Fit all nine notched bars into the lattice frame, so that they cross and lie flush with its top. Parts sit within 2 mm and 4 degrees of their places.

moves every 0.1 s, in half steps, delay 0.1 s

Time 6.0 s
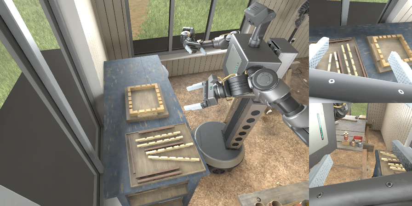C546 R571646505530507405409470470110e581686608 L533632383416550520521495598110e633620330

hold
R500496500 L500496500
R500486500e500486500 L500486500e500486500
R500472500e500472500 L500472500e500472500
R500458500e500458500 L500458500e500458500
R501448502e497450499 L503446501e503446503
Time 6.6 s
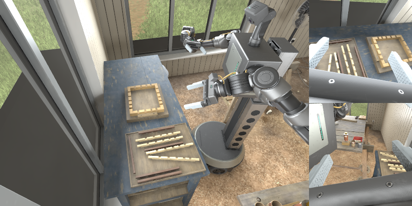C546 R570643505530507405409470470110e580683607 L533629383416550521521495598110e633618330

R501442502e496448500 L501442502e503442503
R500448500e497452499 L500448500e503448501
R500454500e500454500 L500456500e500456500
R500456500e502456499 L500456500e499456498
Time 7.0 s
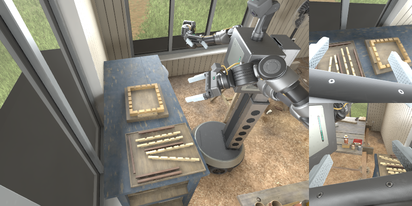C546 R571633506530507405409470470110e580673607 L533619383416550521521495598110e634607330

R502454499e501454502 L500454500e500454500
R502456499e500456500 L500456500e500458500
R500460500e500458500 L500458500e500460500
R498458501e500458500 L500458500e500460500
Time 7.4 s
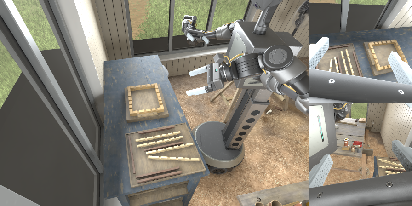C546 R571624505530507405409470470110e580664607 L533610383416550521521495598110e634598330

R500458500e500458500 L500458500e500458500
R500456500e500458500 L500458500e500458500
R501460502e502460499 L501460502e499460498
R501468502e507464501 L501468502e494470496
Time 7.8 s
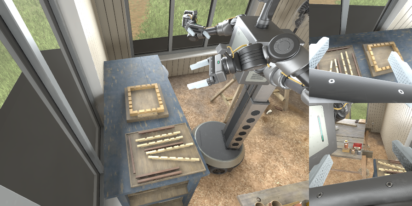C546 R570615505530507405409470470110e580656607 L533602383416550521521495598110e634590330

R500482500e507476501 L500480500e494484496
L500494500e497496497
Le502500499
hold
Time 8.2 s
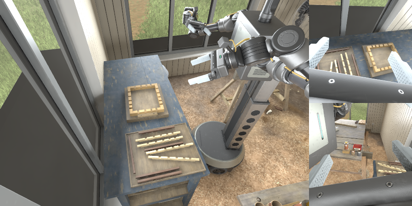C546 R571611505530507405409470470110e581651608 L533597383416550521521495598110e633586330

hold
hold
B500500499
B503500491
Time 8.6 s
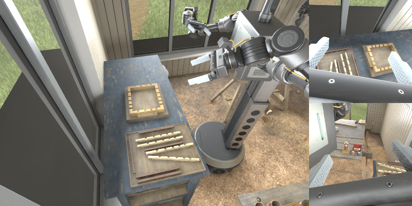C546 R570611505530507405409470470110e581651608 L533597383416550521521495598110e633586330

B509500476
B515499459
R494502507 L490502506 B519499446
R493502509 B522499437
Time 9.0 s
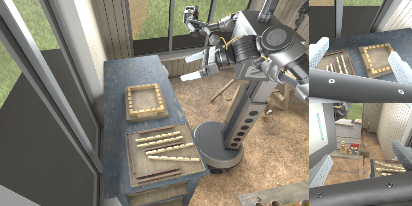C546 R570611511523507403408470476110e585651613 L525597391417549526527495596110e619586332

L497498508 B524498431
B525498428
B525498430
B523499438
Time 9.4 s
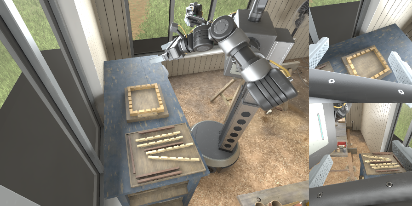C546 R566611530503507400405470495110e603651626 L497597422424550542546495589110e580584345

B519499446
L501500497 B514499459
L506498493 B509499474
B504500490
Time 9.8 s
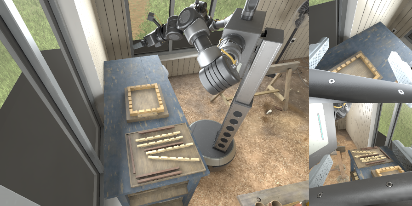C546 R566611547487506401405470510110e618651635 L480598451432550554560495580110e550584360

R503498492 L507498491
hold
hold
hold
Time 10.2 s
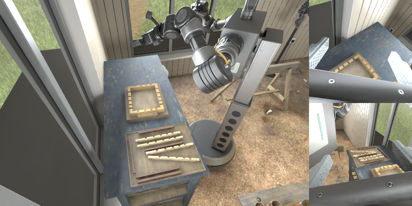C546 R567611547486507401405470512110e619651635 L480597453433550555561495579110e547586362

hold
L501498502
hold
hold
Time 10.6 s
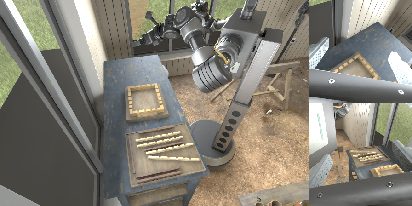C546 R566611548486506401405470512110e619651635 L480597453433550555561495579110e547586362

hold
hold
hold
L500502500
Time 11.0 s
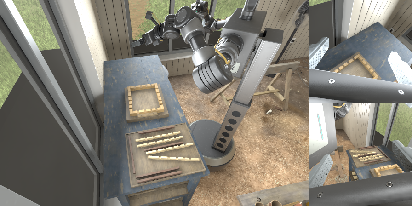C546 R566611547485507401405470512110e619651635 L480597453433550555561495579110e547585362

L498506496499498498500
L492512492e502500499
L489518489500496496500e504500498
L486526488500494496500e503506497
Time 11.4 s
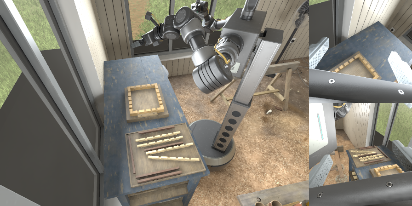C546 R566611548485507401405470512110e619651635 L479599453433551554560495580110e547586362

L484534483500490494500e504502498
L483542479499490492500e505504496
L480548474500488489500e507504495
L481556469500488489500e508508494
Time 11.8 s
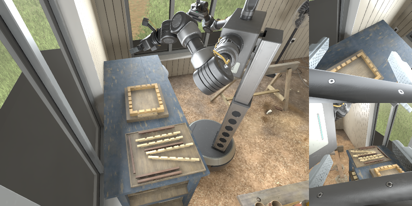C546 R566611548485507401405470512110e619651635 L476605449432553551556493583110e547586362

L481562465499486487500e508508494
L481568460497484488500e507508495
L482576456496482486500
L484582450498482486500
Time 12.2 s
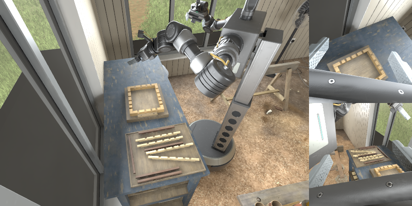C546 R566611548485507401405470512110e619651635 L472617443433559544547489587110e549588360

L489590446498482484500e511516491
L494592444498480484500e510518492
L500598442496478484500e508520492
L505602439495478483500e508520492
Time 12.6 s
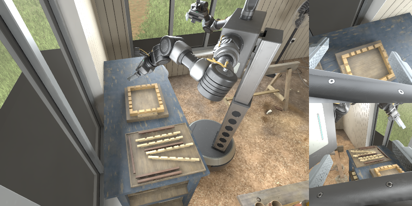C546 R566611548485507401405470512110e619651635 L470634432434567535534486593110e551591359

L511606437495480483500e511522491
L519606436495480483500e513522490
L527608435495478483500e510522494
L533608434494478481500e513524490
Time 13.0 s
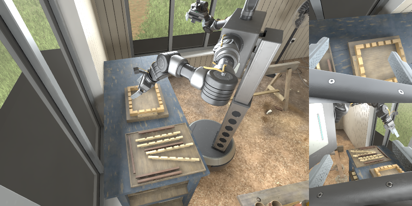C546 R566611548485507401405470512110e619651635 L471655420438575523519485597110e553595357

L539608436494480481500e510522494
L545602440493482483500e512522493
L552602442492482482500e512524493
L553592445493482483500e510524494
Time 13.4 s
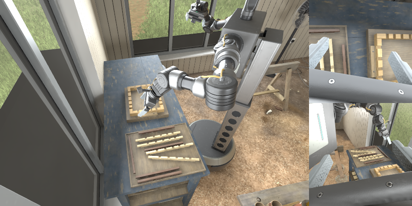C546 R566611548485507401405470512110e619651635 L479677408446583512504488599110e556600355

L557588448493484483500e508522494
L559582454493484483500e513522495
L559574458494486485500e508520494
L556568464495488487500e511518495
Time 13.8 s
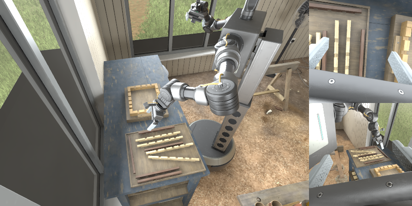C546 R566611548485507401405470512110e619651635 L489694398454589503491492599110e558604354

L552558468495488489500e509514496
L549552471495488489500e507518497
L542542476496490491500e506512498
L537536480497492493500e507512497
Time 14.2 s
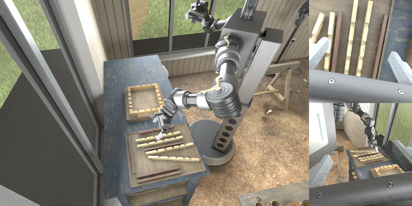C546 R566611548485507401405470512110e619651635 L500707391462592496482497598110e560608353

L531528485498494494500e507510497
L524522490498496494500
L514512492
L509506496499498498500
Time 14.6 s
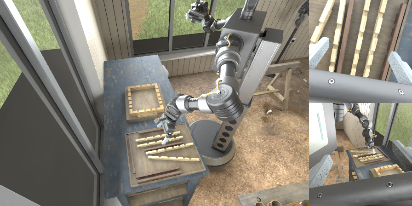C546 R566611547486507401405470512110e619651635 L506713388466594493477500597110e561610353

L504502498
hold
hold
L498506501500500500460
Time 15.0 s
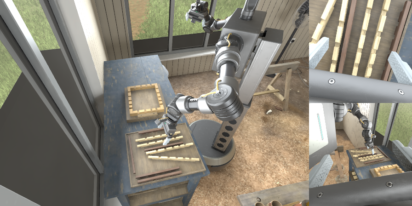C546 R566611548485507401405470512110e619651635 L507714387467594492477500597110e561610353

L496512500500500500460
L494522500500500500460
L493530503
L491538504500500500460
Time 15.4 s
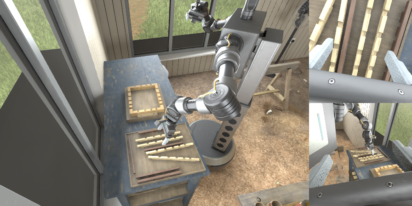C546 R566611548485507401405470512110e619651635 L506717387467594492477500597089e559610354

L490540502500500500460
L490540502500500500460
L491540504500502500473e454506519
L494540502e453504522
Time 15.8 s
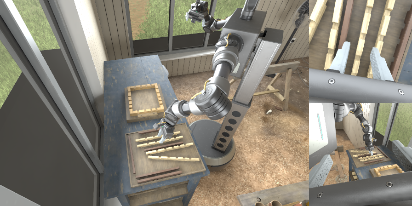C546 R566611548485507401405470512110e619651635 L504725388467594492477500597031e552612356

L498538501500500500500
L498530501
L500522500
L502514499
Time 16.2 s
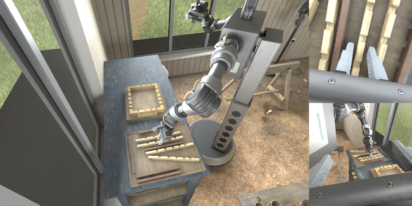C546 R566611548485507401405470512110e620651635 L503732388467594492477500597026e544613360

L502508499500500500474
hold
L500502500
hold
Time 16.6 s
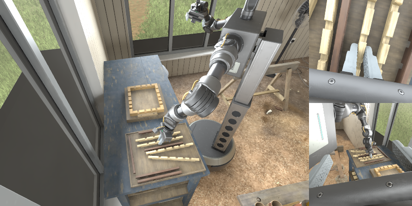C546 R566611548485507401405470512110e620651635 L504733388467594492477500597012e543614361

hold
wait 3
L500484500
L499462503500502500500
L498432510500508500500
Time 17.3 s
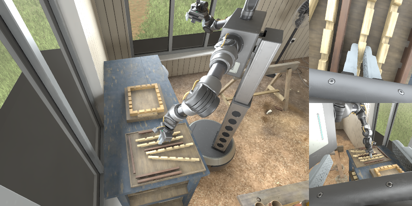C546 R566611548485507401405470512110e620651635 L504732388467594492477500597011e543614361

L497416523500518500500
L491414547500532500500
L484426572500544500500
L476444594500552500500
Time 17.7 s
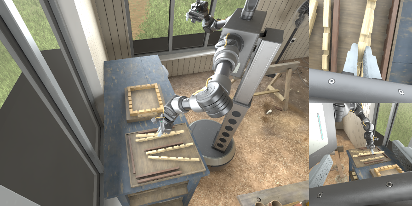C546 R567611547486507401405470512110e619651635 L503716394466594497492500600011e552609356

L473458607500554500500
L472468615500556500500
L475474617500556500500
L475478617500556500500
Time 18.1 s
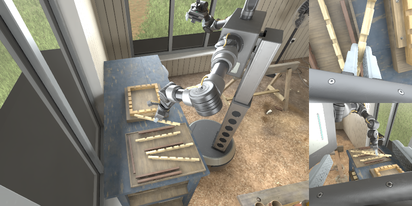C546 R566611548485507401405470512110e620651635 L497708415468594510530500595011e546610359

L475480618500558500500
L475484618500556500500
L475488618502556499500
L475490618502556499500
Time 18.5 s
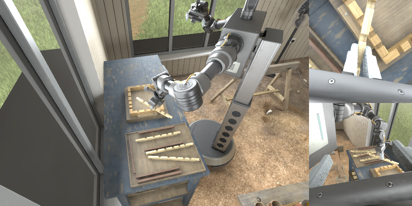C546 R566611547485507401405470512110e619651635 L492704439474594521564500577011e531614368

L475492618500556500500
L477496618500556500500
L477500618500556500500
L479506612500554500500e434512597
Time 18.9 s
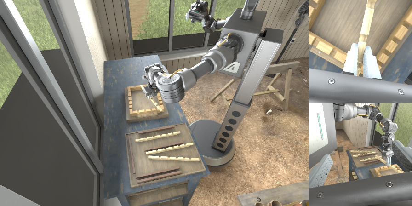C546 R566611547485507401405470512110e619651635 L487703462484594530589500546011e516618383

L481514601500548500500e444510590
L487522573500534500500e461508568
L493526540500518500500e480514541
L497528514e494514516
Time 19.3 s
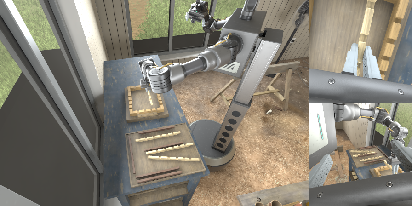C546 R566611548485507401405470512110e619651635 L484707480494594532598500519011e505620400

L499526503
L500516500
hold
hold
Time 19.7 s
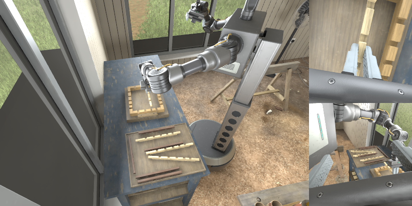C546 R566611547485507401405470512110e619651635 L484711481494594533598500518011e504623403

hold
hold
L502510499
L503520501
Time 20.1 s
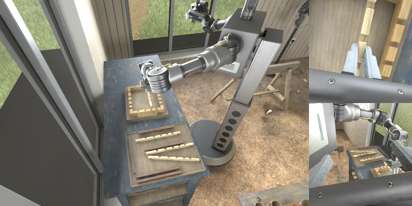C546 R566611548485507401405470512110e619651635 L484711481494594533598500518011e504623403

L503526501
L501526502
L502526499
L501526497
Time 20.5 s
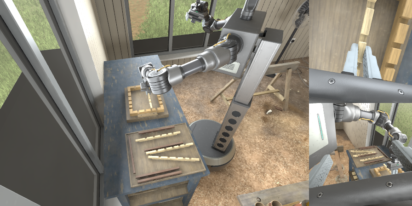C546 R566611548485507401405470512110e619651635 L484716482494594533598500518011e504625404

L499522498501500502500
L500520500
L501516502
L501514502
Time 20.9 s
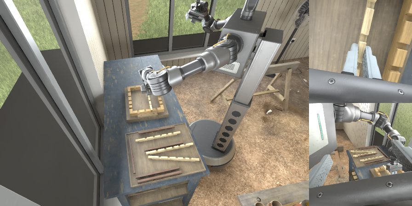C546 R566611548485507401405470512110e619651635 L484720481494594533598500518011e504628405

L500512500
L502514499
L502514499
L500516500
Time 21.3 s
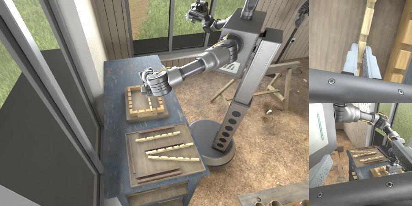C546 R566611548485507401405470512110e619651635 L484723481493594533598501518011e504629405

L500512500
hold
hold
hold
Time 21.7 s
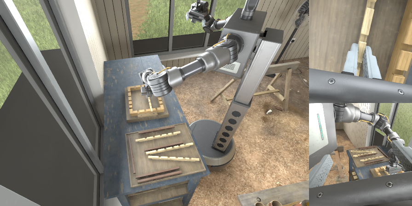C546 R567611548486507401405470512110e619651635 L484724481493594533598501518011e504630406

L500506500499500498511
L500504500
L500502500500500500500
L498494501
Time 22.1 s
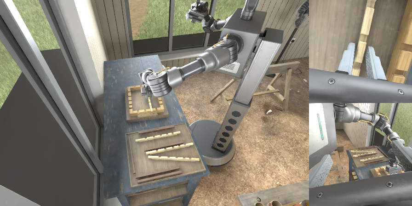C546 R566611548485507401405470512110e619651635 L484725481494594533598500518022e504630406

L500476500
L501458497500498500500
L502444490500492500500
L505442476500486500508
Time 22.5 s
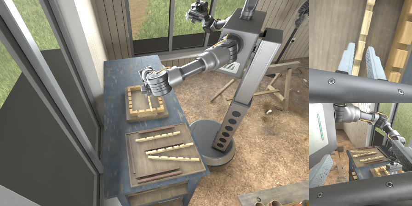C546 R566611548485507401405470512110e619651635 L484719481493594533598500519022e504628405

L510450446500470500500
L514464418500454500500
L520480396500442500500
L524492386500438500500
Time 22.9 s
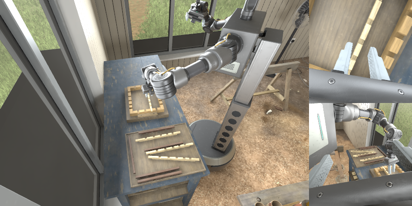C546 R566611548486506401405470512110e619651635 L486710469486594531591500542030e509623394

L525500383500438500500
L528504385500438500500
L531508387500438500500
L535510386500436500500
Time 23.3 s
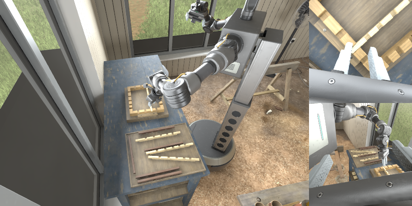C546 R566611548486507401405470512110e619651635 L491710446474594522565500576030e521620377

L537514385500436500500
L539516386500438500500
L539520386500438500500
L539524386500438500500
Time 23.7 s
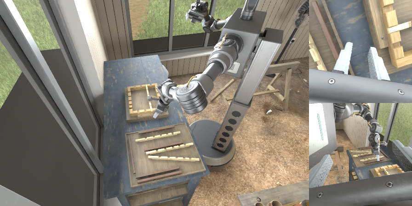C546 R566611547486507401405470512110e619651635 L499713424467594509527500596030e534615366

L534530389500438500500
L526534396500442500500
L512534419500456500500
L500530448499474498500
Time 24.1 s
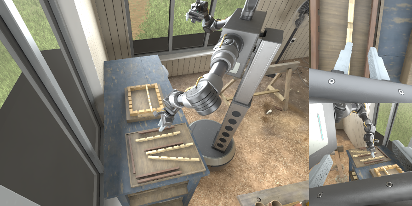C546 R566611548485507401405470512110e619651635 L505719402466594495486500599030e544610360

L491524473
L489516489500496500500
L493508499
L497502499
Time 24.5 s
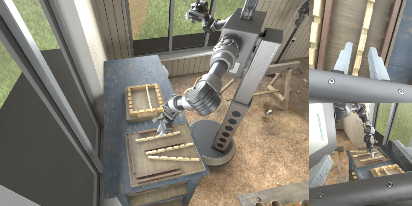C546 R566611548485507401405470512110e619651635 L503723397467594493478500597030e543611360

hold
hold
hold
L494502502500500500495
L488506503
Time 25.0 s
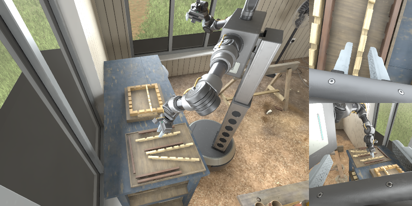C546 R566611548485507401405470512110e619651635 L503724397467594493478500597030e543611360

L484516502
L485528500
L491534499
L496534500
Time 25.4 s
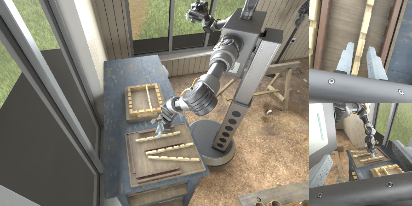C546 R566611548485507401405470512110e619651635 L501727397467594493478500597025e541613362

L500528500
L503520501
L503512501
L500506500500500500475
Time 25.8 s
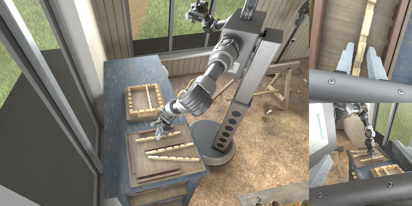C546 R566611548485507401405470512110e619651635 L500732397467594493478500597025e538616364

L500504500
L500502500
hold
hold
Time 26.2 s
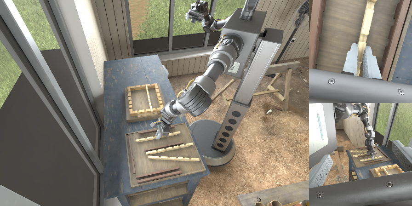C546 R566611548485507401405470512110e619651635 L500733397467594493478500597011e537617364

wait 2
L500484500
L501462502500502500500
L498432510500510500500
L497416523500522500500
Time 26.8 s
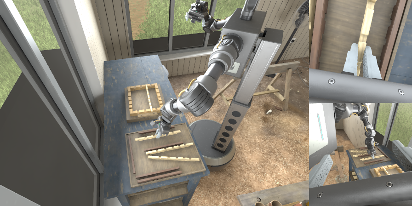C546 R566611547486507401405470512110e619651635 L500729397467594493479500598011e539615363

Re500498500 L492418549500536500500e530480483
L488434574500548500500
L480454599500556500500
L479470612499562498500
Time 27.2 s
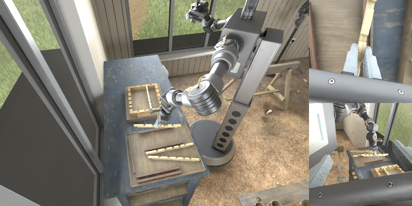C546 R567611547486507401405470512110e619651635 L498714408466594502505500600011e544611360

L478480624500564500500
L482486624500564500500
L487490625500562500500
L489492624500562500500
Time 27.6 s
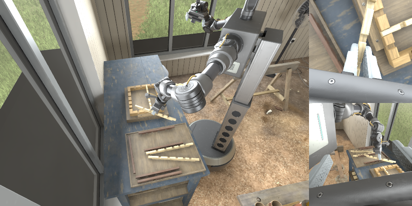C546 R566611548485507401405470512110e619651635 L494710432470594516547500588011e533615367

L491494625502562499500
L494494626502564499500e429518575
L497496624500564500500
L499500624501564502500
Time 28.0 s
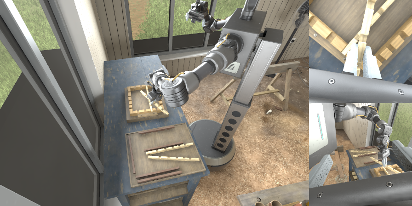C546 R566611547485507401405470512110e619651635 L493709457480594527580500560011e520620379

L501508618500560500500
L503516607502556499500
L502522577502540499500
L501528545500522500500
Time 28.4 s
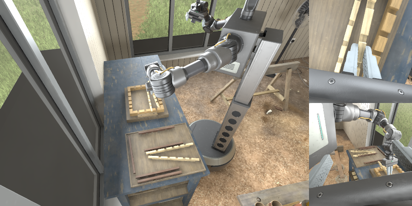C546 R566611548485507401405470512110e619651635 L493711479492594533597500524011e507624397

L502528516
L502526504501502502500
L500516500
hold
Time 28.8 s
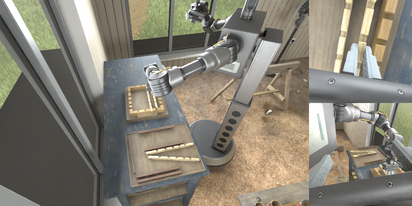C546 R566611548485507401405470512110e619651635 L493716483494594534598500518011e505628403

L500500500
hold
hold
L499506498
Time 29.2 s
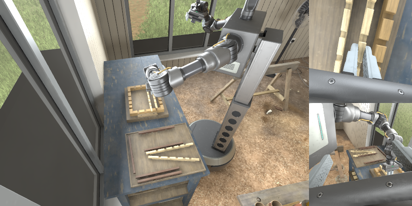C546 R566611548485507401405470512110e619651635 L493717483494594534598500518011e505628403

L499514498
L500518500499500498500
L500516500
L500516500
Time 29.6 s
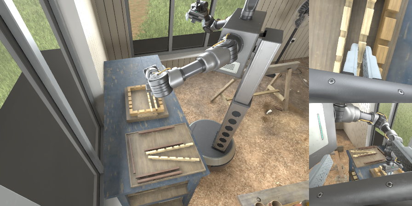C546 R566611548485507401405470512110e619651635 L493719483494594533598500518011e505629403

L502514499
L502516499
L501514502
L500516500
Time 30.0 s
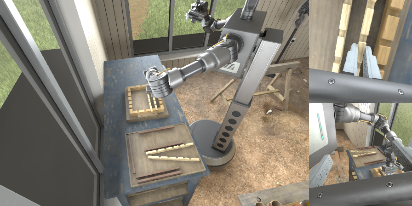C546 R566611548485507401405470512110e619651635 L493722483494594533598500518011e505631404

L502516499
L502512499
Le499500503
hold
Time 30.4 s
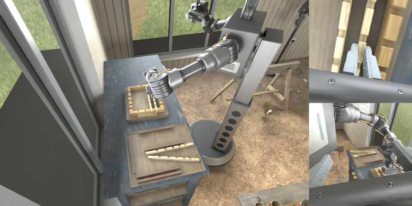C546 R567611547485507401405470512110e619651635 L493724483494594533598500518011e505632404

hold
hold
L500506500500500500511
L500504500
L500502500
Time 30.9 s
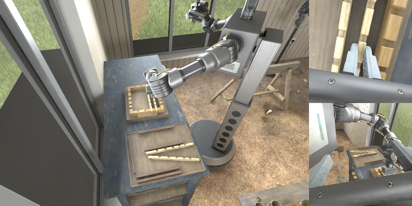C546 R567611548485507401405470512110e619651635 L493724483494594533598500518011e505632405

L501492502
L502476499
L501458497
L500446485500498500500
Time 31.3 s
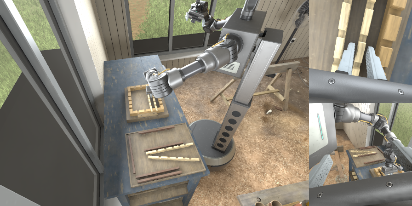C546 R566611548485507401405470512110e619651635 L493723483494594533598500518022e505631404

L500444470500492500508
L502454436500482500500
L502466406500472500500
L504478384499466498500
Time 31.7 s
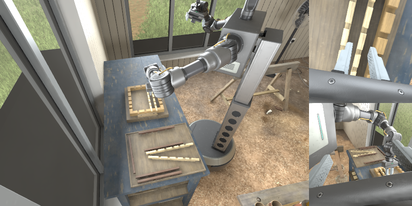C546 R566611548486506401405470512110e619651635 L493713477492594533597500523030e507625397

L505488377499464498500
L510496379497462499500
L514500377497462499500
L517502380497462499500
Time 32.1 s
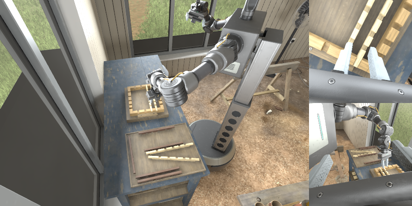C546 R566611547486507401405470512110e619651635 L494710453485594529589500547030e521620378

L523502378499462498500
L528504380500464500500
L533506380500464500500
L536508383497462499500e586464451
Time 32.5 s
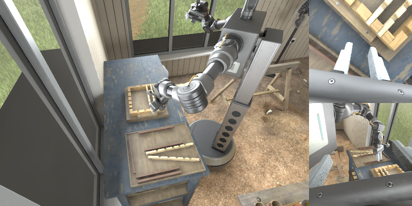C546 R566611548486507401405470512110e619651635 L499710429479595524574499568030e537613364

L541510384497462499500e586466458
L544510387499462498500e584470463
L549510384499462498500e581464471
L553512387500462500500e577466477
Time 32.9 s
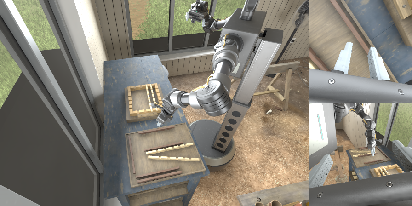C546 R566611548486507401405470512110e619651635 L506712406474595517554500584030e554606356

L554516389497464499500e570470482
L552516390497464499500
L554518389499462498500
L552522390500462500500
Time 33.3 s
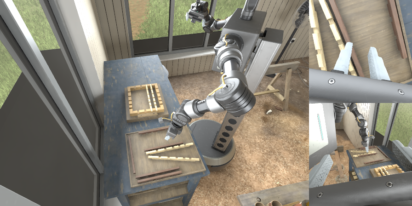C546 R566611548486507401405470512110e619651635 L517715384472595509531500595030e568600352

L547528394500464500500e543498493
L531530418499476498500e522510495
L516528444499486498500
L499522472
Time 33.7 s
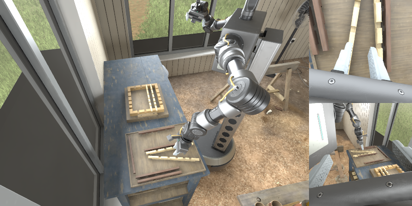C546 R567611548486507401405470512110e619651635 L526720363471596503508500600030e576599350

L493516488
L495508498
hold
L500500500
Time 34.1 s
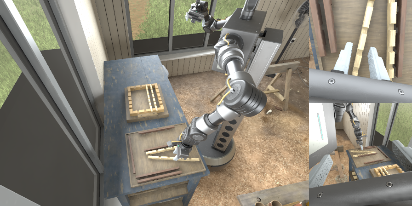C546 R566611548485507401405470512110e620651635 L525724360471596502506500600030e575601350

hold
hold
L493502503500498500495
L487506505
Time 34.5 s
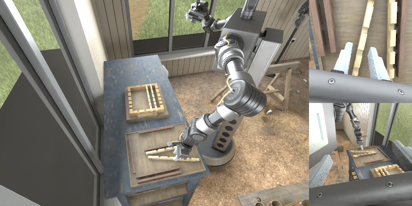C546 R566611548485507401405470512110e620651635 L526724360471596502506500600030e574601350

L483516507500500500500
L486526504
L491534504
L496536500
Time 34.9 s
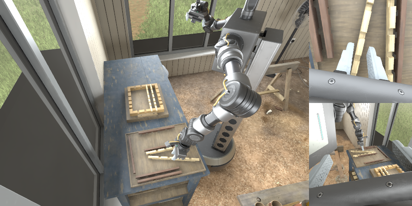C546 R566611548485507401405470512110e620651635 L523726361471596502505500600025e570604351

L498528501
L500520500e492514501
L503512501e500512500
L502506499501500502475e500504500
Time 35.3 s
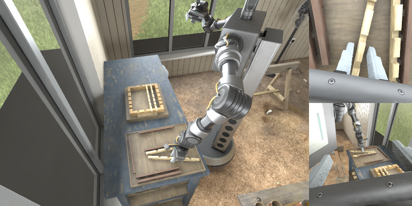C546 R566611548485507401405470512110e620651635 L522732361471596502505500600025e566607352

L502504499e494502500
Le498500501
hold
hold
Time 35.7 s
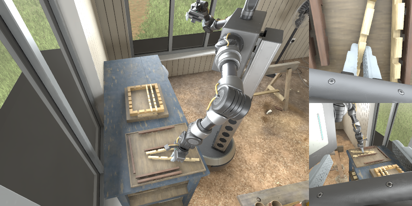C546 R566611548485507401405470512110e620651635 L522733361470596502505500600011e565608352

hold
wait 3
L498484501
L499464503
L497440508499504498500
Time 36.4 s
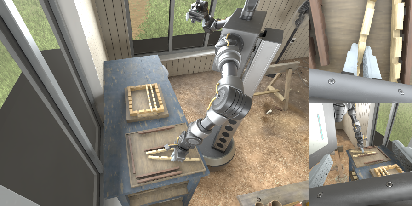C546 R566611548485507401405470512110e619651635 L522733361470596502505500600011e566608352

L491426521500508500500
L482426544500516500500e525464498
L471438566500524500500e507478501
L459456589500532500500e478490505
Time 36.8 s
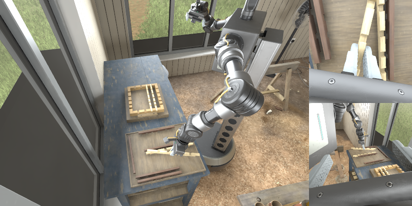C546 R567611548486507401405470512110e619651635 L521720365471596503511500599011e573600351

L454470599500534500500e460506508
L451480607500536500500e448518511
L452484609500536500500e437526515
L454488608500534500500
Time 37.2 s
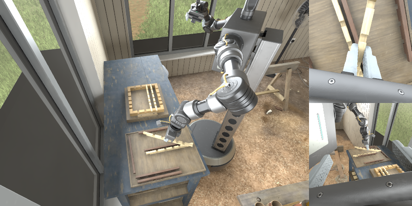C546 R566611547485507401405470512110e619651635 L512712383472596509533500594011e567600352

L455488610500534500500
L455492610502536499500
L454494608502536499500
L454496608500534500500
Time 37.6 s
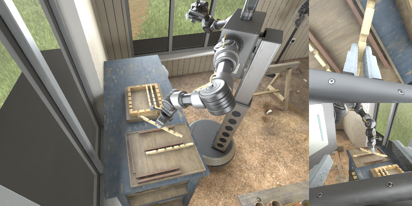C546 R566611548485507401405470512110e619651635 L503710405476596516555500584011e552606356

L456496609500534500500
L456496609500534500500
L456496609500534500500e416532559
L456496609501534502500e417526567
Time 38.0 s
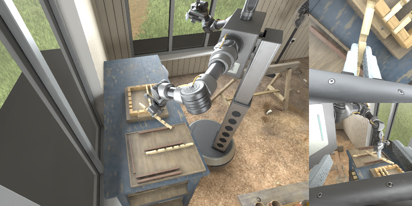C546 R566611548485507401405470512110e619651635 L494710426480596521573500568011e536614365

L456496609501536502500
L458498608500536500500
L460498607500534500500
L461502609500534500500
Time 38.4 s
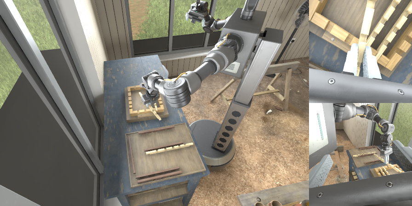C546 R566611547485507401405470512110e620651635 L485709448486596526588500548011e520619379

L461504609500534500500
L460510603500532500500
L465518593501528502500
L476524566501520502500
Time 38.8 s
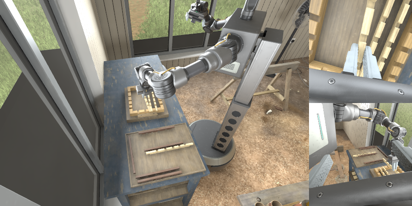C546 R566611548485507401405470512110e619651635 L477710470493596528596499527011e507624398

L486526538
L495526515
L500524504500500500500
L500514500
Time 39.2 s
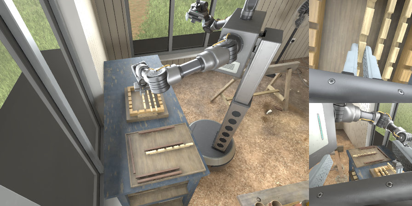C546 R566611548485507401405470512110e619651635 L473715479495596529598500518011e503627408

hold
hold
hold
hold
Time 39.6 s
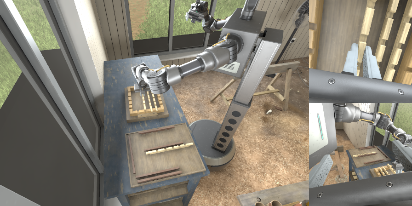C546 R566611548485507401405470512110e619651635 L473717479495596529598500518011e502628408

L502506499
L502512499
L500516500
L500514500
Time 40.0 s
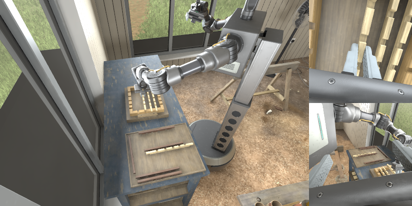C546 R566611548485507401405470512110e619651635 L474719479495596529598500518011e503629408

L500514500
L500514500
L500514500
L500514500
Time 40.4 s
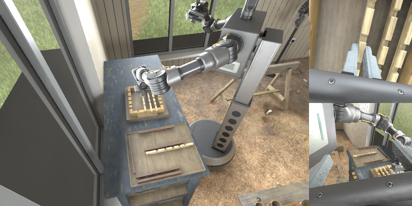C546 R566611548485507401405470512110e619651635 L473722479495596529598500518011e503630409

L502516499e498500505
L503516501
L501510502
hold
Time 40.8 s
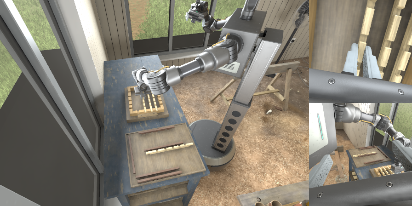C546 R566611548486507401405470512110e619651635 L473724479495596529598500518011e502631410

hold
hold
L503506501500500500511
L503504501
L503502501
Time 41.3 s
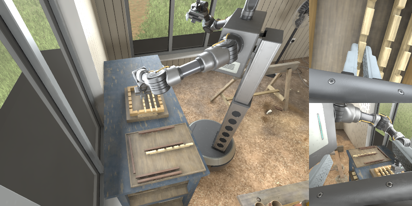C546 R566611547486507401405470512110e619651635 L473724479494596529598500518011e502631410

L500496500
L500478500
L500460496
L503448486500498500500
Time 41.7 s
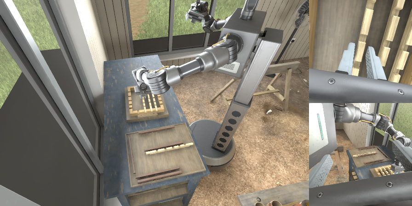C546 R566611548485507401405470512110e620651635 L474722479495596529598500518022e502630410

L503446471500494500508
L509454444502482499500
L513466417502470499500
L521478394499462498500
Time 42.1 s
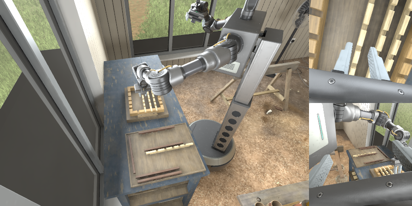C546 R566611548486506401405470512110e620651635 L475712472492595529597500526030e505625402

L524486391500460500500
L528494389500458500500
L531498392500458500500
L539500395499458498500
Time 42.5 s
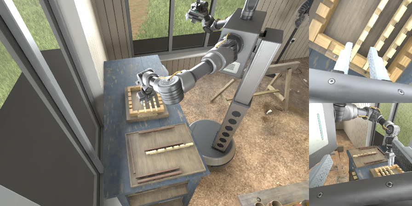C546 R566611547486507401405470512110e619651635 L480710450485595526586500552030e516621384

L544500397500460500500
L553504398500458500500
L559506402500458500500
L568506407500458500500
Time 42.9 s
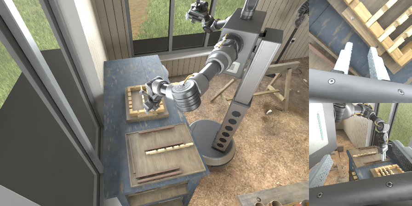C546 R566611548486507401405470512110e619651635 L489710429478595520567500574030e530616369

L571506416500460500500
L579508420499460498500
Re500500500 L582508427500460500500e572468464
L589510428500458500500e575468467
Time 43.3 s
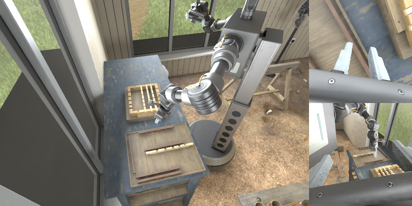C546 R566611548486507401405470512110e619651635 L503712413474596513544500590030e544609360

L592510434500458500500e567468474
L594512435499458498500e563468478
L594512439500460500500
L595514443500460500500
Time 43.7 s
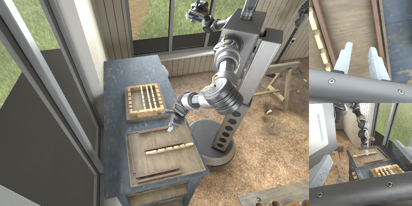C546 R566611548486507401405470512110e619651635 L522714399471596505516500599030e558603354

L600518443500460500500
L597522442500458500500e556492488
L592526445500460500500e560506488
L569528456500472500500
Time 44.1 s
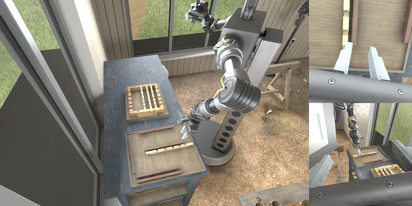C546 R566611548486507401405470512110e620651635 L541717388471596496488500599030e569599352

L545528468500486500500
L518522482500496500500
L502516490
L497510497
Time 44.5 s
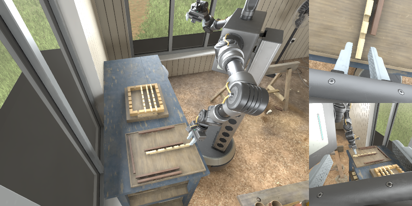C546 R566611547485507401405470512110e619651635 L549722382471595494478500598030e576601350

L497504499
hold
hold
L494502500500500500495
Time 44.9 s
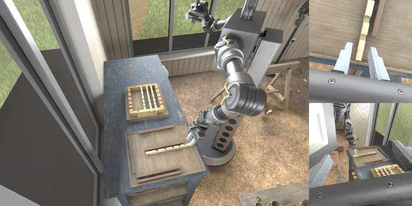C546 R566611548485507401405470512110e619651635 L548723382471595494478500598030e575602350

L486506502
L483516501e456510508
L486526502499500498500e408510519
L492534501e396522526
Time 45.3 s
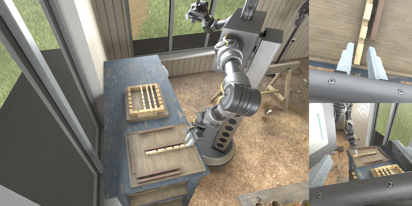C546 R566611548485507401405470512110e619651635 L546725382471596494478500598025e571603351

L497536503e406528528
L500530500e439530521
L501520502e460522514
L502510499e480514508
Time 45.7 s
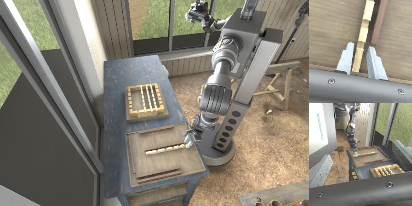C546 R566611548485507401405470512110e619651635 L545732382472596494478500598025e553608356

L500506500500500500475e485510506
L500504500e486506504
Le489504505
L500502500
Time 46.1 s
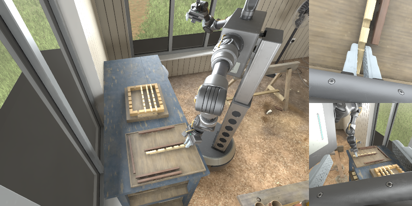C546 R566611548485507401405470512110e620651635 L545733382472596493478500598012e550610357

hold
hold
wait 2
L500500496
L502498490
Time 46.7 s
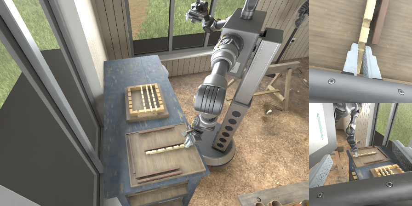C546 R566611548485507401405470512110e620651635 L545733382472596494478500598011e549610357

L505498485
Re500502500 L504498483e496496502
L503500486
L502504490
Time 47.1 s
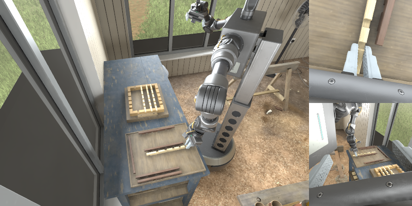C546 R566611547485507401405470512110e620651635 L546733380472596494478500598011e550609357

hold
hold
hold
L501500497500500500511
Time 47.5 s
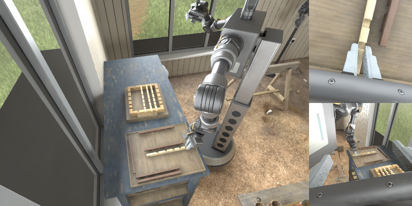C546 R566611548485507401405470512110e619651635 L546733379472596494478500598011e549609358

hold
L499496498e495500504
L500492500e495496504
L500482500e503482501
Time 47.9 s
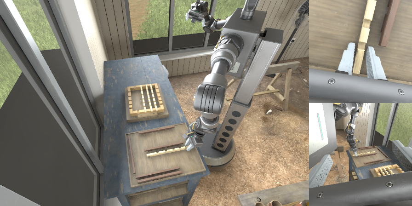C546 R566611547486507401405470512110e620651635 L546733379472596494478500598022e549609358

L500468500e512470497
L496452500e518452497
L486446497501500502508e521444498
L468456491500500504500
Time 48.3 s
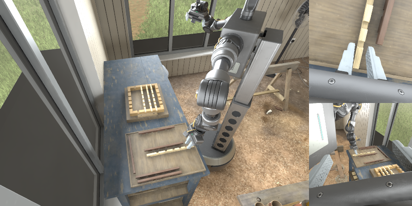C546 R566611547486507401405470512110e619651635 L545726378472596493478500598022e550603357

L450470488
L428490482500500504500
L415502477500500504500
L418510480
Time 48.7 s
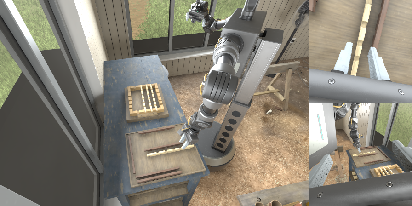C546 R566611548485507401405470512110e619651635 L535721376469595493478500598030e553594357

L432512483499500503500
L455512491
L475508493
hold
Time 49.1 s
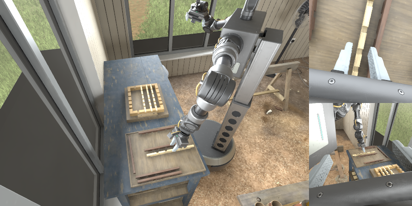C546 R566611548485507401405470512110e619651635 L522723373468594493478500598030e551596358

hold
L501500502
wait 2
L494502500500500500495
L487506501
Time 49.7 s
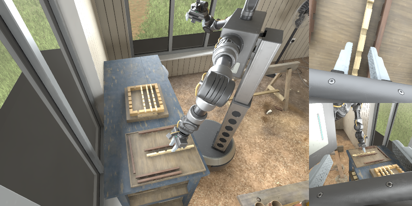C546 R566611548485507401405470512110e619651635 L522723373467594493478500598030e551597358

L483518501
L486528502
L491534499
L497534499
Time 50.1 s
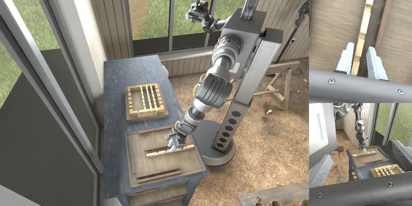C546 R566611548485507401405470512110e619651635 L519727373467594493478500598025e549600358

L500528500
L502520499
L501512502
L500506500498500501475
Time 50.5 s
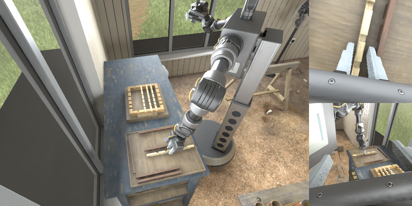C546 R566611548485507401405470512110e619651635 L519732373467594493478500598025e546605359

L500504500
hold
L502502499
hold
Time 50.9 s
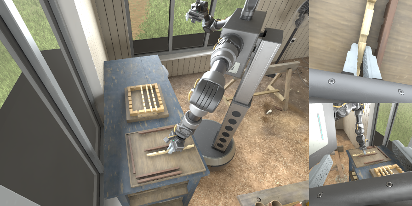C546 R566611548485507401405470512110e619651635 L519733373467594492478500598011e546606359

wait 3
L500484500
L501462502
L495436509500504500500
L489422522503512501500
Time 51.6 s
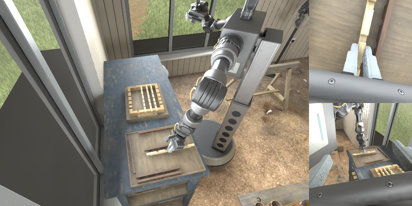C546 R566611547486507401405470512110e619651635 L519729373467594492478501598011e547603359

L477424544503522501500
L464440565500532500500e520470496
L453458580500538500500
L448470589500542500500
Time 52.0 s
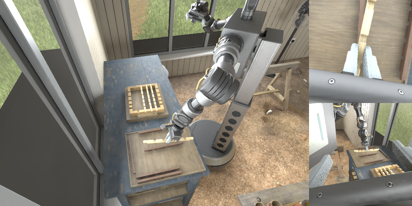C546 R567611548486506401405470512110e619651635 L514715382466594498495500600011e553593358

L447480591500542500500
L447484596500542500500
L447488596500540500500
L448490595500540500500
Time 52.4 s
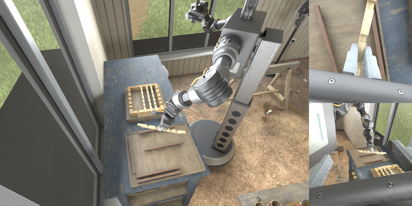C546 R566611547485507401405470512110e619651635 L503711401467594508524500597011e549597359

L448492595502542499500
L448494595502542499500
L448496595500540500500
L447494596500540500500
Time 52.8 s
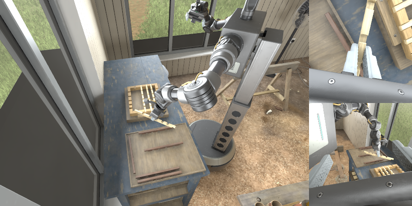C546 R566611547485507401405470512110e619651635 L493710419471594518550499586011e541607362

L448494595500540500500
L450496594500540500500
L450498594501540502500
L448498595501542502500e437548567
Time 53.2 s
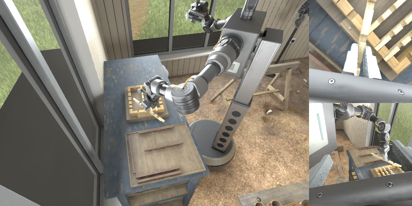C546 R566611548485507401405470512110e619651635 L482709438477594525572499569011e530620370

L450498592498542501500
L450498594498542501500
L452502593500540500500
L450504592501540502500
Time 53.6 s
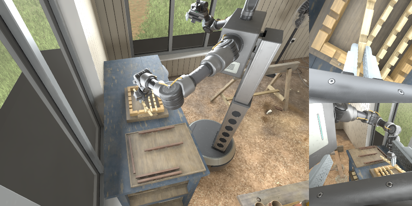C546 R566611548485507401405470512110e619651635 L472709457485594530589500545011e517629384

L452510589500538500500
L455516584500536500500
L467522561500524500500
L480526536501512502500
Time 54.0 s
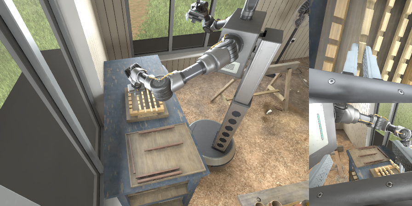C546 R566611548485507401405470512110e619651635 L463711474494594533598499521011e506635403

L493528514
L497524503
L500516500
hold
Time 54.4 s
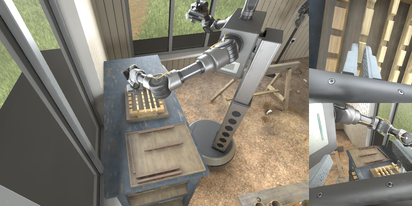C546 R566611547485507401405470512110e619651635 L461716477494594534598500518011e504638410

L500500500
hold
hold
hold
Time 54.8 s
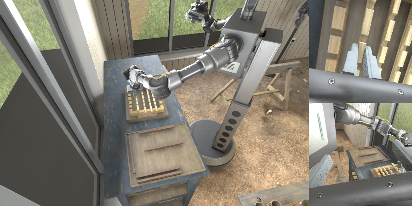C546 R566611548485507401405470512110e619651635 L461717477494594534598500518011e505638410

L500506500
L500512500
L502516499
L502516499
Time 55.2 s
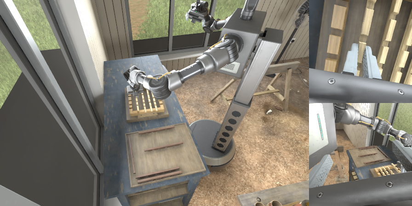C546 R566611548485507401405470512110e619651635 L461718477494594534598500518011e505639410

L502516499
L500514500
L500512500
L500514500
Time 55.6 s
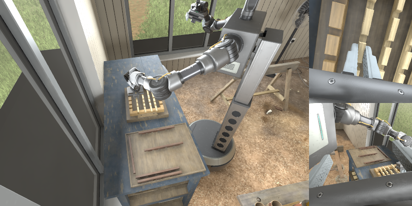C546 R566611548485507401405470512110e619651635 L461721477494594534598500518011e505640410

L500516500500502500500
L500518500
L502512499
hold
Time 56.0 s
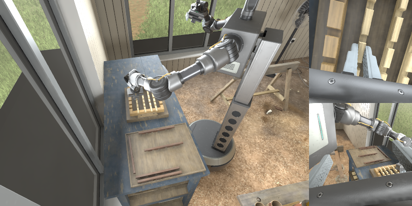C546 R566611548485507401405470512110e619651635 L461724477494594535598500518011e505641411

hold
hold
hold
L502504499497500499511
L502502499
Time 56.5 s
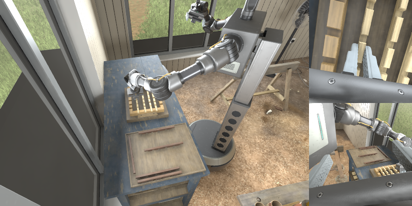C546 R566611548485507401405470512110e619651635 L461724477494594535598500518011e505641411

hold
L500492500
L500476500
L500460496
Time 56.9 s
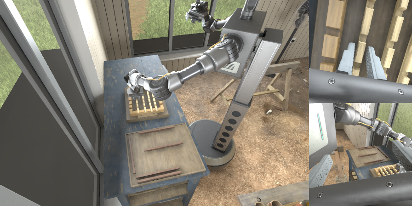C546 R566611548485507401405470512110e619651635 L461724477494594534598500518022e505641411

L505450487500498500500
L513446473500494500508
L523454445500484500500
L534464419500474500500
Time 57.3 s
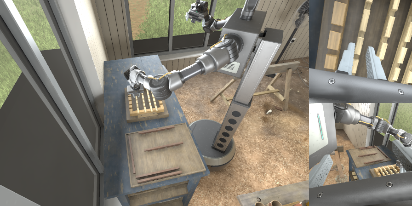C546 R566611548486507401405470512110e619651635 L462715475493594533598500519022e506637407

L543478400502466499500
L546486392502462499500
L547492389502462499500
L545496395500462500500
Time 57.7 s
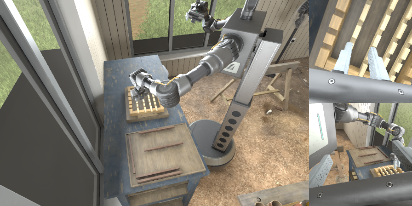C546 R566611547486507401405470512110e619651635 L470710457486594532592500540030e515631387

L547498394500462500500
L548500391500462500500
L550500391502462499500
L550500391502462499500
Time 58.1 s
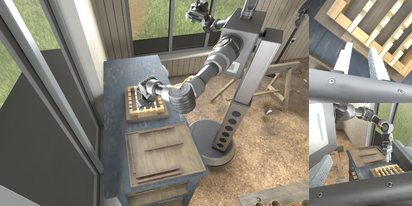C546 R566611548486506401405470512110e619651635 L479709435478594527578500562030e529621371

L550500391501462502500
L550502391501462502500
L551504392500462500500
L551504392500462500500e550438479
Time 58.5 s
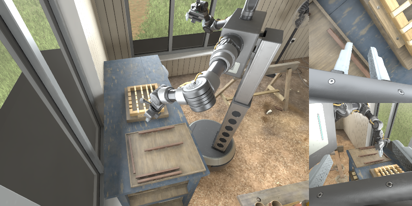C546 R566611547486507401405470512110e619651635 L489710414471593521559500581030e541606362

L551502392500462500500e551446481
L552502390500462500500
L553504392501462502500
L554508391500462500500
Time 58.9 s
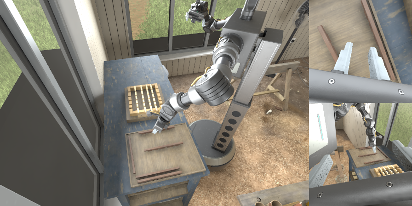C546 R566611548486507401405470512110e619651635 L499710392467593513536500593030e551595358

L553506392500462500500
L553506392500462500500
L552510390498462501500
L552512390498462501500
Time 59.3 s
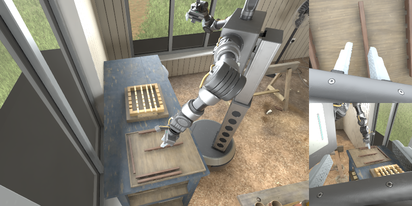C546 R566611548486507401405470512110e619651635 L509711371464593504510499599030e557588357

L545516390500462500500
L538520393501464502500e512512493
L524522417500476500500
L510522442498486501500
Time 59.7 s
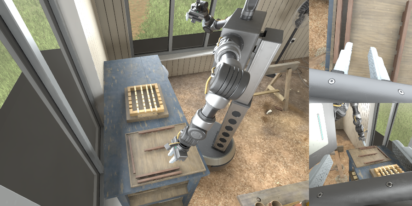C546 R566611548485507401405470512110e619651635 L519714349464593495484499599030e559588356

L500518468
L494514485
L494508496
hold
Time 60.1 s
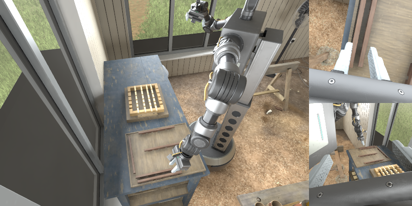C546 R566611547485507401405470512110e619651635 L520718340464593492478500598030e558593356

hold
hold
L487506501500500500490
L470512501
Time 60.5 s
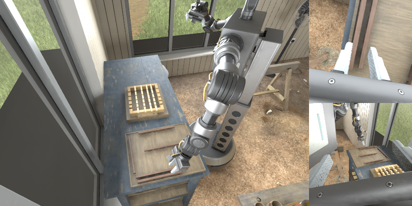C546 R566611548485507401405470512110e619651635 L519719340464593492478500598030e558593356

L451520503
L442522502
L445524503
L453524502
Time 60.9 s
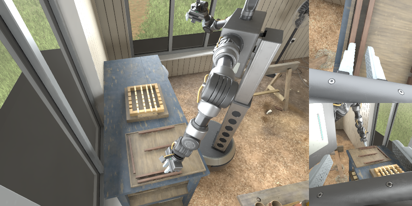C546 R566611548485507401405470512110e619651635 L509723341464593492478500598020e554597356

L467524503
L477524503
L487522501
L494522500
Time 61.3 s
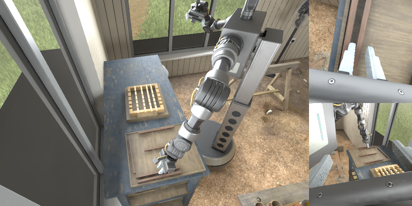C546 R566611548485507401405470512110e619651635 L503728341464593492478500598020e549603358

L499518498
L500518500
L500514500
L501514502
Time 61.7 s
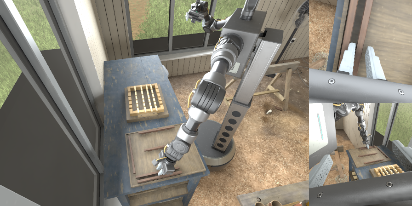C546 R566611548485507401405470512110e619651635 L503731341464593492478500598020e547607359

L500510500
L500506500500500500480
L500502500
L500502500
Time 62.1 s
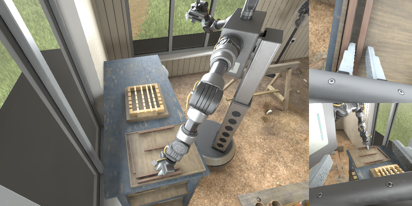C546 R566611548485507401405470512110e619651635 L503733341464593492478500598020e546609359

L500502500
hold
hold
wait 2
L501482502
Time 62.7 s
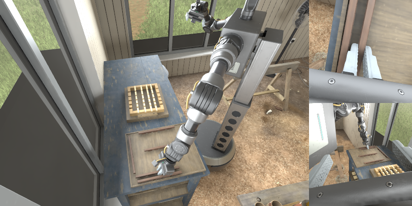C546 R566611548485507401405470512110e619651635 L503733341464593492478500598011e545609359

L499460503
L498434510
L497422525
L492424553
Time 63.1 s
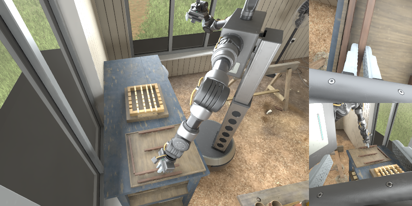C546 R566611547486507401405470512110e619651635 L502725342464593492478500598011e549603358

L487438579e532456493
L482458603e518476497
L479470612500502500500e506496498
L479480617e490510502
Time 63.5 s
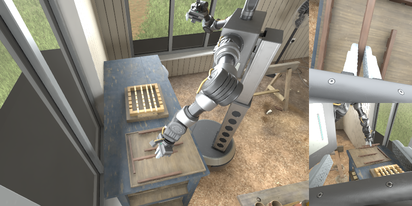C546 R566611548486507401405470512110e619651635 L500713359464593492478500598011e555594356

L478484619
L480490619
L478492619502502499500
L480494619
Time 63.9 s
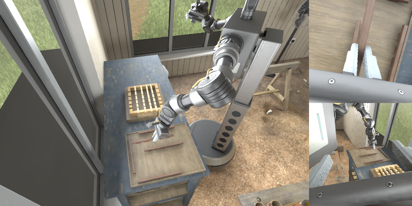C546 R566611548485507401405470512110e619651635 L495710382464593492479500598011e552597357

L480494619
L481494621500502500500
L478496619
L479498621
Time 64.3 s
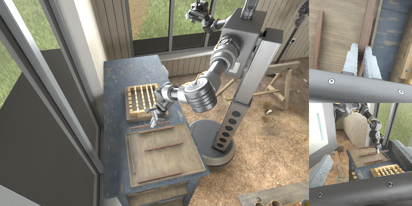C546 R566611547485507401405470512110e619651635 L491709406464593493480500598011e541608362

L478498619
L480498619
L480498619e411558598
L481500621500502500500e410532611
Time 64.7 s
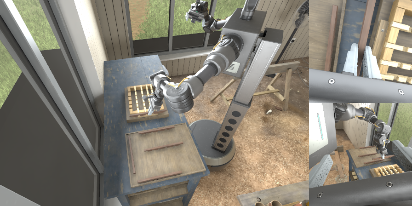C546 R566611547485507401405470512110e619651635 L487709429464593494481499598011e525624375

L480500619e413508618
L480502619e419494624
L480504619e427482632
L481510616500502500500e439476629
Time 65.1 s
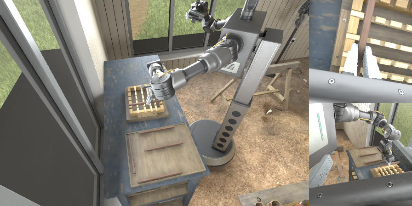C546 R566611548485507401405470512110e619651635 L483709453464593494482499598011e508628397

L484516606e452474619
L487522579500502500500e469478597
L493526546e484492561
L498528520e494504528
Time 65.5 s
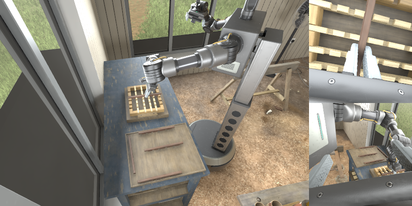C546 R566611548485507401405470512110e619651635 L480713472464593493482500598011e497623421

L500526506e499508513
Le502508504
L500506500
L500500500
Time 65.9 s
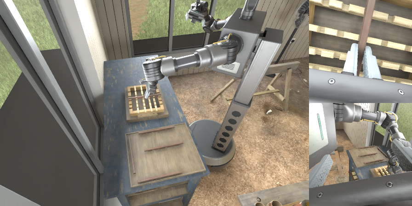C546 R566611547485507401405470512110e619651635 L479717474464593494483500598011e496624425

hold
hold
L499506498
L499514498
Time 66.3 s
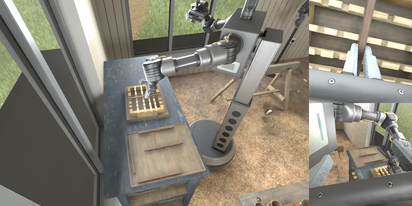C546 R566611548485507401405470512110e619651635 L479717474464593494483500598011e497624425

L500518500
L501516502
L500514500
L502514499
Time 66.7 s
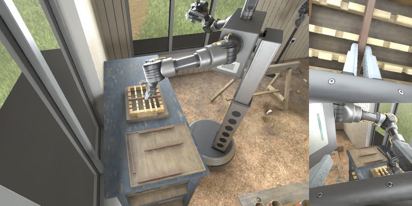C546 R566611548485507401405470512110e619651635 L479720474464593494483500598011e497626425

L502514499
L500514500
L500516500
L503518501
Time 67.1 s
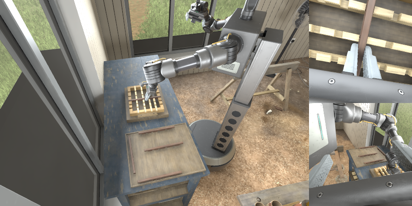C546 R566611548485507401405470512110e619651635 L479723474464593494483500598011e497628425

hold
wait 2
L503504501500500500511
hold
L503500501
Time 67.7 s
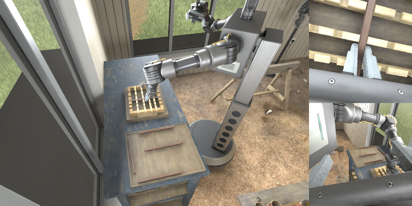C546 R566611548486507401405470512110e619651635 L479724474463593494482500598011e497629426

L500494500
L497476499
L500460496
L505448485499496498500e495460489
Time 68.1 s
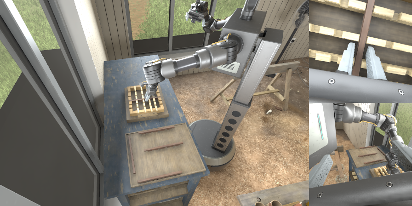C546 R566611548485507401405470512110e619651635 L479722474463593494482500598022e497628425

L509446470500486496508e494442485
L518456445501468493500e496432480
L525466420502450490500e501434467
L532480409505440487500e510450450
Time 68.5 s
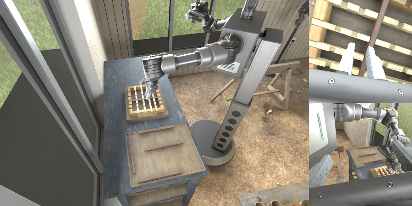C546 R566611548486506401405470512110e619651635 L482712466468594490469500595029e496618422

L533488406505436487500
L533494406508436488500
L532496409509436490500
L534498410509436490500
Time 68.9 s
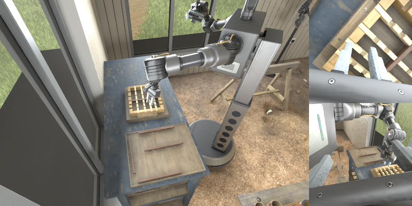C546 R566611548486507401405470512110e619651635 L488710448481597483431499573030e500611410

L535498412510436492500
L535498412510436494500
L536500414513438495500
L536502416513438495500
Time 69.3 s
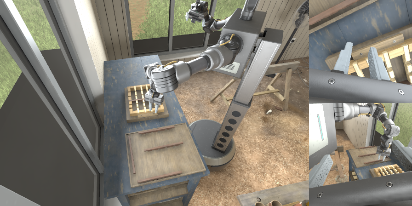C546 R566611548486507401405470512110e619651635 L495709430494599485407500536030e509612391

L538502415514436496500
L537500417513436499500
L539500417513438501500
L539502417513436501500
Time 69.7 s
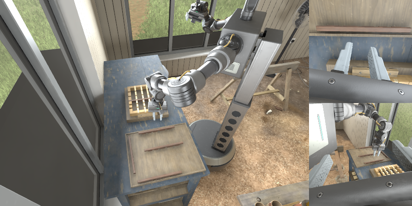C546 R566611548486507401405470512110e619651635 L502710413500600494400500493030e526613373

L539502417512436504500
L538500419511438506500
L540500419511438506500
L538502419511438506500
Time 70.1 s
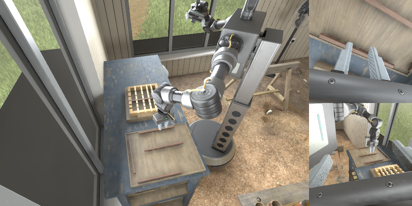C546 R566611548486507401405470512110e619651635 L510710397498600502413500451030e547614359

L538502419510436509500e617512464
L539502417508436510500
L538504419509438511500
L540506414507436512500
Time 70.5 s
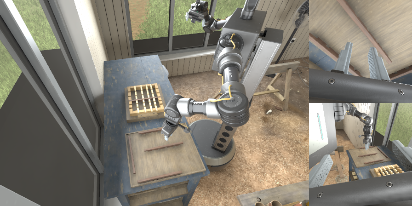C546 R566611548486507401405470512110e620651635 L518710381491599507442500419030e570615351

L538504415505436513500e608514494
L538506413503436512500e604522500
L533508413501436513500e591524506
L533510413501438513500
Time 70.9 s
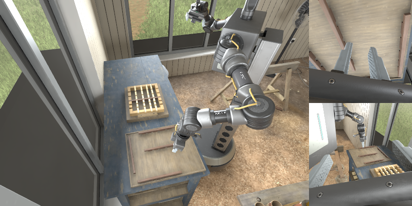C546 R566611548486507401405470512110e619651635 L525712363479598504483500401030e592618349

L530514412499440513500
L521518424498456510500
L509522442499472507500
L496518465
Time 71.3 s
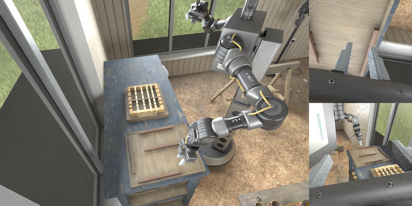C546 R567611548486507401405470512110e619651635 L530715347472596495519500402030e605622351

L493516483
L493508494
hold
hold
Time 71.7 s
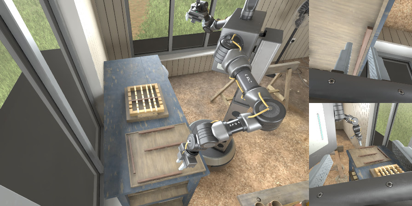C546 R566611547485507401405470512110e619651635 L529717344471596494521500402030e605624352

hold
hold
L485502495500498500495
L468508490
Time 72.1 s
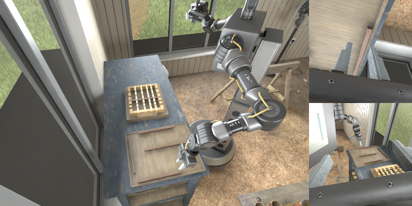C546 R566611548485507401405470512110e619651635 L529717344471596494521500402030e605624352

L445514482
L427518476
L413522469
L411526468
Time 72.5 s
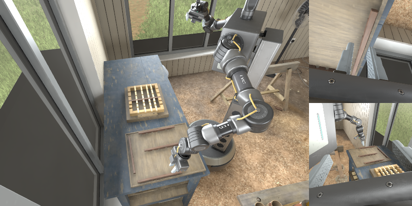C546 R566611548485507401405470512110e619651635 L518720340471596494522501402025e595626351

L419526471
L436528477
L459530485
L480532493e472522510
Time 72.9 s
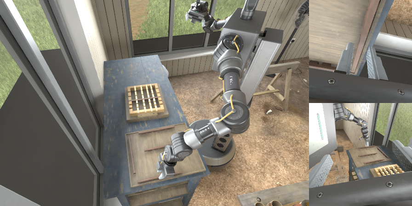C546 R566611548485507401405470512110e619651635 L503726334471596494522501402025e576629352

L493528499e488520507
L500522500e493516505
L502514499
L500508500500500500475
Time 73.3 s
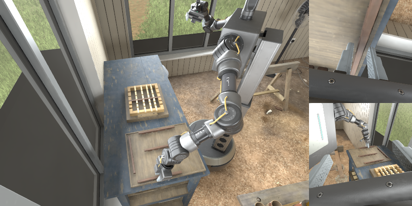C546 R566611547485507401405470512110e619651635 L501731334471596494522500403025e572632353

L500504500
L500502500
hold
hold
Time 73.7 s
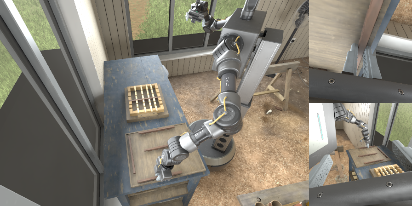C546 R566611548485507401405470512110e619651635 L501732334471596494522500402011e571633354

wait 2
L501482502
L501460502500502500500
L496438512500508500500
L495428526500518500500
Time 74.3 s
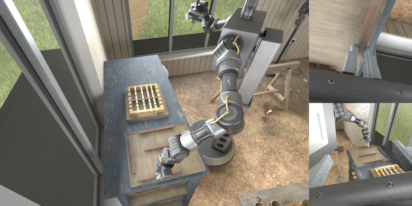C546 R566611547486507401405470512110e619651635 L501727334471596494521500402011e573631353

L491432551500536500500
L488446570500552500500
L485464584500560500500e492478497
L485474589500562500500e487482499
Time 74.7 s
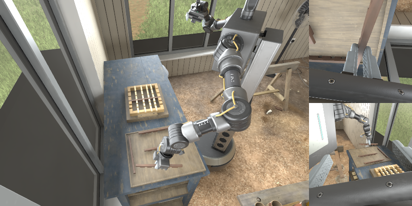C546 R566611548486507401405470512110e619651635 L499715344471596501495500400011e575623351

L484482593500564500500e479488502
L487484594502564499500
L486486597502566499500
L487490594502564499500
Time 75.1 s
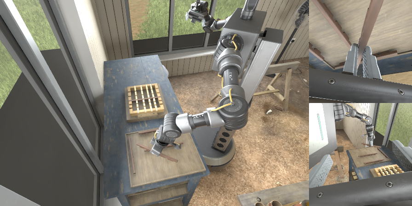C546 R566611547486507401405470512110e619651635 L496711363474596514453500412011e571620351

L487492594500564500500
L488492592500564500500
L489492593500564500500e442490517
L489492593500564500500e439496521
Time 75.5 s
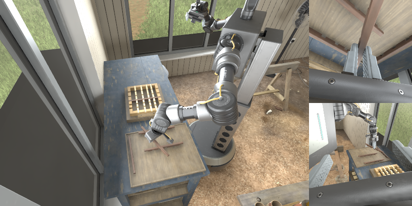C546 R566611548485507401405470512110e620651635 L494710381483596523419500441011e562617353

L489494593500564500500
L488496592502564499500
L488496592502564499500
L489494589500562500500
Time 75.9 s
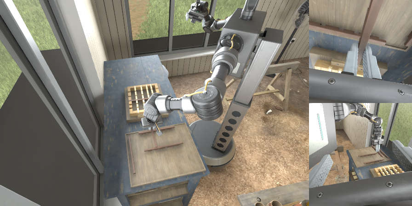C546 R566611548485507401405470512110e619651635 L491709400495596529402500482011e548615358

L490494591500564500500
L489496589500564500500
L489496589500564500500
L488498587500562500500
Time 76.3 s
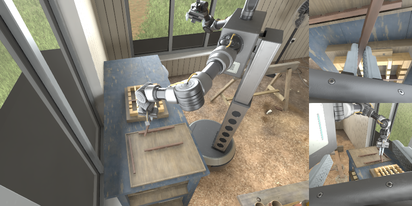C546 R566611547485507401405470512110e619651635 L489708418508596528403500526011e532613367

L489498589500564500500e419486577
L488498587500564500500
L487496588500564500500
L488500587500562500500
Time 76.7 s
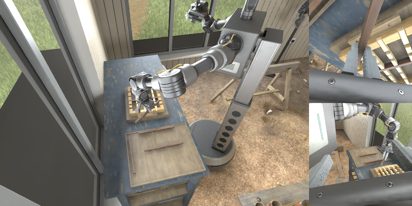C546 R566611547485507401405470512110e619651635 L487708435519596522424500565011e516610382

L488502587500562500500
L488504585500564500500
L487510583500562500500
L486516582500558500500e453498617
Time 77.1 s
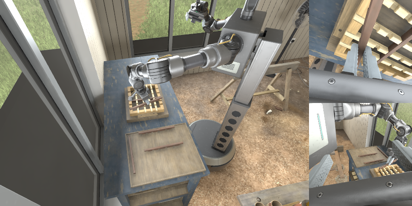C546 R566611548485507401405470512110e619651635 L484708452527596512458500591011e503609402

L490522565501540502500e470502590
L493524542501520502500
L498526516500506500500
L498524505
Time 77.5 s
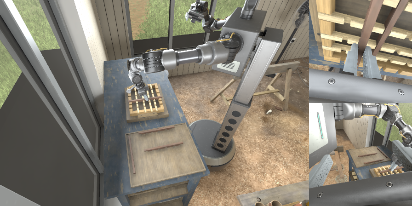C546 R566611548485506401405470512110e620651635 L483713464529596505482500598011e497610421

L500516500
L498506501501500502500
hold
hold
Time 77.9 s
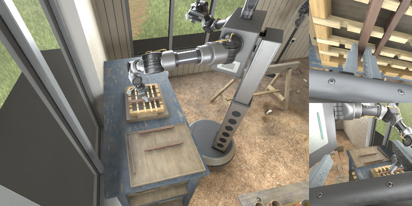C546 R566611548485507401405470512110e620651635 L482716464529596505482500598011e496612423

L502498499
L502502499
L500510500
L500516500
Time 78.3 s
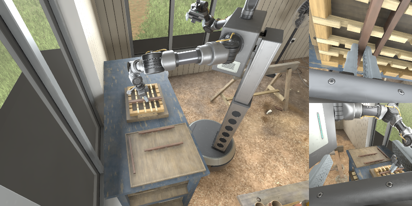C546 R566611548485507401405470512110e620651635 L482716464529596505482500598011e496612422

L500518500
L500516500
L500514500
L500514500
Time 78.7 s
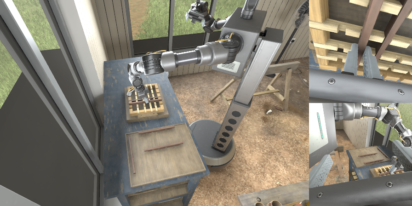C546 R566611548485507401405470512110e620651635 L482719464529596505482500598011e496614424

L500514500
L500514500
L501516502
L501514502
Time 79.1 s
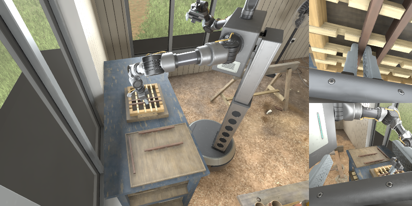C546 R566611548485507401405470512110e620651635 L482722464529596505482500598011e496616424

hold
hold
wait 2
L501504502502500499511
L501502502
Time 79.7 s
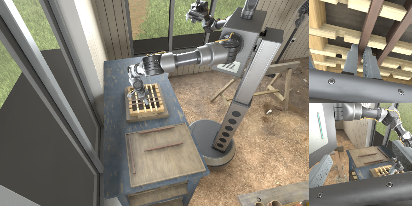C546 R566611548486507401405470512110e620651635 L482723464529596505482500598011e496617425

L501500502e501508493
L500496500e502508490
L499478498
L499458498500502500500
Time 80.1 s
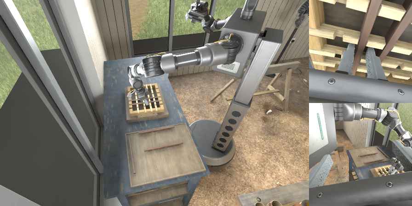C546 R566611548485507401405470512110e619651635 L482723464529596506482499598022e496618424

L497444488500508500500
L492440475500518500508
L481452449500534500500
L471468425500550500500
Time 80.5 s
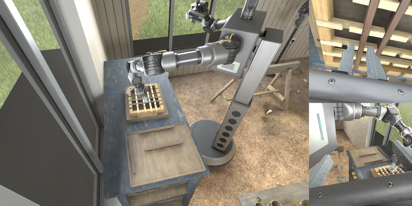C546 R566611548486507401405470512110e619651635 L482713462529596504487499599022e496612421

L461484406500558500500
L456492399498562501500e500492496
L454498395498564501500e501498497
L453502396498566501500e501504497
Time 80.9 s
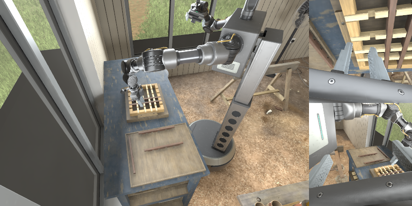C546 R566611548485507401405470512110e619651635 L474709445528596494524499597030e497608419

L449504398500566500500e500510496
L449508398500566500500e501516491
L450508400498564501500e503522486
L447508399498566501500e503522486
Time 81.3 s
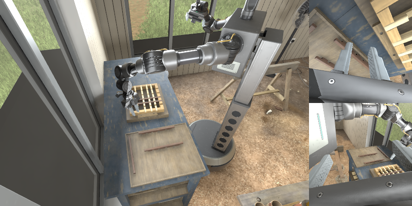C546 R566611548485507401405470512110e619651635 L465709425523596482563499577030e497609418

L450514401498564501500e504526483
L455520402500562500500e510532476
L467524414500554500500e512536471
L477526429501544502500e512530467
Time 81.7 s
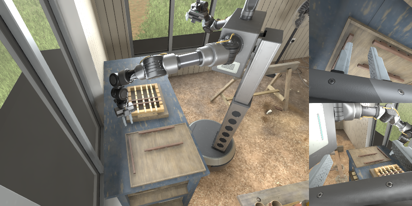C546 R566611548485507401405470512110e619651635 L455712405513596474590499543030e498615415

L488524451499526503500e510522476
L499520470e506522484
L500510489500502500500e503514497
hold
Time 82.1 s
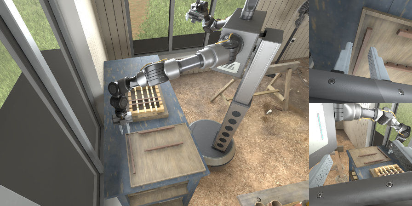C546 R566611547485507401405470512110e620651635 L452717394507596472597500524030e500620411

hold
hold
hold
L506504484500500500495
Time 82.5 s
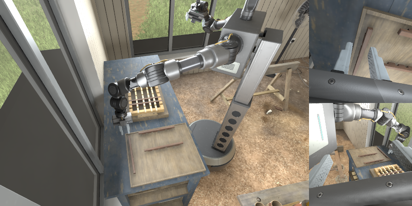C546 R566611548485507401405470512110e619651635 L452717394507596472597499524030e500621411

L513508469
L522514443
L528518428
L533522413
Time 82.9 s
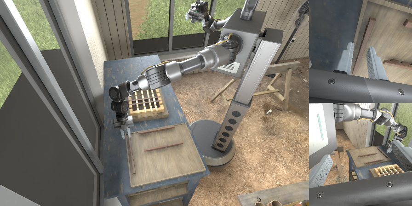C546 R566611548486507401405470512110e619651635 L455719386508596472597499524025e502621407

L536524409
L532526420
L525528435
L515532459
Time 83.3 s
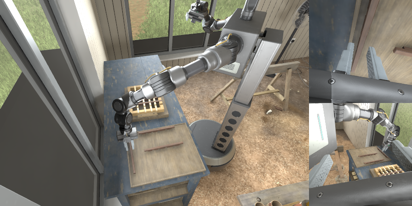C546 R566611547485507401405470512110e619651635 L462724369508596472597499524025e507623397

L509534479
L503530492
L499522498
L500514500
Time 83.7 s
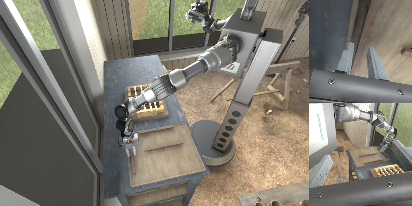C546 R566611548485507401405470512110e619651635 L463731365508596472597499524025e508628397

L501508502501500502475
L500504500
L500502500
hold
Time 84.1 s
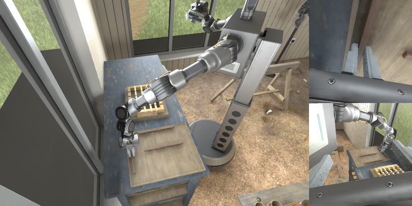C546 R566611548485507401405470512110e619651635 L463732365507596472597500524011e508630398

hold
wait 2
L501484502
L501462502
L503436507500494500500
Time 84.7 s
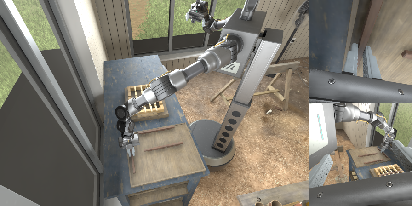C546 R566611548485507401405470512110e619651635 L463730365507596472597500524011e508629397

L508422518500484500500
L512426540500472500500
L516442560499464498500
L518460575499460498500
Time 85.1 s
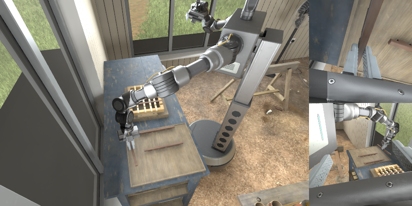C546 R567611547486507401405470512110e619651635 L465716371510596473593501536011e510619392

L520472580499460498500
L522480584499460498500
L523484586500458500500
L523486588502458499500e489484520
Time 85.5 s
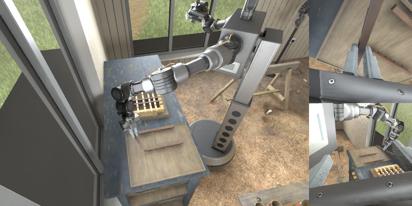C546 R566611548486507401405470512110e619651635 L468711387517596476580500560011e509616393

L522490589502458499500e485478526
L520492589502458499500e481480527
L522492589500458500500e485490521
L522492590500458500500e488488522
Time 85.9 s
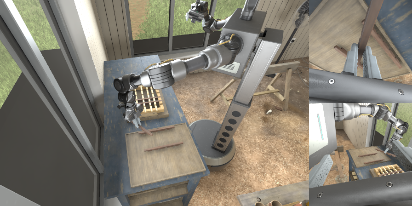C546 R566611548486507401405470512110e619651635 L473709404523596483559500581011e506612398

L522494589500458500500e488494522
L522496589502458499500e489498520
L522496589502460499500e489496520
L522496589500460500500e488490522
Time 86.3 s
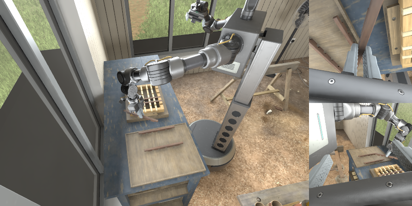C546 R566611548485507401405470512110e619651635 L477708422527596490534500594011e503611402

L520496589500458500500
L521500587500458500500
L519502587502458499500
L519510587502460499500
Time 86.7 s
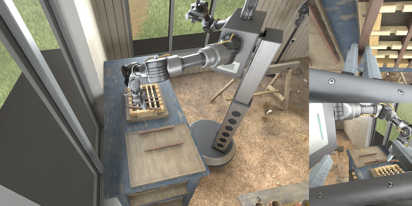C546 R566611548486507401405470512110e619651635 L481708439529596498507500600011e501611406

L518516581500462500500
L513522562500472500500
L507526538500484500500
L502528516
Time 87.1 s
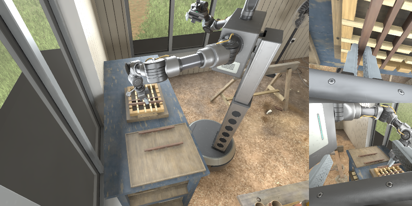C546 R566611548485507401405470512110e619651635 L484711454529596504484500599011e500614410

L502526506501498502500
L502516499
hold
L500500500
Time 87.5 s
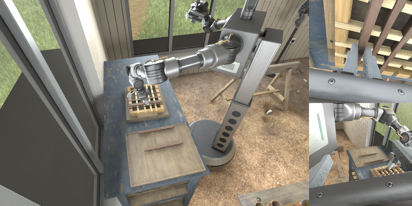C546 R566611548485507401405470512110e619651635 L484715455528596505482500598011e499617412

hold
hold
L498506501
L497514499
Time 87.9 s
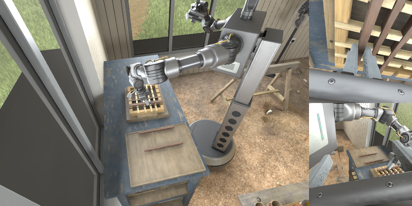C546 R566611548485507401405470512110e619651635 L484715455528596505483500598011e499618412

L499518498502498499500
L500516500
L500514500500500500500
L500514500
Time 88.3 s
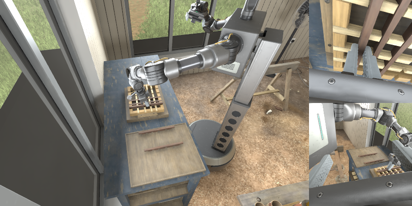C546 R566611548485507401405470512110e619651635 L484719455528596506482499598011e499619412

L500514500
L500514500
L501516502
L501518502
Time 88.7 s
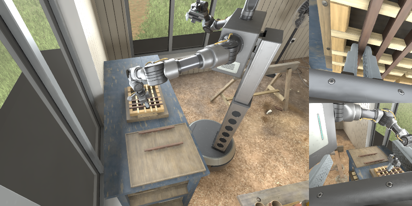C546 R566611548485507401405470512110e619651635 L484722455528596505482500598011e499621414

hold
hold
hold
hold
L500504500500500500511
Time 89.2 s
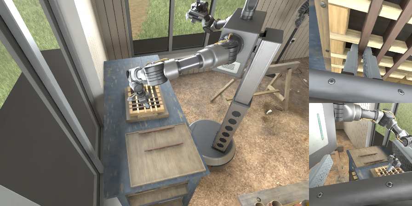C546 R567611548486507401405470512110e619651635 L484723455528596505482500598011e499622414

hold
L500500500
L500494500
L500476500
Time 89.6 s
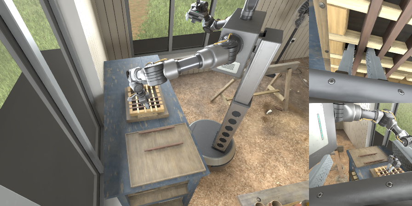C546 R566611548485507401405470512110e619651635 L484723455529596505482500598022e499622415

L501460497500498500500
L502448490500490500500
L505446481500478500508
L507456465500462500500e523474436
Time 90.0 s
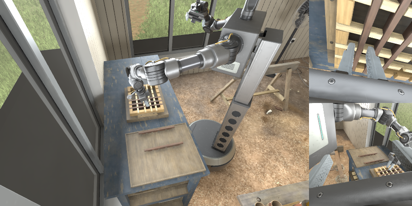C546 R566611548485507401405470512110e619651635 L484715454528596506478500597022e500619411

L508468451500448500500
L510482446502440499500
L511490443502436499500
L513496443500436500500
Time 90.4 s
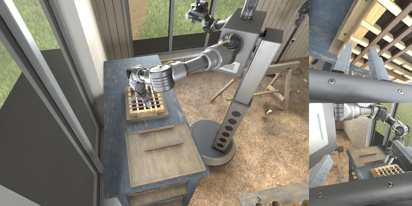C546 R566611548486507401405470512110e619651635 L486709445524596516445499583030e506615397

L513496443500438500500
L516498444500438500500
L518498445500438500500
L523500445500438500500
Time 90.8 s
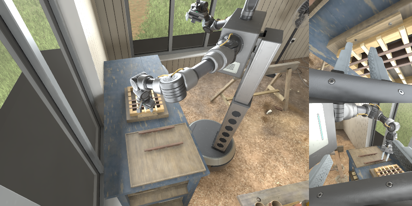C546 R566611548486507401405470512110e619651635 L488709433515596525415500552030e518615381

L525500446502438499500
L528502447502438499500
L531502448500438500500
L532502452500438500500
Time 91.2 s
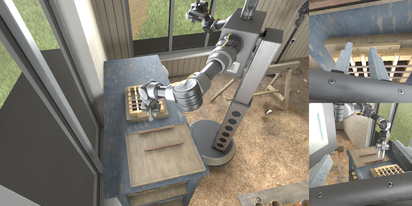C546 R566611548486507401405470512110e619651635 L493709423503596529401500512030e531614368

L537502452500438500500
L540504455500438500500
Re500500500 L543504458499438498500e570492465
L544502460500438500500
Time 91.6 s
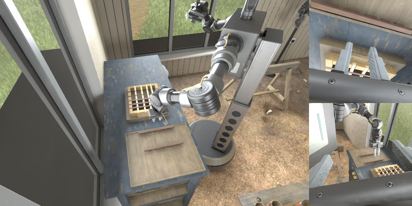C546 R566611548486507401405470512110e619651635 L501710413491596527405499469030e545611360

L546502464502438499500
L550504464502438499500
L551504466500438500500
L551504466500438500500e560494482
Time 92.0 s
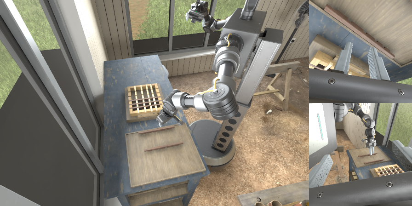C546 R566611548486507401405470512110e619651635 L510710406480596522427500432030e558609354

L553504467500438500500
L553506467500438500500
L554508469500438500500
L552508470500440500500e538494493
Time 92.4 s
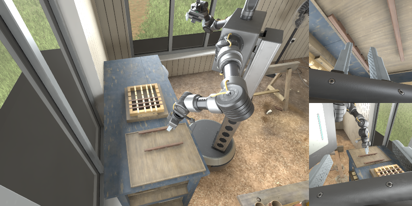C546 R566611547486507401405470512110e619651635 L521711399473596511462500407030e569608351

L555510471500438500500e539500495
L555512471500438500500e533502495
L552516470500442500500
L541520472500456500500
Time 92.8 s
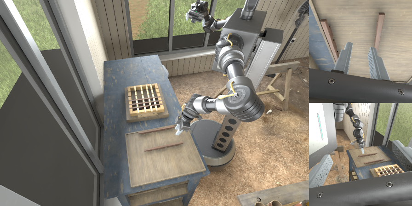C546 R566611548486507401405470512110e619651635 L531714393470596499504500400030e576607350

L528522478500470500500
L511520485
L499516492
L495510498500500500500
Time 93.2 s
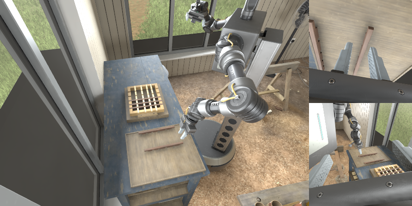C546 R566611548485507401405470512110e619651635 L536718389471596494522500402030e579608349

hold
L500500500
hold
hold
L487504495500500500495
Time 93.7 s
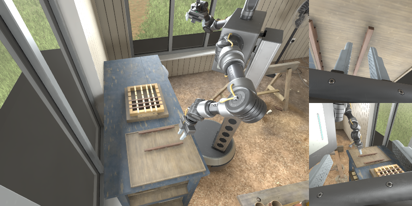C546 R566611548485507401405470512110e619651635 L535718389471596494522500402030e578609349

L469508489
L444514480
L427518474e450508505
L416522470499500498500e444514510
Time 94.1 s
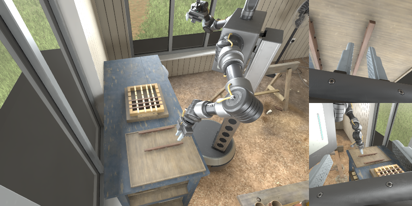C546 R567611548485507401405470512110e619651635 L530720387471596494522500402025e574609350

L411524468
L421526470e430504518
L436528477e427496522
L460532486e435496520
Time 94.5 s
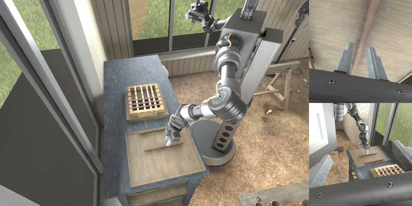C546 R566611547485507401405470512110e619651635 L513725381472596494522500402025e562612353

L480534493e448502520
L492530497e463506515
L499522498e474504511
L502512499e483502507
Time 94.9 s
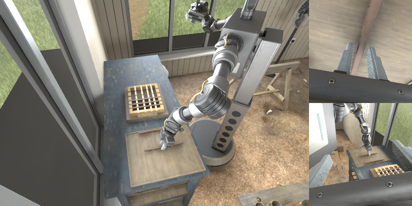C546 R566611548485507401405470512110e619651635 L508731379472596494522500402025e551612357

L503506501500500500475e487498505
L502504499e491500504
L500504500e493500503
Le494500502
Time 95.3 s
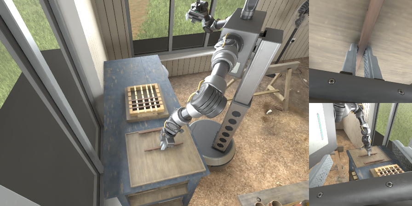C546 R566611548485507401405470512110e619651635 L508733379472596494522500402012e548612358

hold
hold
hold
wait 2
L500484500
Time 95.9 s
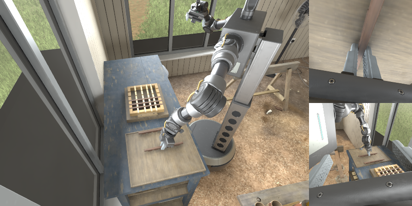C546 R566611548485507401405470512110e619651635 L508733379472596493522500402011e548611358

L499462503500502500500
L496436510500510500500
L496424521500524500500
L490428539500540500500
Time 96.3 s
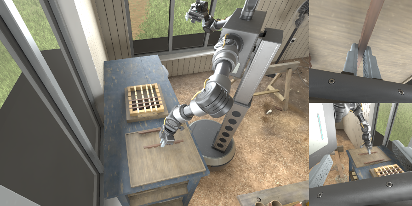C546 R566611547486507401405470512110e619651635 L507725380472596495518500402011e552609356

L484444554500554500500
L478462567500562500500
L477474575500564500500
L478482578500564500500
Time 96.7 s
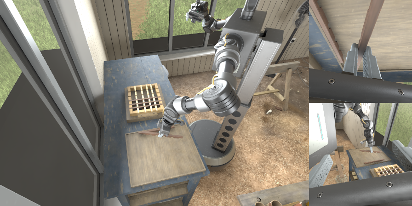C546 R566611548485507401405470512110e619651635 L504714391472596505481500402011e557605354

L480484578502564499500
L480488578502562499500
L480490578500562500500
L478492578500562500500
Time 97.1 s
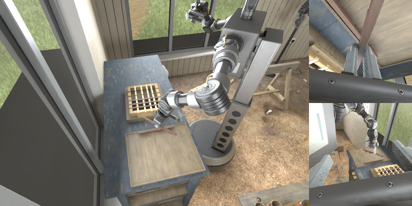C546 R566611548485507401405470512110e619651635 L500711406477596517441500419011e551607357

L479492576500562500500
L479494576500562500500
L480494578500564500500
L482496577500564500500
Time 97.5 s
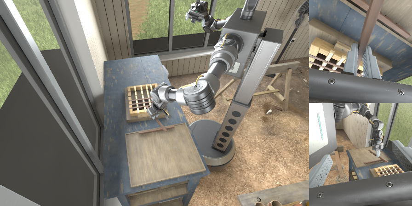C546 R566611547485507401405470512110e619651635 L496710422486596525412500452011e541611362

L482496577500562500500
L482496577500562500500
L481496575500562500500e431514559
L481496575500564500500e432510565
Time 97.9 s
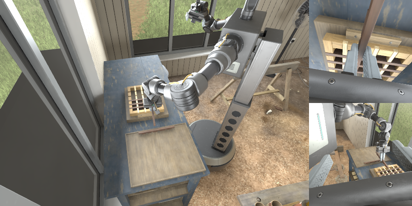C546 R566611548485507401405470512110e619651635 L492709437498596529400500493011e528616371

L479496574500564500500
L482498572500562500500
L482498572500562500500
L482498572500562500500
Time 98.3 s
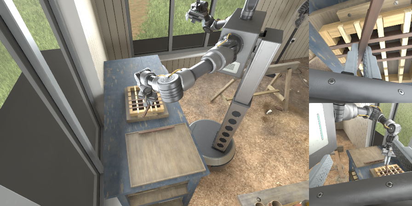C546 R566611548485507401405470512110e619651635 L488709451511596527407500536011e515619384

L482498570500562500500
L480500571500564500500
L480500571498564501500
L480502571499562503500
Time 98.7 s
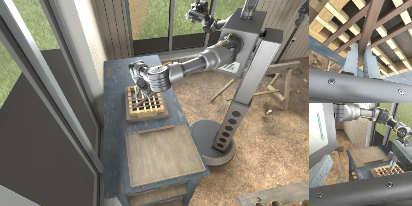C546 R566611547485507401405470512110e619651635 L484709465522596520431500573011e504620403

L480504571501562502500
L481510569500562500500e469484623
L479514565500558500500e478480624
L484520550501540502500e483490596
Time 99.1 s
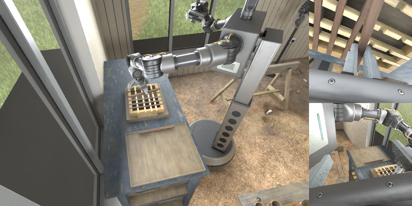C546 R566611547485507401405470512110e619651635 L480710479528596509468500595011e496619426

L490526532501522502500
L495528515501510502500
L497526503
L500516500500500500500
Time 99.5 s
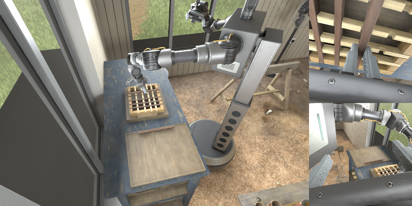C546 R566611548485507401405470512110e619651635 L478715486528596505483500598011e494619440

hold
hold
hold
hold
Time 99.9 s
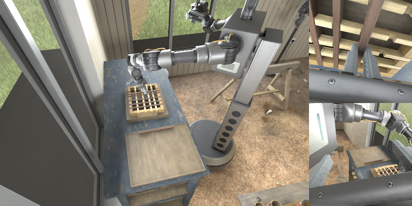C546 R566611548486507401405470512110e619651635 L478717486528596505482500598011e494620441

L499506498
L500514500
L501518502
L501516502
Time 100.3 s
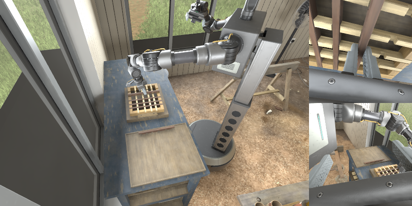C546 R566611547485507401405470512110e619651635 L478718486529596505482500598011e494621442

L500514500
L501514497
L502514499
L500514500
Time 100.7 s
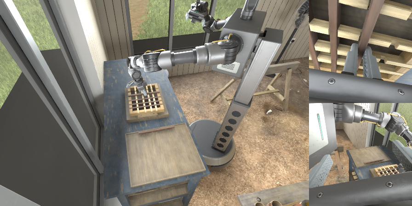C546 R566611548485507401405470512110e619651635 L478721486528596505482500598011e495623442

L500516500
L500516500
L500510500
hold
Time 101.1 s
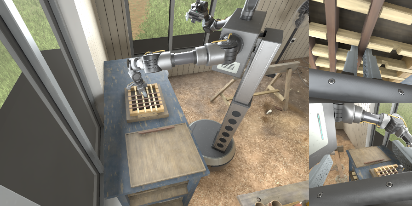C546 R566611548485507401405470512110e619651635 L478724486529596505482500598011e495625443

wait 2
L500504500500500500511
L500502500
L500500500
L500496500
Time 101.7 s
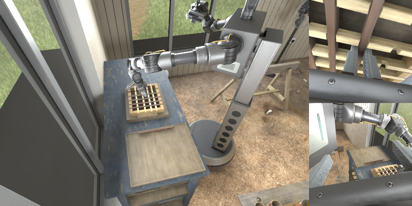C546 R567611548485507401405470512110e619651635 L478724486529596505482500598011e495625444

L500480500
L500460500501498502500
L500446494499486503500
L501442482498472505508
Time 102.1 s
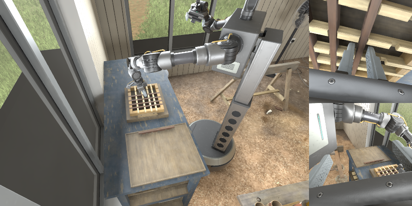C546 R566611548485507401405470512110e619651635 L478721486528596506482500598022e495623442

L500454470497456508500
L498468460498446510500
L498482453495438509500
L499490451495438509500
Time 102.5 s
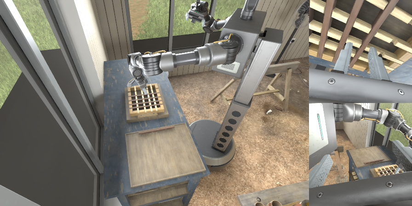C546 R566611548486507401405470512110e619651635 L478711481521597510456500590030e495618428

L501494450492438508500
L500496448492438508500e518494438
L498496449492438506500
L497498447492440506500
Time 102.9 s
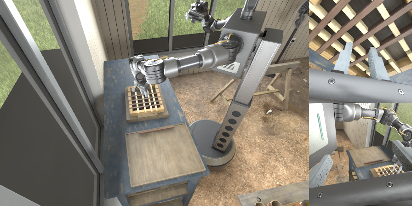C546 R566611548486507401405470512110e619651635 L478710471510599512423500564030e499618413

L499500446489440505500
L499500446489440505500
L499500446488438503500
L499502446489438500500
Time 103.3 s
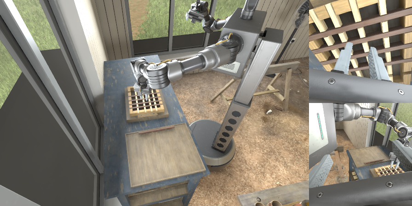C546 R566611547485507401405470512110e620651635 L478709460502600508404500527030e503618405

L499502446489440500500
L499502444488440498500
L499502446488440498500
L499502446488438496500e504488490
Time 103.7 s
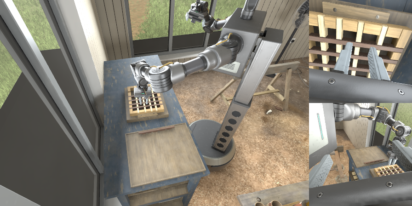C546 R566611548485507401405470512110e620651635 L477710449500600501401500485030e505618400

L501500445490438496500e502482490
L502500447489440494500e503486492
L502500447491440493500e503486492
L501504445491438493500e500482496
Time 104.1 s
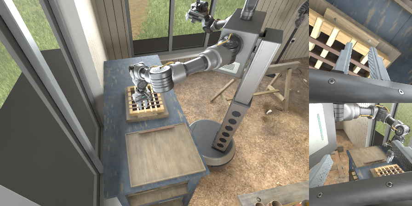C546 R566611548485507401405470512110e619651635 L477710438504600494416500445030e506616397

L500502448492438492500e500480496
L502504447492440490500
L503504449494440490500
L505506450495440489500e506498489
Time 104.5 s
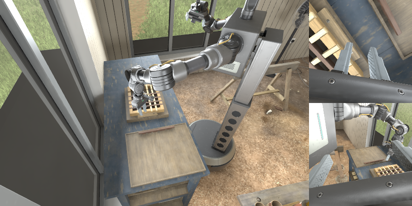C546 R566611548485507401405470512110e620651635 L478710428513599492446500416030e507613396

L505506450495438489500
L506506452497438488500
L509510455498440490500
L512514456500442489500
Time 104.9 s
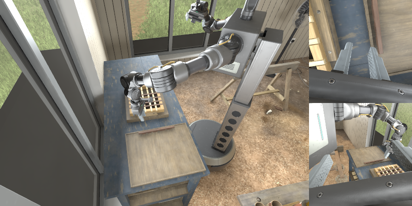C546 R566611548485507401405470512110e619651635 L479712418523597497486500401030e508614394

L516518465501454491500
L518520475500468494500
L516518487501482497500
L514514496
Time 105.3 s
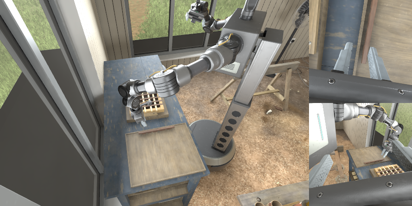C546 R566611547485507401405470512110e619651635 L482715411529596505519500402030e511617390

L509508501500498500500
hold
hold
hold
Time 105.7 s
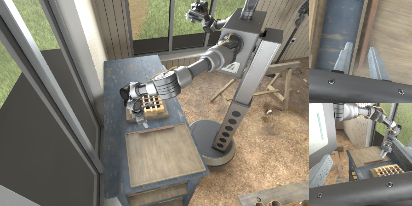C546 R566611548485507401405470512110e619651635 L483717410529596507522500403030e512618388

L517508499500500500495
L536518498
L559530495
L568538496
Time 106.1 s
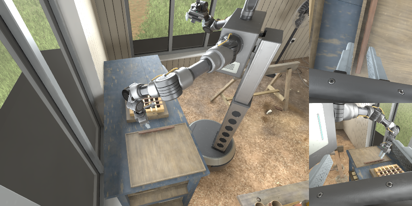C546 R566611548486507401405470512110e619651635 L488720410529596506522500402025e514618386

L555544497
L534546499
L515540500e498512505
L504530500e495508509
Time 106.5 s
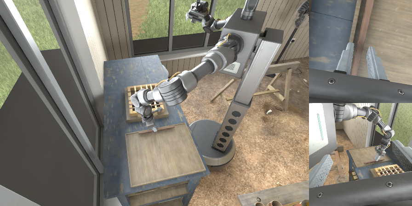C546 R566611547485507401405470512110e619651635 L498728410529596506522500403025e518621382

L498518501e493504509
L500510500500500500475
L502506499
hold
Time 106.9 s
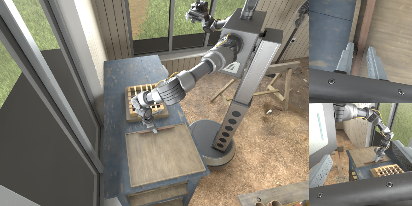C546 R566611548485507401405470512110e619651635 L498732410529595506522500403023e516622384

hold
hold
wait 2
L500482500
L499462503501502502500
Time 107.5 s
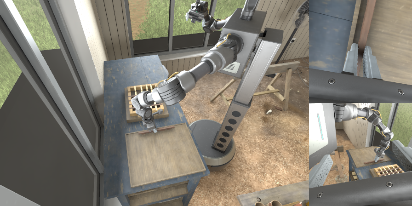C546 R566611548485507401405470512110e619651635 L498732410529595506522500403011e516622384

L499438507501514502500
L499426513500528500500
L495430526499544498500
L492448538499554498500
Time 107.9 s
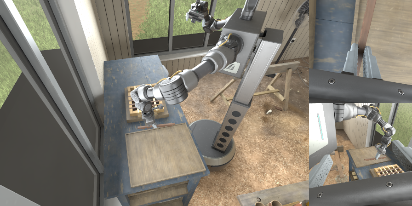C546 R566611547486507401405470512110e619651635 L497720411528596503510501400011e518618381

L489464548499562498500
L487474553499562498500e459486554
L486480556500562500500e453474563
L487484557500562500500
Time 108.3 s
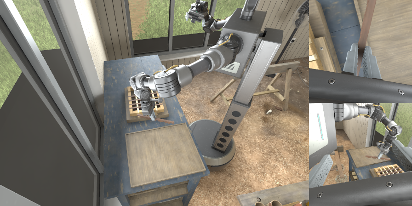C546 R566611548485507401405470512110e619651635 L495713421528596491469500405011e512615388

L487486557500562500500
L485490558500562500500
L483492559500562500500e463476574
L483492559500562500500e467472577
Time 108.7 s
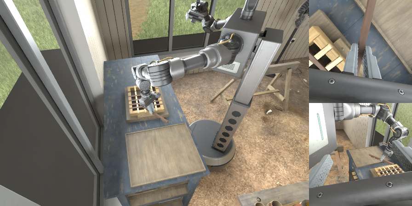C546 R566611548485507401405470512110e619651635 L492711432522596480432500427011e504612401

L483492559498562501500e470480573
L484492561500562500500e476486568
L485494563500562500500
L482494562501562502500
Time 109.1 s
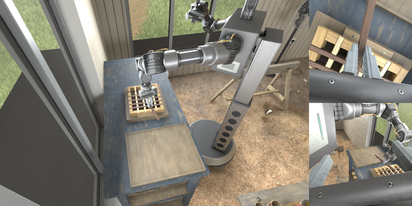C546 R566611548486507401405470512110e620651635 L489709444511596473407500462011e498608416

L484496561501562502500
L482496562500562500500
L483496563500560500500
L483496563500562500500
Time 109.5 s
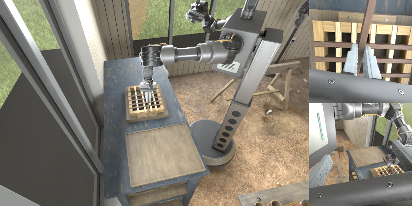C546 R566611548486507401405470512110e620651635 L485708456499596471400500505011e495606428

L485496563500562500500
L483498563500562500500e497488555
L483498563501560502500e498494548
L482498566501562502500e499498539
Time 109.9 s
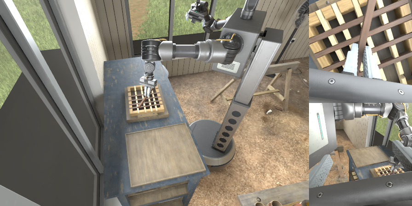C546 R566611548485507401405470512110e620651635 L482708469487596474411500546011e494605439

L484498567500562500500
L484500567500562500500
L484502565500562500500
L484504565501562502500
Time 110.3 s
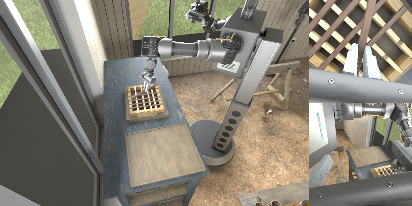C546 R566611548485507401405470512110e620651635 L479708483477596482438500579011e494604447

L486508566501562502500e501516517
L489514561500558500500e500524515
L491522547500542500500
L491524532502526499500
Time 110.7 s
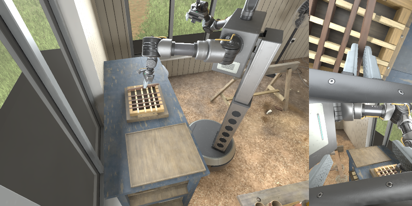C546 R566611548485507401405470512110e619651635 L476710495471595492474500597011e494607451

L496528517502512499500
L500526506
L500516500
hold
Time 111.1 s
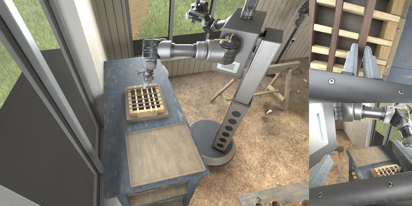C546 R566611548485507401405470512110e619651635 L475715498471596495482500598011e494611454

hold
hold
L502508499
L501516497
L499520498
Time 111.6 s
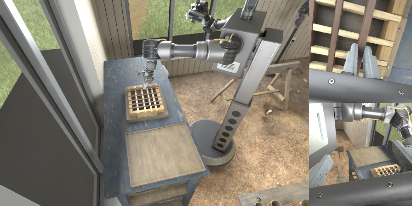C546 R566611548485507401405470512110e619651635 L475716498471596495482500598011e494612453

L498516501
L500516500
L502514499
L502514499
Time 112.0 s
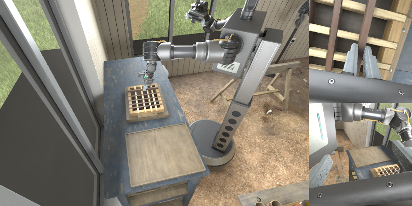C546 R566611548485507401405470512110e619651635 L475720498471596495482500598011e494614454

L500514500
L500516500
L500516500
L500510500
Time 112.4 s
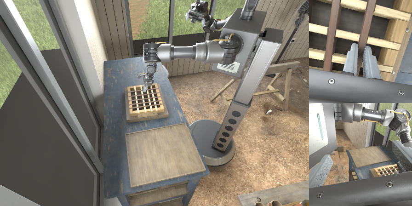C546 R566611548485507401405470512110e619651635 L475723498471596495482500598011e494617455

hold
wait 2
L500504500500502500511
hold
L500502500
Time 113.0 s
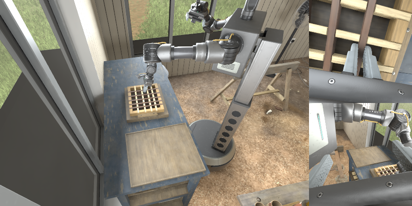C546 R567611548486507401405470512110e619651635 L475723498471596495482499598011e495617455

L500498500
L500480500
L502462499500500500540
L506440500504500500540
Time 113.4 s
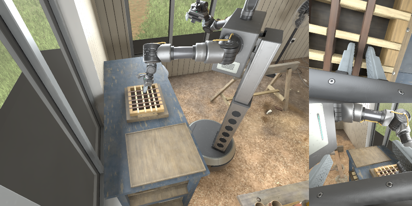C546 R566611548485507401405470512110e619651635 L475722498471596495483500599022e494616454

L508422499511500500540
L517410495515502500540e498434442
L525408492519502499540
L532422489518504497531
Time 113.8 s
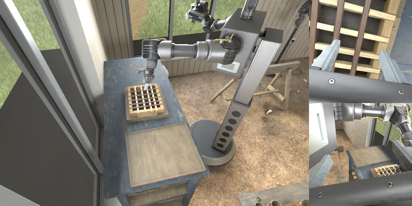C546 R566611548486506401405470512110e619651635 L477708498470596501483493598080e494607447

L531438487516502498500
L528458489510502498500
L520472492506500500500
hold
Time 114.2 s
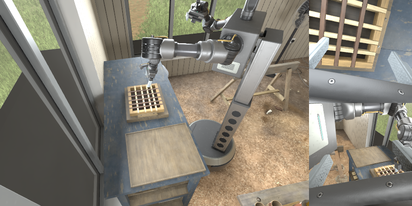C546 R566611547486507401405470512110e619651635 L483695495472595512485483597110e495599434

L504496500502500499500
hold
hold
hold
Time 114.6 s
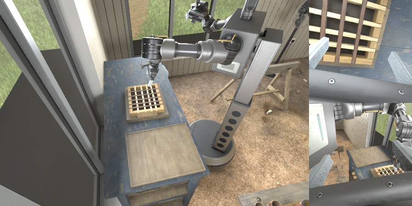C546 R566611548485507401405470512110e619651635 L484693495472595514485481597110e495598432

hold
hold
hold
hold
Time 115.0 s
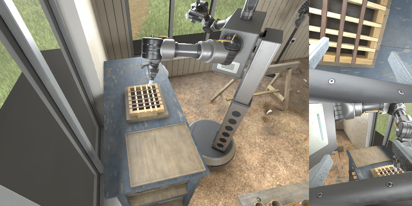C546 R566611548485507401405470512110e619651635 L484693495472595514485481597110e495598432

hold
hold
hold
hold
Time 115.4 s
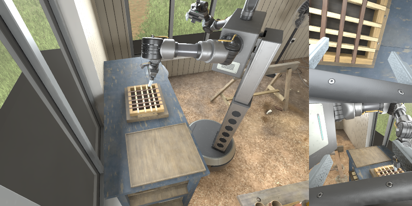C546 R566611548485507401405470512110e619651635 L484693495472595514485481597110e495598432

done
